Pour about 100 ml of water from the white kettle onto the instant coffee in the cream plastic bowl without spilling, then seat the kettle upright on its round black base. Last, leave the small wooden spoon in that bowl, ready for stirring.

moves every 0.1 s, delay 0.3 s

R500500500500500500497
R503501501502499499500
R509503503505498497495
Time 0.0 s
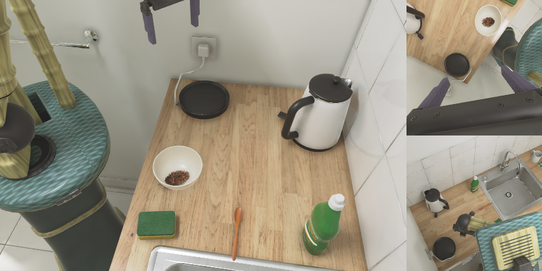C550 R480606419500600500420500440110e415537377

R516507504508498495500
R523510506511498493494
R528512507512498490500
R530514508513499489495
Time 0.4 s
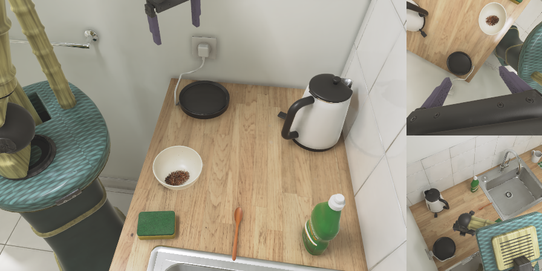C550 R482607420502600504421504439102e415537377

R530515509514500488500
R532516508514502487494
R532516507513504486500
R531517507512505486495
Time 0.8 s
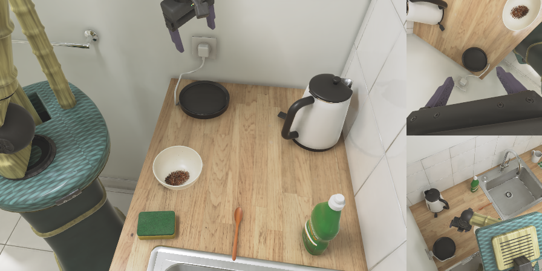C550 R495613424516596523425527440091e417538375

R530516507511505486500
R530517505510507486495
R529517505509508486500
R529517504509509486494
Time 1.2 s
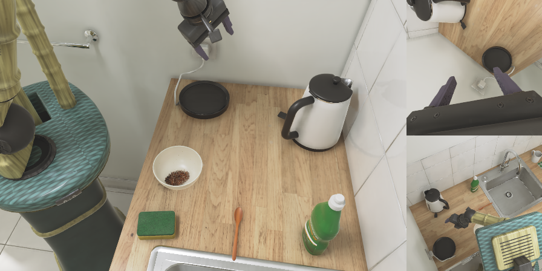C550 R507620427534586538429549450080e421539373

R528517503508510486500
R528517502507511487495
R527516502506512487500
R525516502506512487495
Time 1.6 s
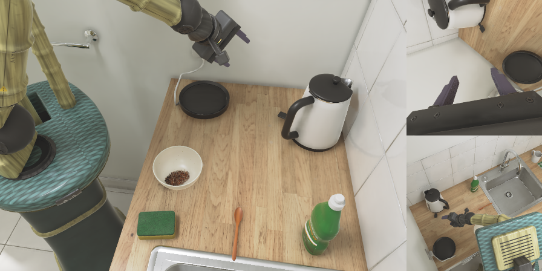C550 R520627429555572544436569466069e430543370

R524516502505513488500
R524516500504513488496
R523515500503514488500
R522515499503515489500
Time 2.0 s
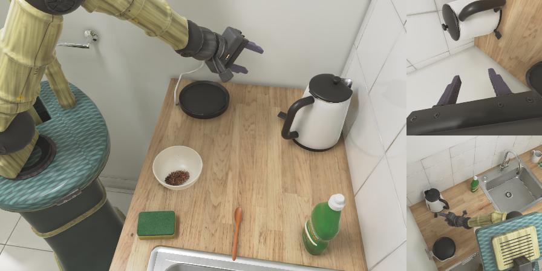C550 R531634429574555538447583483059e443550367

R521514498502515490500
R520514497501515490500
R518513496500516491500
R517512496499516492500
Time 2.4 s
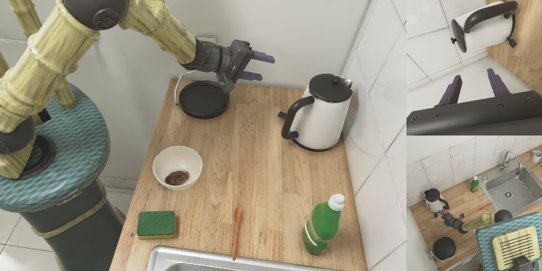C550 R542641429589540524460591498055e455561373

R516511496499517492500
R514511495498517493500
R513509495497517494500
R511508494497517494500
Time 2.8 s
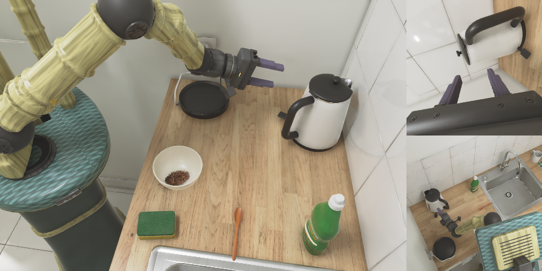C550 R550647427596527502472596506055e464572383

R510508493497517495500
R509507493496517496500
R508505493495518497500
R506504494495518497500
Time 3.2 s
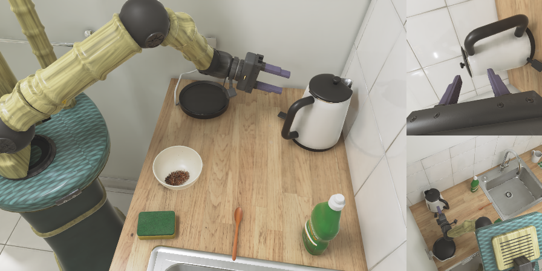C550 R556652425595517474485599508055e469584394

R505503494495517498500
R504503493495517499500
R502502493495516499500
R501501494494515499500
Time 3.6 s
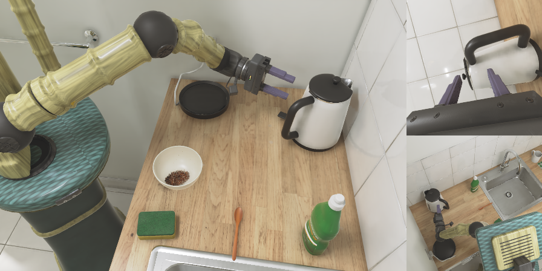C550 R560654422585510448491600504055e471597404

R501499495495512499500
R500500496497508500500
R499499497498505500500
R499499499
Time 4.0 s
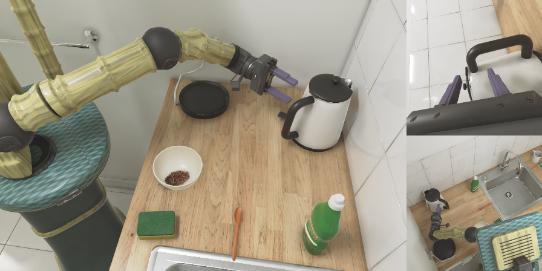C550 R561655419571504429492600498055e472611411

hold
hold
R501499499
R503499493
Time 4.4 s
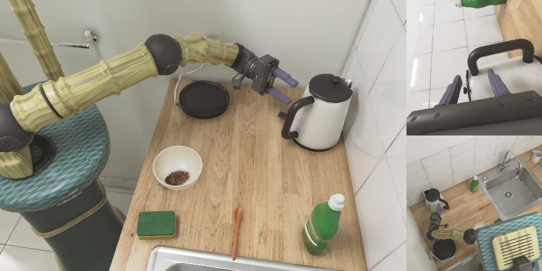C550 R561655418566502425492600496055e472617414

R506500487500500500497
R510500482
R512500480500500500495
R514500480
R515500481500500500497
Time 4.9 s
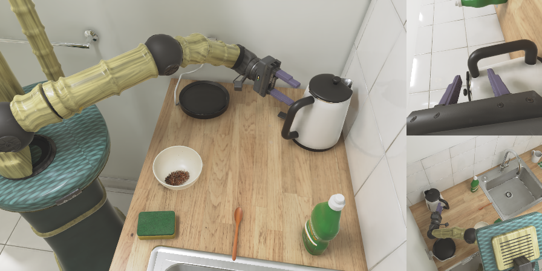C550 R562655415566502425492600496054e473616412

R513500485
R509500490
R504499495
R501499498
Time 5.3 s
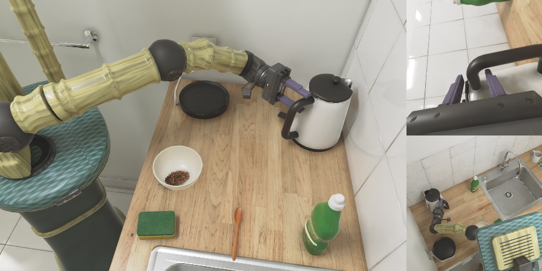C550 R568655407566502425492600496046e475617407

hold
R500500500500500500460
R500500500500500500460
R500500501500500500466
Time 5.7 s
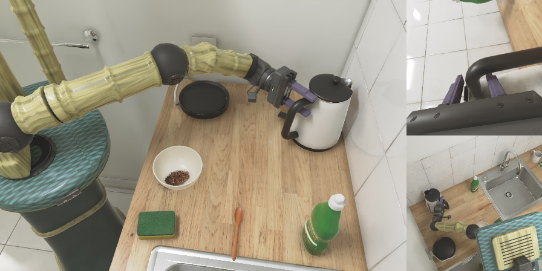C550 R571655404566502425492600496046e476618406

hold
R499499500
R499495500501500499500
R499489500501500498500
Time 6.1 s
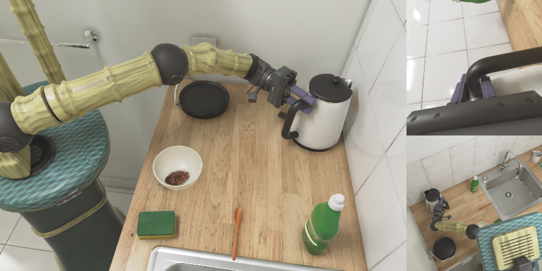C550 R571655404566502425493600496025e476618406

R499483500501500497500
R499479500502500496500
R499479500503500493500
R499481500503500492500
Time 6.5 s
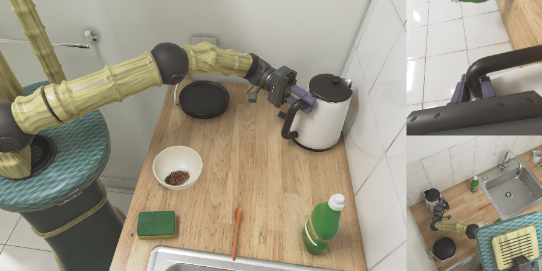C550 R571654404566502425494600497025e476617406

hold
R499493499502500495500
R499496499
hold
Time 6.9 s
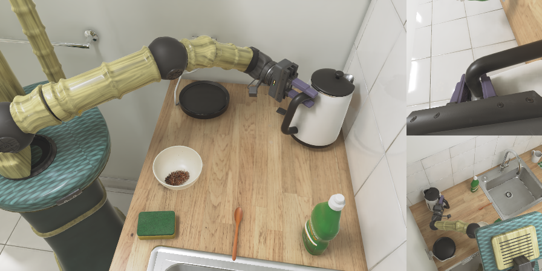C550 R571649404566502425496600498026e476613405

hold
R499496500502500496500
R499495500502499496500
R499493501501496496500
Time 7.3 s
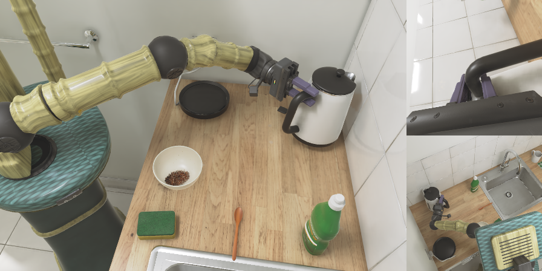C550 R571647404566501425498600499026e476613405

R499490501501492496500
R498489500501490497500e496472491
R497488500501488497500
R496488500501485497500
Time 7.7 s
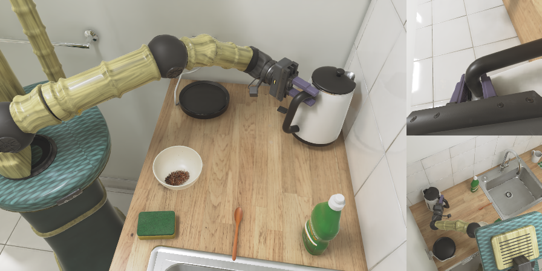C550 R571647404569500427499600499027e476611404

R495488499501484497500
R494487498501484497500
R493487499501484497500
R492488499502484497500
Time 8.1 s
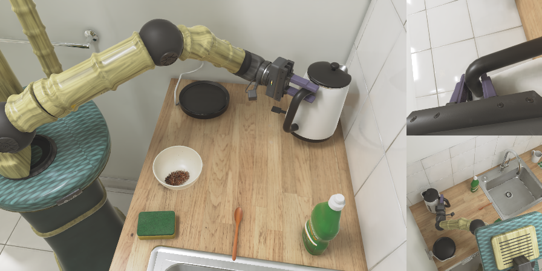C550 R571644405581500442499600499027e474597399

R491488498502484497500
R491487498501484497500
R491488498501485498500
R490488498501484498500
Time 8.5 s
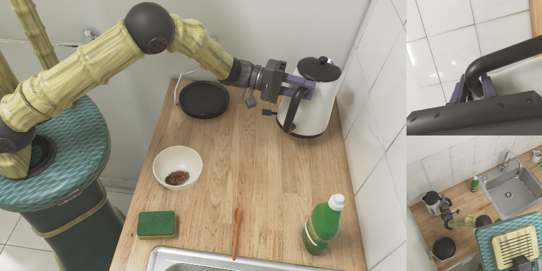C550 R568640405594500465500600499028e470584390

R489488498501484497500
R489488498501484497500
R489489498500484498500
R489489498500484498500
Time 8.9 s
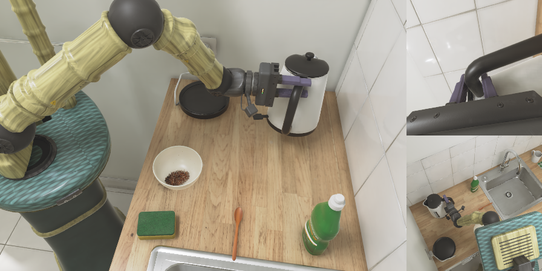C550 R564637404599500489500600499028e467575381

R488489498499484498500
R488489498497485498500
R488490498496485498500
R488490498497485497500
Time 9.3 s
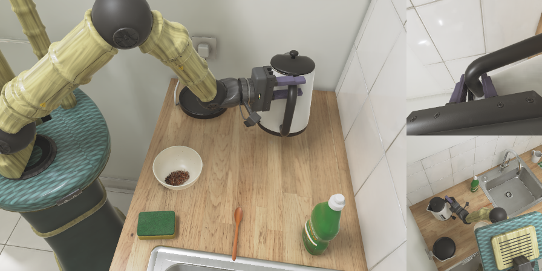C550 R560635403599500512500600497028e463569372

R488490498497485497500
R488491498496485497500
R487492497496485497500
R487492497496485496500
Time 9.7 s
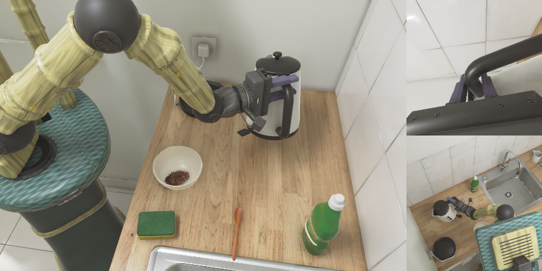C550 R554632403593502538503599489028e460565363

R487491497497485496500
R487492498497484496500
R487493498496484496500
R487494497496485496500
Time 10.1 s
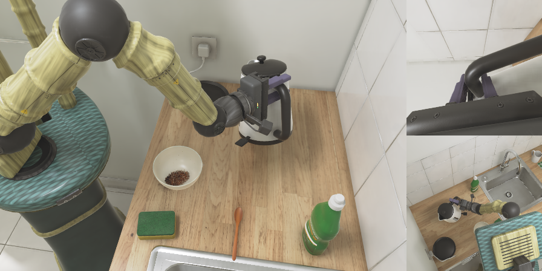C550 R549630401582503558509598481028e457563355

R489494498497489497500
R494495500500494498500
hold
hold
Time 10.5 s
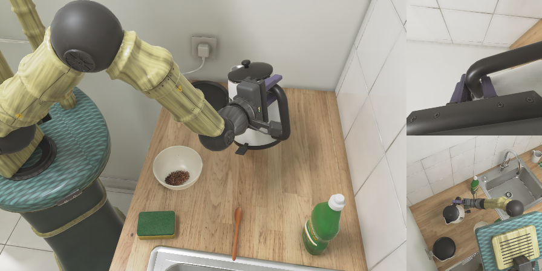C550 R543629400566505575519595476026e456563349

R499496499
R495496499500497500500
R490496498498491498500
R487496497496487496500
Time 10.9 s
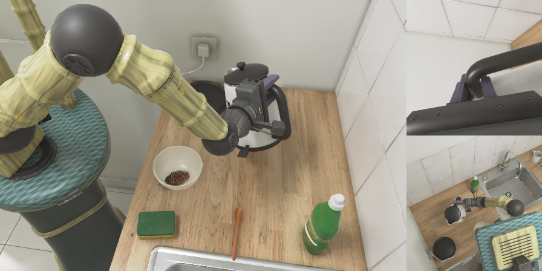C550 R542629400562505578523594476026e457564348

R485496496496485495500
R485497496496485494500
R485498496497485494500
R485498497497485494500
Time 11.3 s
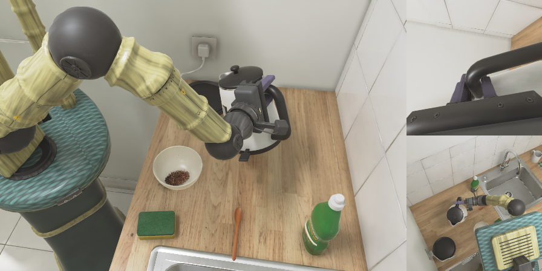C550 R539628400554507584527593475026e456564346

R485498497497486494500
R485499496497486493500
R485500495497485492500
R485500495497485492500
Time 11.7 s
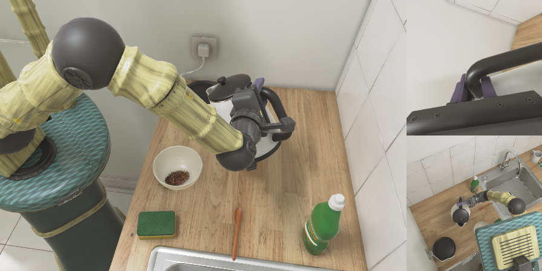C550 R532629398532510594542588477026e458567344

R485500495498485492500
R485501496498485492500
R486501496498486492500
R486502496499486492500
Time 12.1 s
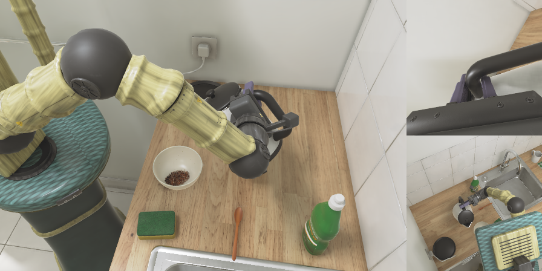C550 R526630395512513598555581483026e460570342

R485502495499485491500
R485502495499485491500
R486502496500485491500
R486502496501485491500
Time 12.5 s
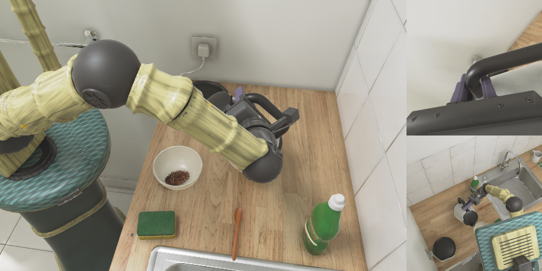C550 R520632393491515598567574494026e463574341

R487501496501485491500
R488500496501487490500
R488500496501490490500
R488499496502494489500
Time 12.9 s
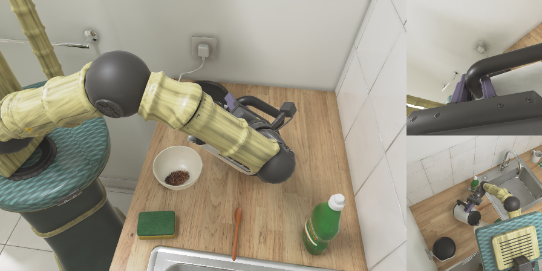C550 R514634391471518594574566511026e467579341

R488499496503497487500
R488500496503499487500
R489501497503500488500
R491501497503500490500e493493492
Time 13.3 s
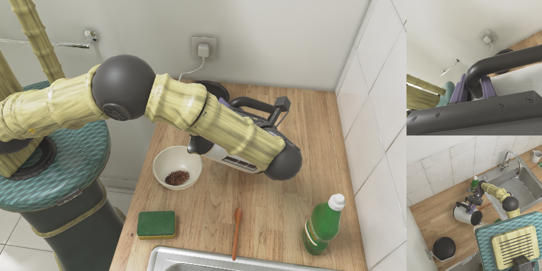C550 R509635390459521589579556524026e467580342

R491501497502500491500e493494491
R492502497502500491500
R492501497502500492500
R495499498501500494500
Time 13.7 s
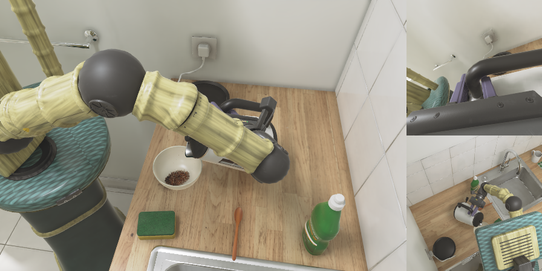C550 R505637388462523590587543526026e464577339

R497498499501500495500
R499497500
hold
hold
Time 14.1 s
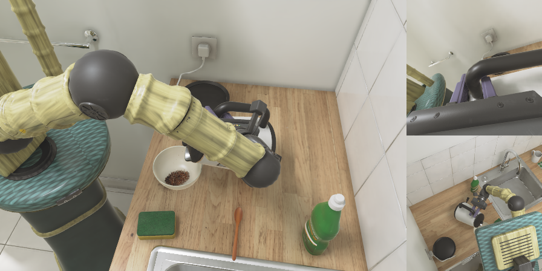C550 R502639387464524590589536527026e462575337

hold
hold
R499496499501500496500
hold
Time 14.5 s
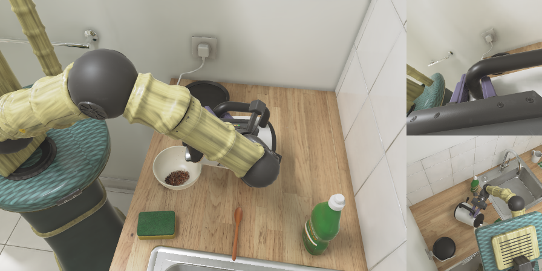C550 R502639387464524590590535527026e462575337

R499496500
hold
hold
hold
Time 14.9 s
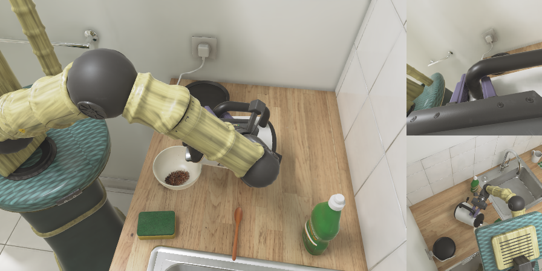C550 R502638387464524590590534527026e462574337

hold
hold
hold
hold
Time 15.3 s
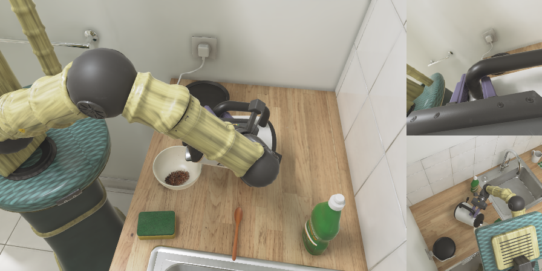C550 R502638388464524590590534527026e462574337

hold
hold
hold
hold
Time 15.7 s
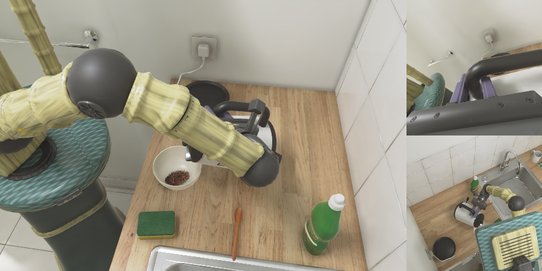C550 R502638388464524590590534527026e462574337

hold
hold
hold
hold
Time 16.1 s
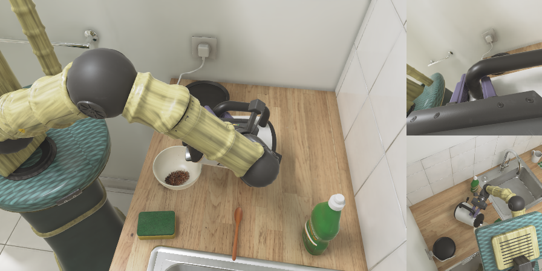C550 R502638387464524590590534527026e462574337

hold
hold
R493497501501499495500
R488496503501498494500
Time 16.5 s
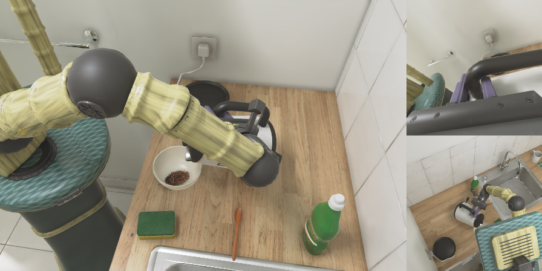C550 R502638387464524590590534527026e462574337

R487496503501498493500
R489497501502498492500
R491498498502499492500
R492497497502500492500
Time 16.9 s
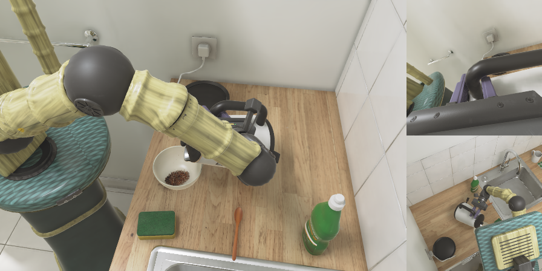C550 R500638388463525590590532528026e461573337

R492496497502500491500
R492495497503500491500
R493495497503500491500
R494496498502500492500
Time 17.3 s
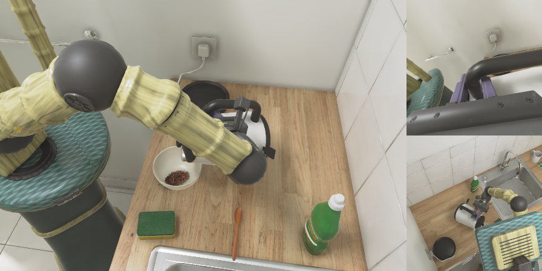C550 R496639388464526590592525530026e458570337

R496496499
hold
hold
hold
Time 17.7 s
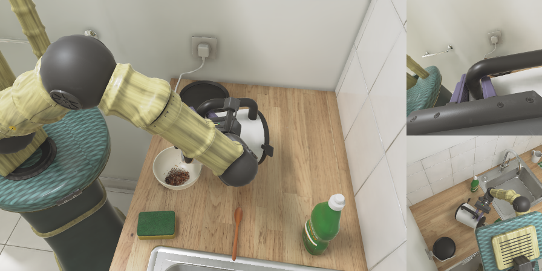C550 R493638387466526590594517530026e456568335

R499497500
R499497500501500495500
hold
hold
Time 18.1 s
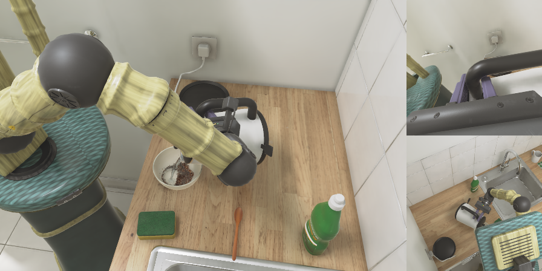C550 R493638387466527590594517530026e455567335

hold
hold
hold
hold
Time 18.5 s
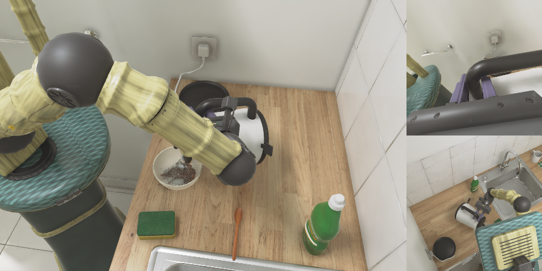C550 R492638387467527590594516530026e455567336

R497496499502500495500
R495496498502500493500
R496496498
hold
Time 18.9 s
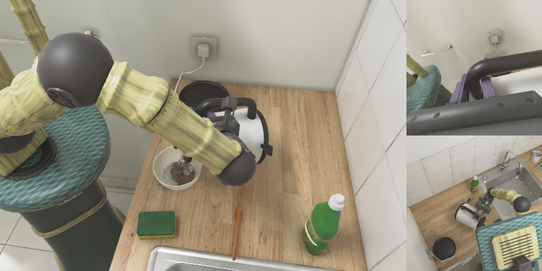C550 R492638387467527590594516530026e455567336

hold
hold
hold
hold
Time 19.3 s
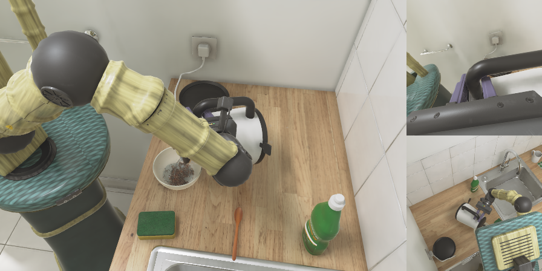C550 R491637387467527591594513530026e454566335

hold
hold
hold
hold
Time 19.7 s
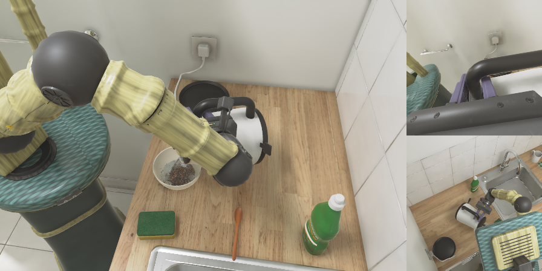C550 R491637387467527591594513530026e454566335

hold
hold
hold
R503498501501500499500
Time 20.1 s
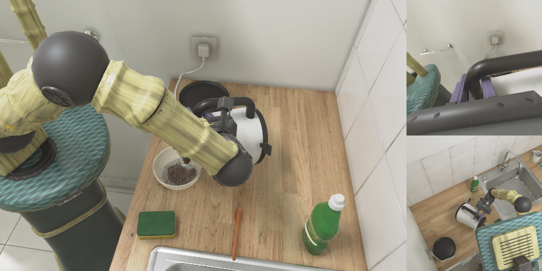C550 R491637387467527591594513530026e454566335

R508499503500500503500
R514500504498500507500
R518498505497500509500
R519493506497500511500
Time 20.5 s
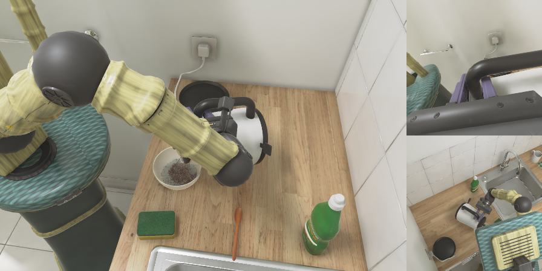C550 R492637387467527591594514530026e455567335

R520488507497500513500
R520486506496501514500
R519486506496501514500
R517488506496501514500
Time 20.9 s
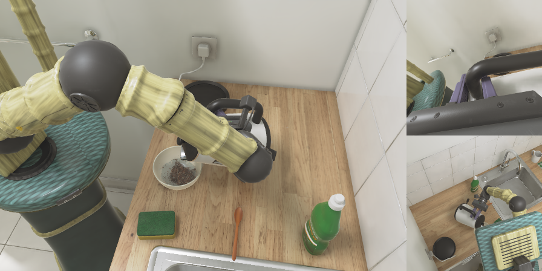C550 R499637389461525589589534529026e461572338

R517491506497501514500
R518492507498504513500
R519491509498508513500
R518488512498510513500
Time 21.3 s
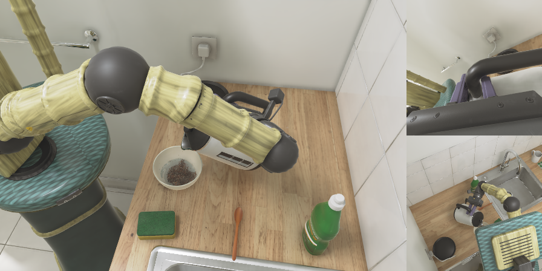C550 R507633391456522587580555526026e467578343

R517487514498510513500
R517487516498510514500
R515488517499510515500
R512489518499510515500
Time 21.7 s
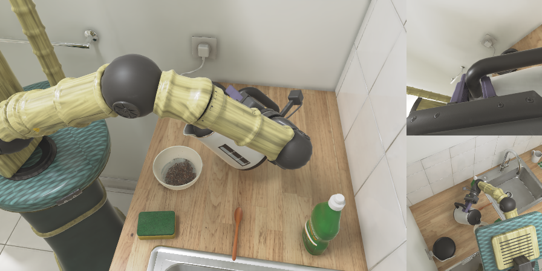C550 R516630395460516590565574515025e470583346

R509490519500510515500
R507491519500511515500
R505492519500511515500
R503494520501510515500
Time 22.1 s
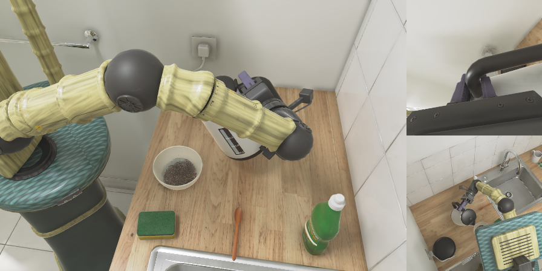C550 R522626402469511594550586506025e471582349

R501496522501510515500
R499498523502510515500
R496499522502511515500
R493501523503511515500
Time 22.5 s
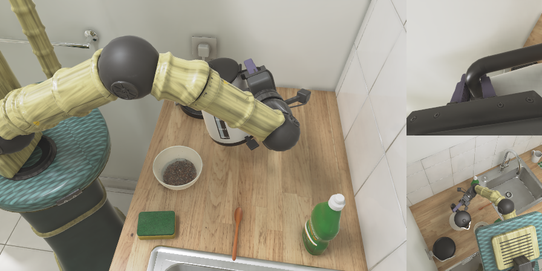C550 R526624410483506598531595500025e469578352

R490503525503511514500
R487507530503513512500
R485511532503515509500
R483515534503516506500
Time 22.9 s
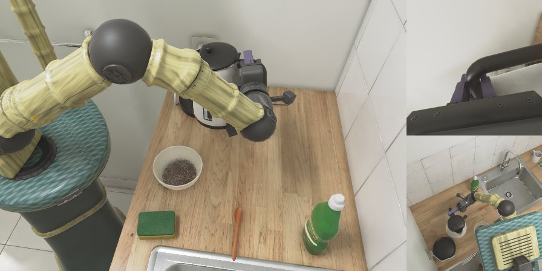C550 R525625422502500600509600500025e465573355

R483519532502517504500
R485520527501516503500
R489519519501513503500
R495515510502510502500
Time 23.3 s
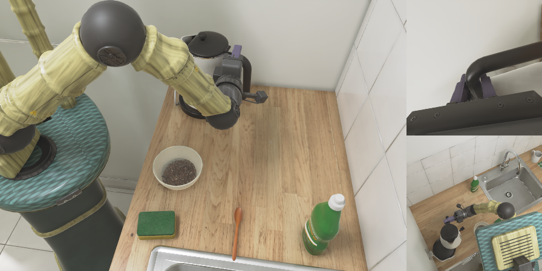C550 R520630434521497598500600503026e463568360

R498512504502507502500
R499505501
hold
hold
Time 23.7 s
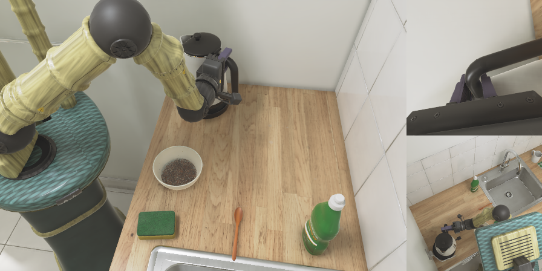C550 R515640444545497589500600503027e465571367

hold
hold
hold
hold
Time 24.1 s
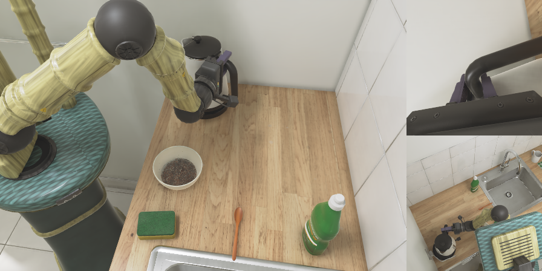C550 R515642445547498588500600503027e466572368

hold
hold
hold
R499497501
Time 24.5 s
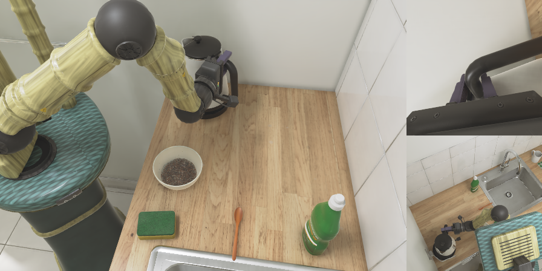C550 R515642445547498588500600503027e466572368

R499499502503500503500e499497503
R500501503503500504500
R501501504503500504500
R501501503503501504500
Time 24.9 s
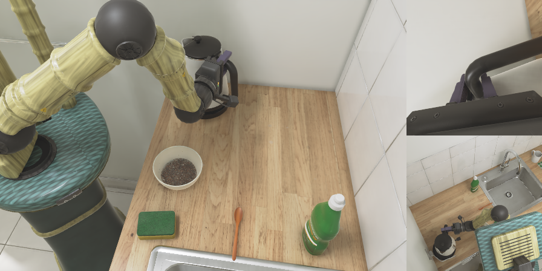C550 R515642445547498588500600503027e466572368

R501501503503500504500
R500501504502500504500
R500501503502500504500
R500502503503500504500
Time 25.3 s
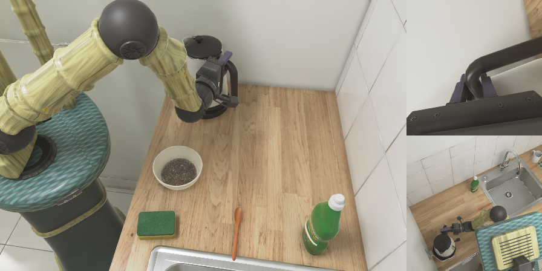C550 R516644446548498588497600504027e467573370

R500502503503500506500
R500502502503500506500
R499501500503500505500
R499502499503500504500
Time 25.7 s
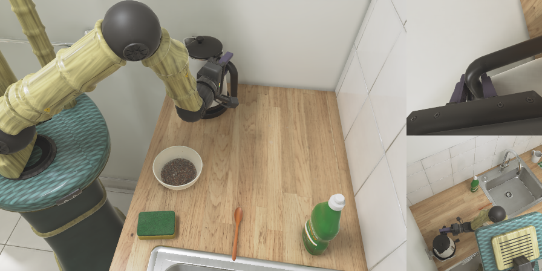C550 R517646448547499588494600505027e468575371

R499502499
R499503500502500503500
R499503500
R498503500
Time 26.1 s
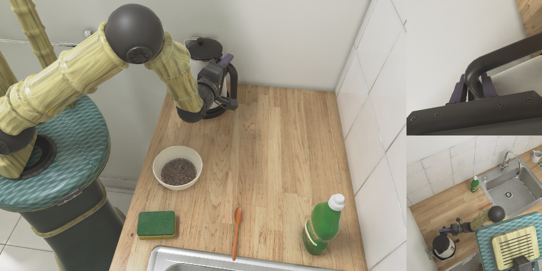C550 R517648449547500588489599506028e469576371

R499504500
R499504500
R499497500501500502500
hold
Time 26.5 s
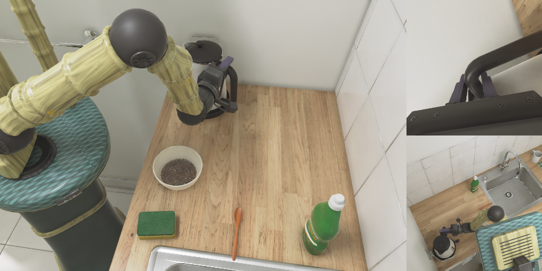C550 R517650449548500588487599507028e470578371

hold
hold
hold
hold
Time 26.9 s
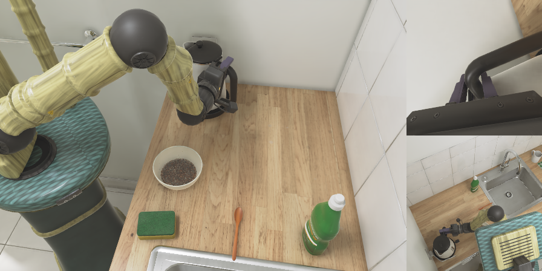C550 R517650449548501588487599506028e470578370

hold
hold
hold
hold
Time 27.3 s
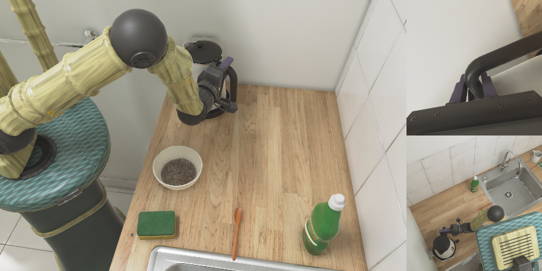C550 R517650449547501588487599506028e470578370

hold
hold
hold
hold
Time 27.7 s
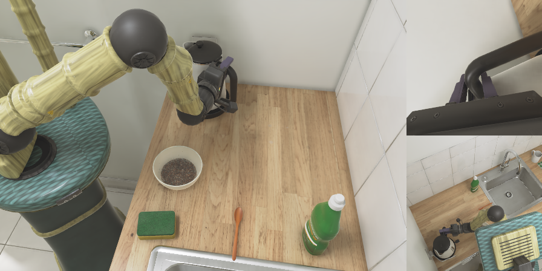C550 R517650449547501588487599506028e470578370

hold
hold
hold
hold
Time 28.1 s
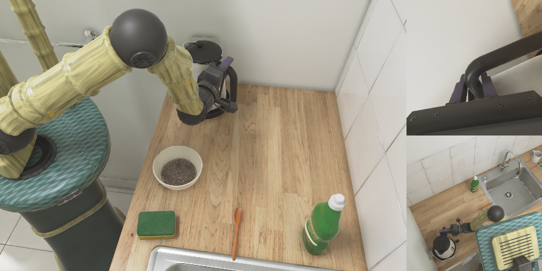C550 R517650449547501588487599506028e470578370

hold
R499498499
R499501499500500500518
R499501500
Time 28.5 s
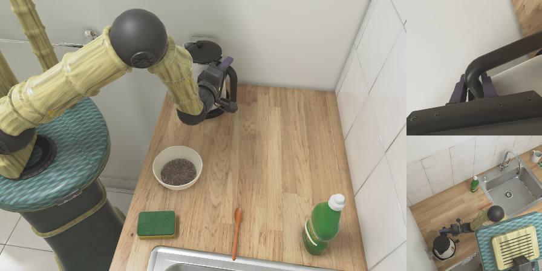C550 R517650449547501588487599506028e470578370

hold
R500502500500500501500
hold
hold
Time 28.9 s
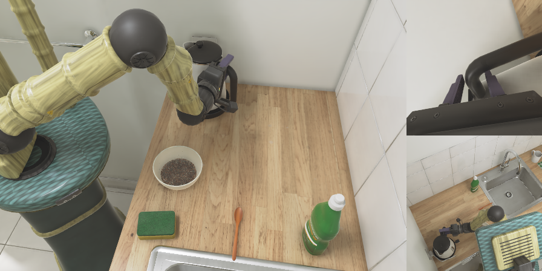C550 R517650449547500588489599506044e470578371

hold
hold
hold
R500501500
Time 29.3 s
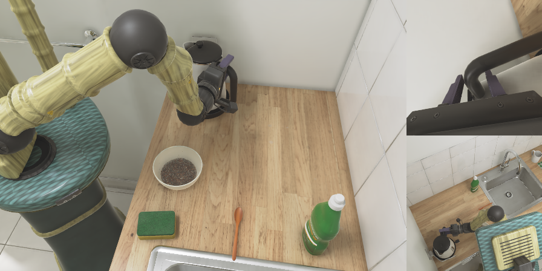C550 R517650449547501588488599506046e470578371

hold
hold
R500500500
hold
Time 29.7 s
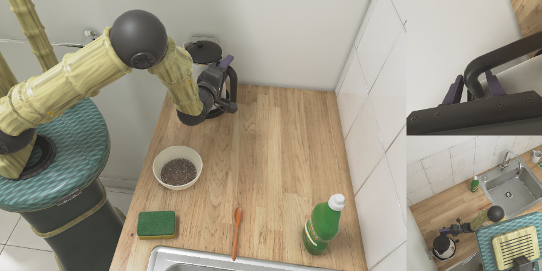C550 R517651449547501588488599506046e470579371

hold
hold
R495499491
R490499482
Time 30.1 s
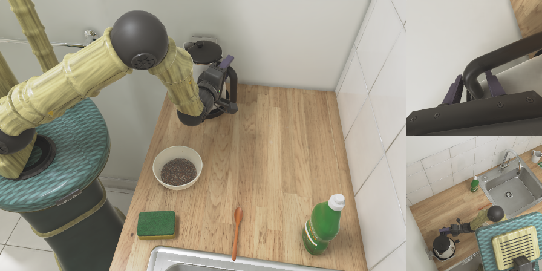C550 R517651449547501588488599506046e470579371

R488499475500501501500
R489498475499503502500
R495496477497508504500
R503496479496512507500
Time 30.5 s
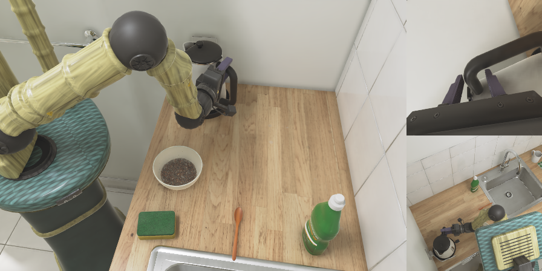C550 R515651445547501588488599506046e470578368

R510497478496514509500e483478502
R514498475496514510500e483479502
R517499471496514511500
R519500468496514511500
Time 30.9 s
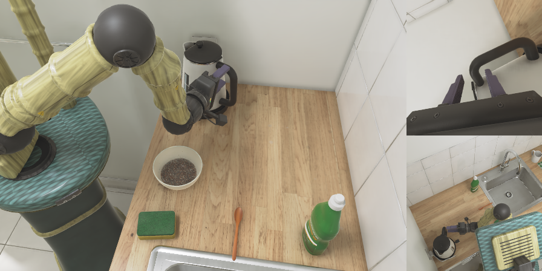C550 R513650434557507582482598504046e465571364

R520502466496514512500
R520503465496514512500
R520504462496514513500
R519505461496513513500e488489495
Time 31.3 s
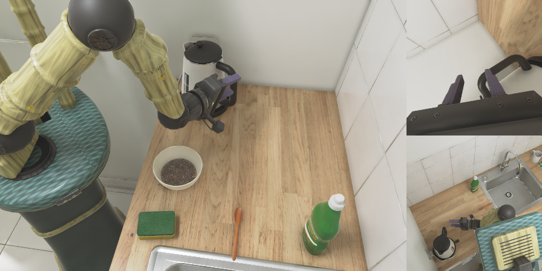C550 R520650422570522568467594503046e458563363

R517507459497512513500e490492494
R516508459497511514500
R514508457497511515500
R512509454497511515500
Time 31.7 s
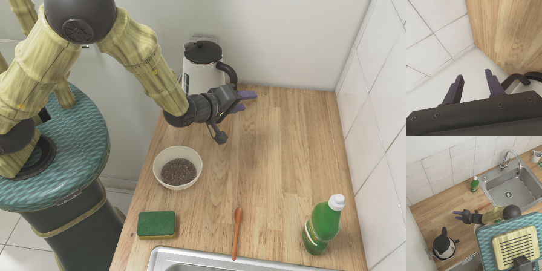C550 R529652406576540551451587506046e453558360

R509511454497510515500
R507513453497510515484
R504514452496509516500
R500515452496508516500
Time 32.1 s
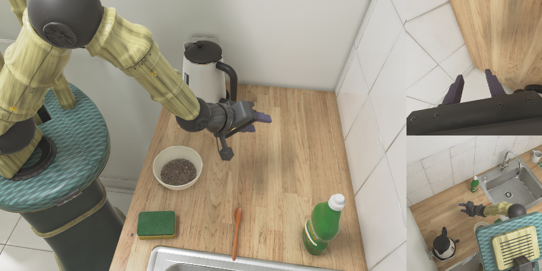C550 R535656388573558537434575512046e450557353

R496515451497507516500
R493517451497507517500
R489519450497506517500
R485521452496504518500e499522465
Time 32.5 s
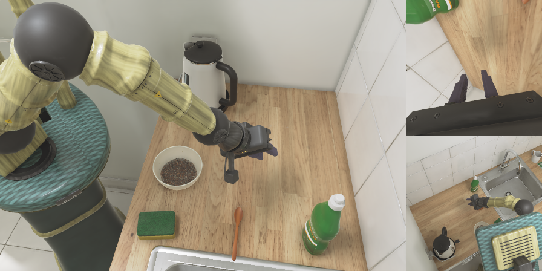C550 R538661370563574526422560517030e449561338

R481522454495503518500e500521472
R478524455495502517500
R476527458495501517500
R475528461494499517500
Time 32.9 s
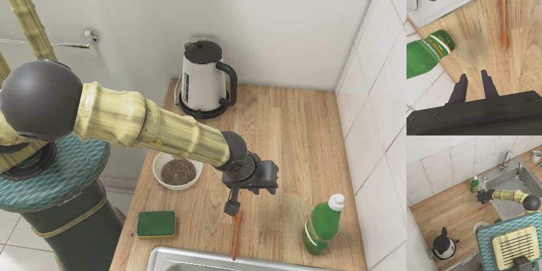C550 R533670346541590515410537523030e448570320

R477530468494498516500
R481529477494497514500
R488524487494496510500
R494517494496497506500e510513501
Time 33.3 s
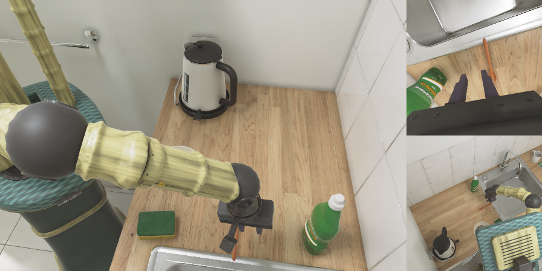C550 R525680329520598508404518523030e450578313

R497509498498498503500
hold
hold
hold
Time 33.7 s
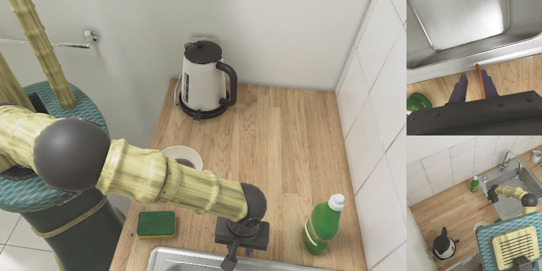C550 R518691320502600501401502517030e455585313

hold
hold
hold
hold
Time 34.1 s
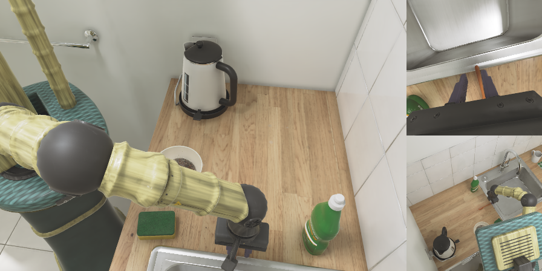C550 R517693320501600500401501516030e455586313

hold
hold
hold
hold
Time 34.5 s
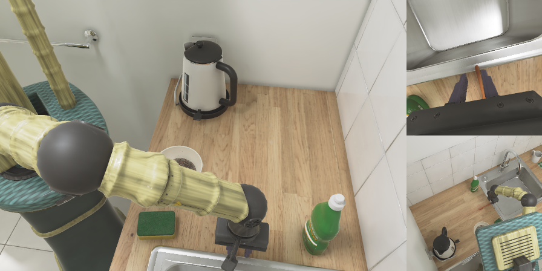C550 R517693320501600500401501516030e455586313

hold
hold
hold
hold
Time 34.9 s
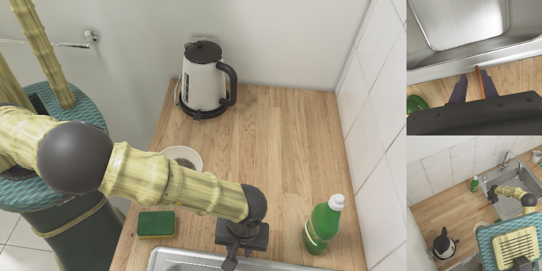C550 R517693320501600500401501516030e455586313

R500500500
R499502500
R498504501
R498505502
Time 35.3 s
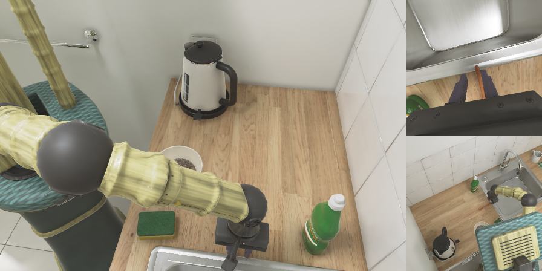C550 R517693320501600500401501516030e455586313

R498505502
R498505501
R498505501
R499506501500499500500
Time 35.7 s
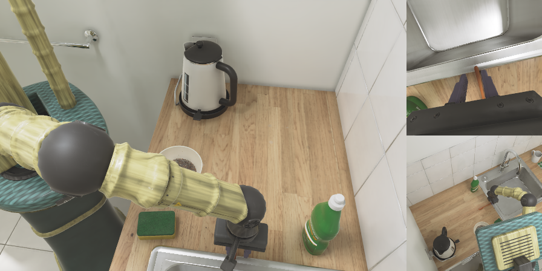C550 R517694320501600500401501516030e456586313

R499506500
R499505500
R499505500
R500505500
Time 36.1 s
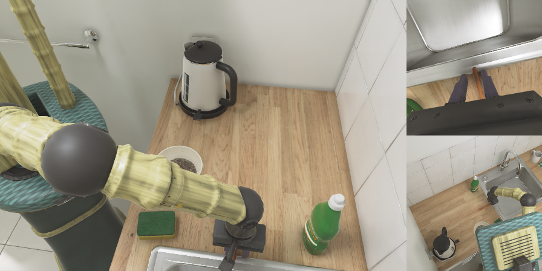C550 R516696321501600500401501516030e456587313

R500500500
hold
hold
hold
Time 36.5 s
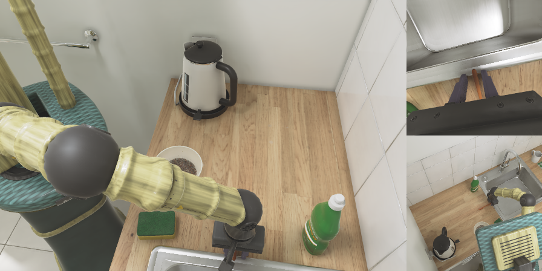C550 R516698321501600500401501515030e457588313

hold
hold
hold
hold
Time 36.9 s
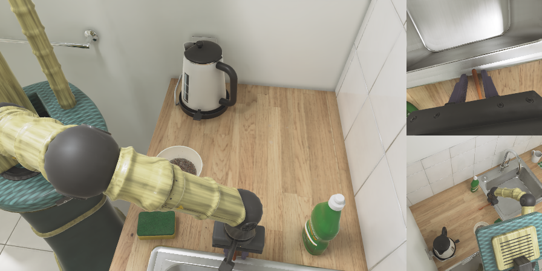C550 R516698321500600500401500515030e457588313

R500500500500500500496
hold
hold
R501500500500500500496
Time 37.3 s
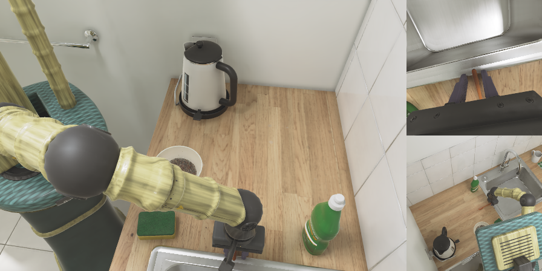C550 R516698321500600500401500515030e457588313

hold
R500500500500500500496
hold
R500500500500500500496
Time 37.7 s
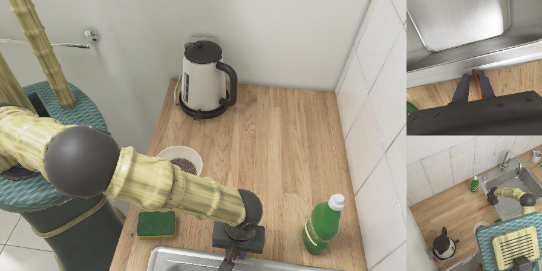C550 R516698321500600500401500515022e457588313

hold
R500500500500500500496
hold
R499500500500500500497
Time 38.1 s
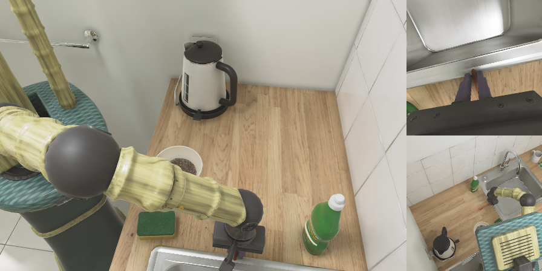C550 R516698321500600500401500515014e457588313

hold
R500500500
hold
hold
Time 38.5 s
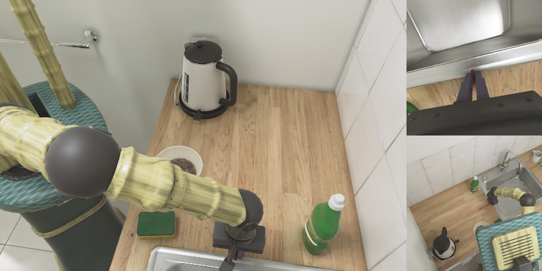C550 R516698321500600500401500515009e457588313

hold
hold
hold
hold
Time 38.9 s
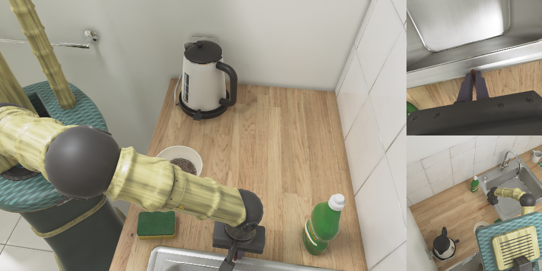C550 R516698321500600500401500515009e457588313

hold
hold
hold
hold
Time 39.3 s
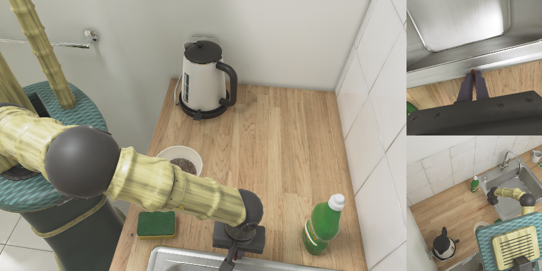C550 R516698321500600500401500515009e457588313

hold
hold
hold
hold
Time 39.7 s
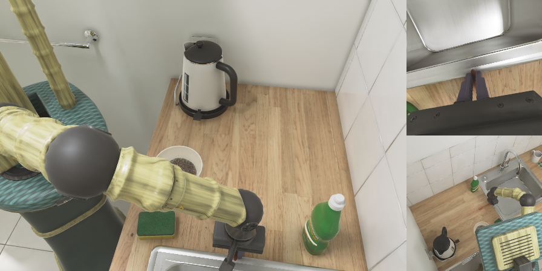C550 R516698321500600500401500515009e457588313

hold
hold
hold
hold
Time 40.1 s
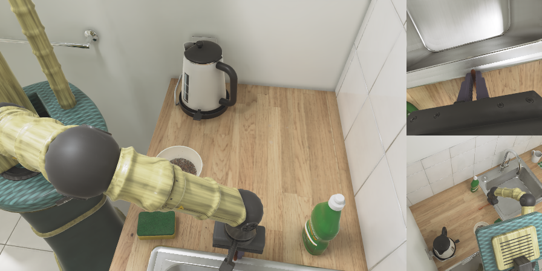C550 R516698321500600500401500515009e457588313

hold
hold
hold
hold
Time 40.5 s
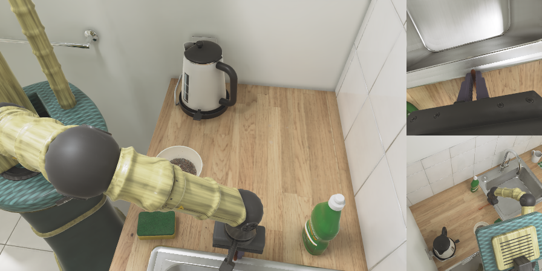C550 R516698321500600500401500515009e457588313

hold
hold
hold
hold
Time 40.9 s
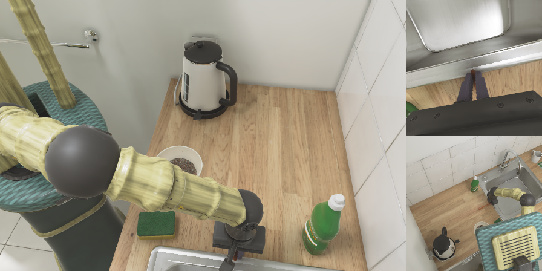C550 R516698321500600500401500515009e457588313

hold
hold
hold
hold
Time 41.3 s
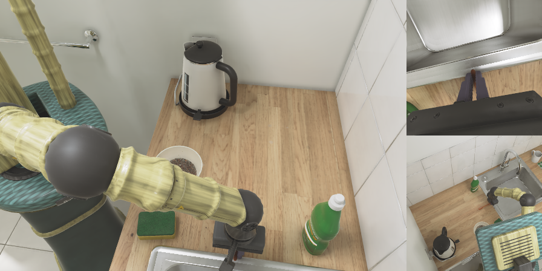C550 R516698321500600500401500515009e457588313

hold
hold
hold
hold
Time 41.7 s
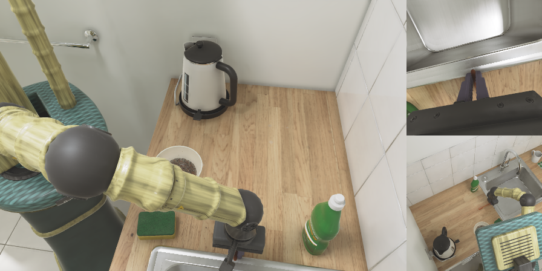C550 R516698321500600500401500515009e457588313

hold
hold
hold
hold
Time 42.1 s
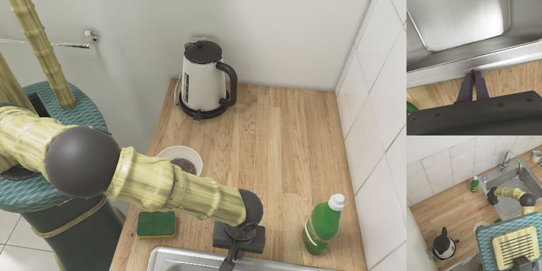C550 R516698321500600500401500515009e457588313

hold
hold
hold
hold
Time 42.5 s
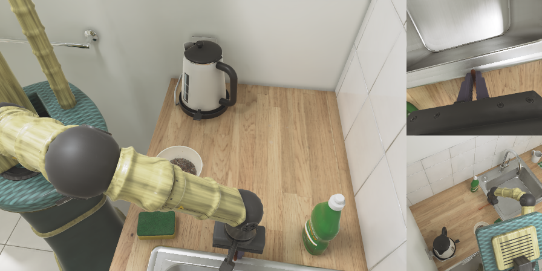C550 R516698321500600500401500515009e457588313

hold
hold
hold
hold
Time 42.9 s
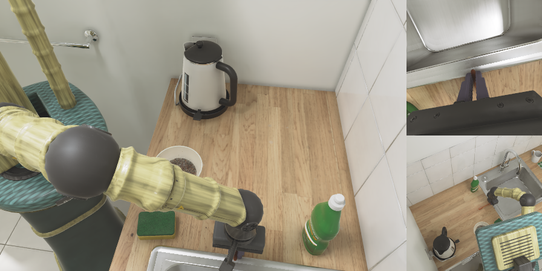C550 R516698321500600500401500515009e457588313

hold
hold
hold
R499491502500498500500
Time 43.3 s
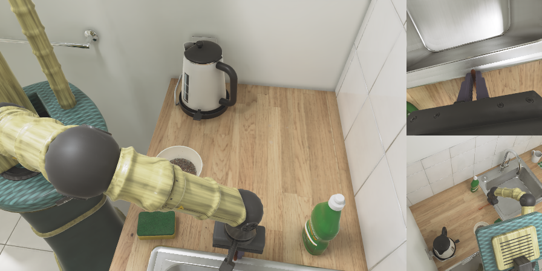C550 R516698321500600500401500515009e457588313

R497481504500496500500
R493471509500492500500
R489465514500489500500
R484464521499487500500e482470508
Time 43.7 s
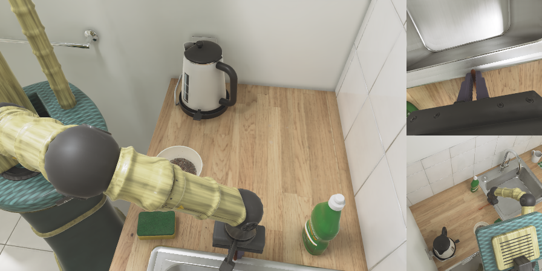C550 R516698321500600500401500515009e457587313

R480466527498486500500e482469512
R478469529495486500500e484467520
R477472529491486500500e487465529
R477477530489487499500e488467535
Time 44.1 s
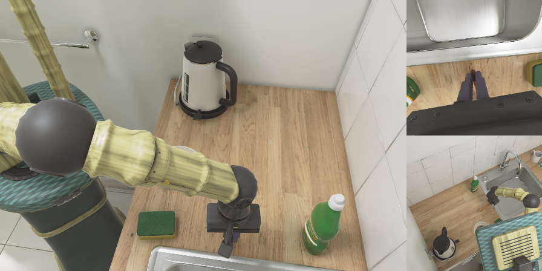C550 R512683327501600499400501499009e450576316

R478480530488488498500e488470538
R478484528488490497500e489473539
R479486527487491496500e490476540
R479490527486493496500
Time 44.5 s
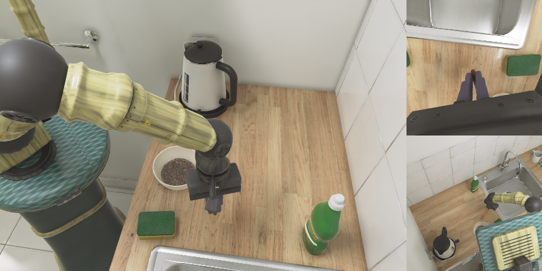C550 R503672338502599490402500480009e444561327

R480494527485496495500
R483501522486499495500
R487506517487500496500
R492510510490500497500
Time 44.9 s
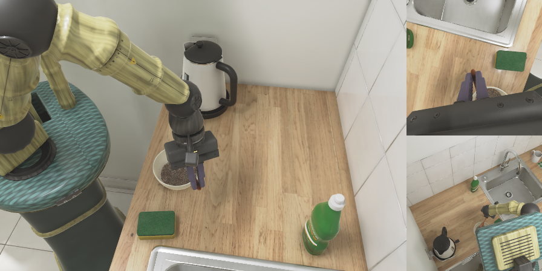C550 R492665351512594469406500465009e439551345

R496511505493500498500
R499507501
R499502500499500499500
hold
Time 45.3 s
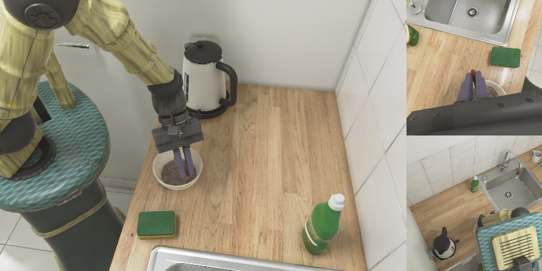C550 R486668359518586452407499463009e443551358

hold
R500506500
R500514500
R499518500
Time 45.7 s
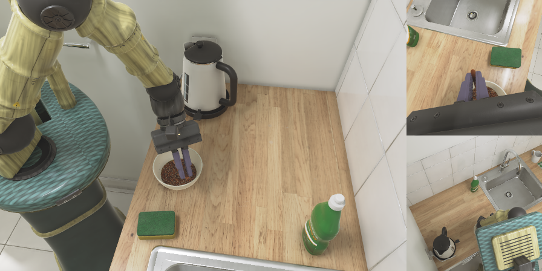C550 R486669359520584450407500463009e446552360

R499518500
R499515500
R500511500
R500508500
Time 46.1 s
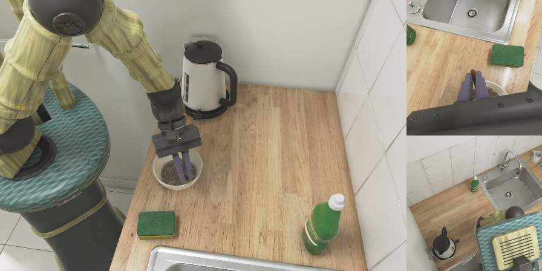C550 R485674359519584450407500464009e450556360

R500507500
hold
hold
hold
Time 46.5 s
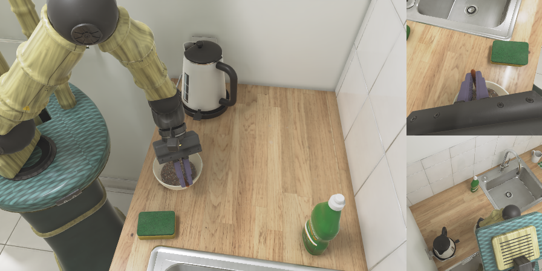C550 R485679359519584450407500464009e454559361

R500500500
hold
hold
R500500500500500500519
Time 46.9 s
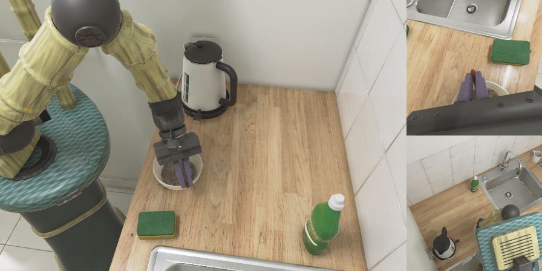C550 R485681359519584450407500463009e455560361

hold
hold
hold
R499495502
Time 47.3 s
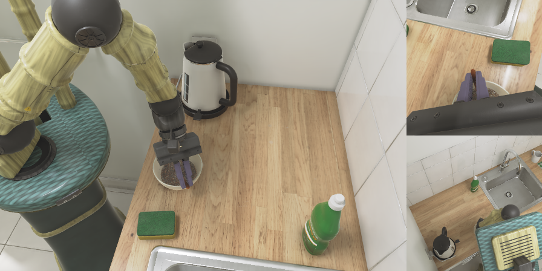C550 R485681359519584450407500463009e455560361

R498488505
R496479508500500500536e485486500
R496471510
R496466509
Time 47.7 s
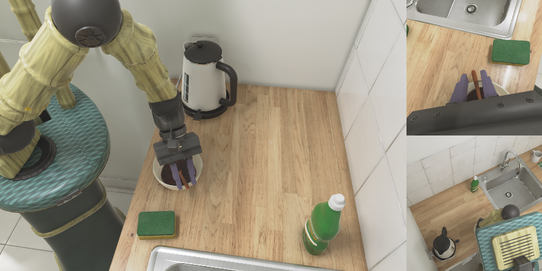C550 R485680359519584450407500463028e455560361

R496464509
R497464508
R497465507
R497471505
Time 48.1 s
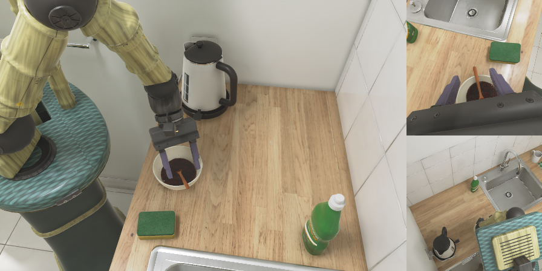C550 R484669363520584450407500463064e445552362

R498478504
R500487502
R500495501
hold
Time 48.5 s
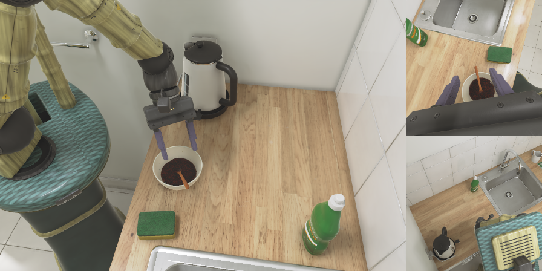C550 R483655366520584450407500463064e433544363

hold
hold
hold
hold
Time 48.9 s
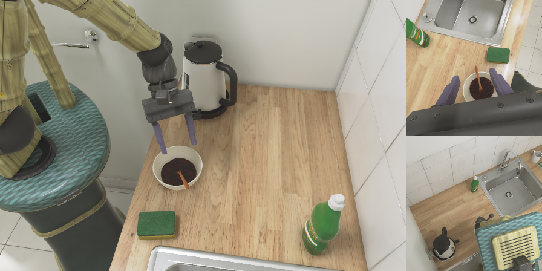C550 R482651367520584450407500463064e430543363

hold
hold
hold
hold
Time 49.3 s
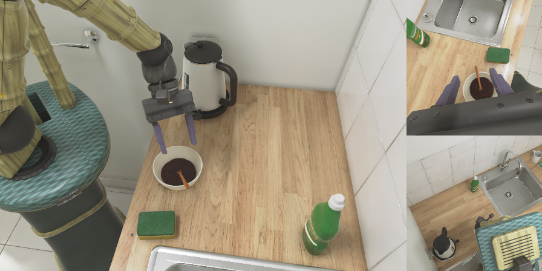C550 R482651367520584450407500463064e430543363

hold
hold
hold
hold
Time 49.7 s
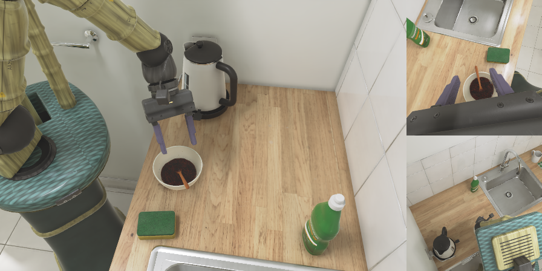C550 R482651367520584450407500463064e430543363

hold
hold
hold
hold
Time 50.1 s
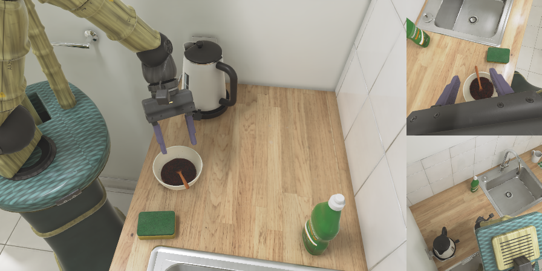C550 R482651367520584450407500463064e430543363

hold
hold
hold
hold
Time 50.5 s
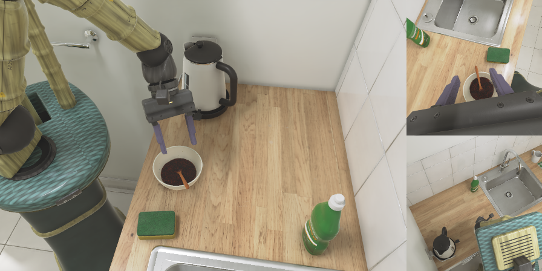C550 R482651367520584450407500463064e430543363

hold
hold
hold
hold
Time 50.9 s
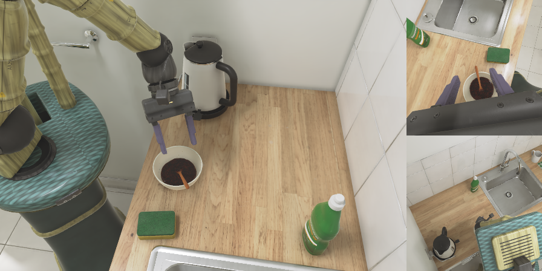C550 R482651367520584450407500463064e430543363

hold
hold
hold
hold
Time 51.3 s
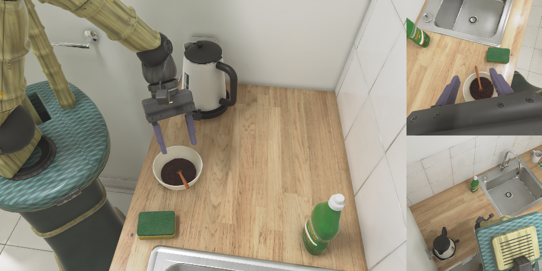C550 R482651367520584450407500463064e430543363

hold
hold
hold
hold
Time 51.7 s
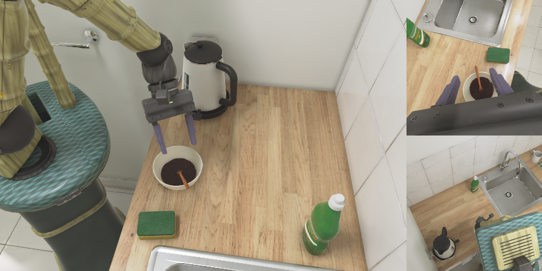C550 R482651367520584450407500463064e430543363

done
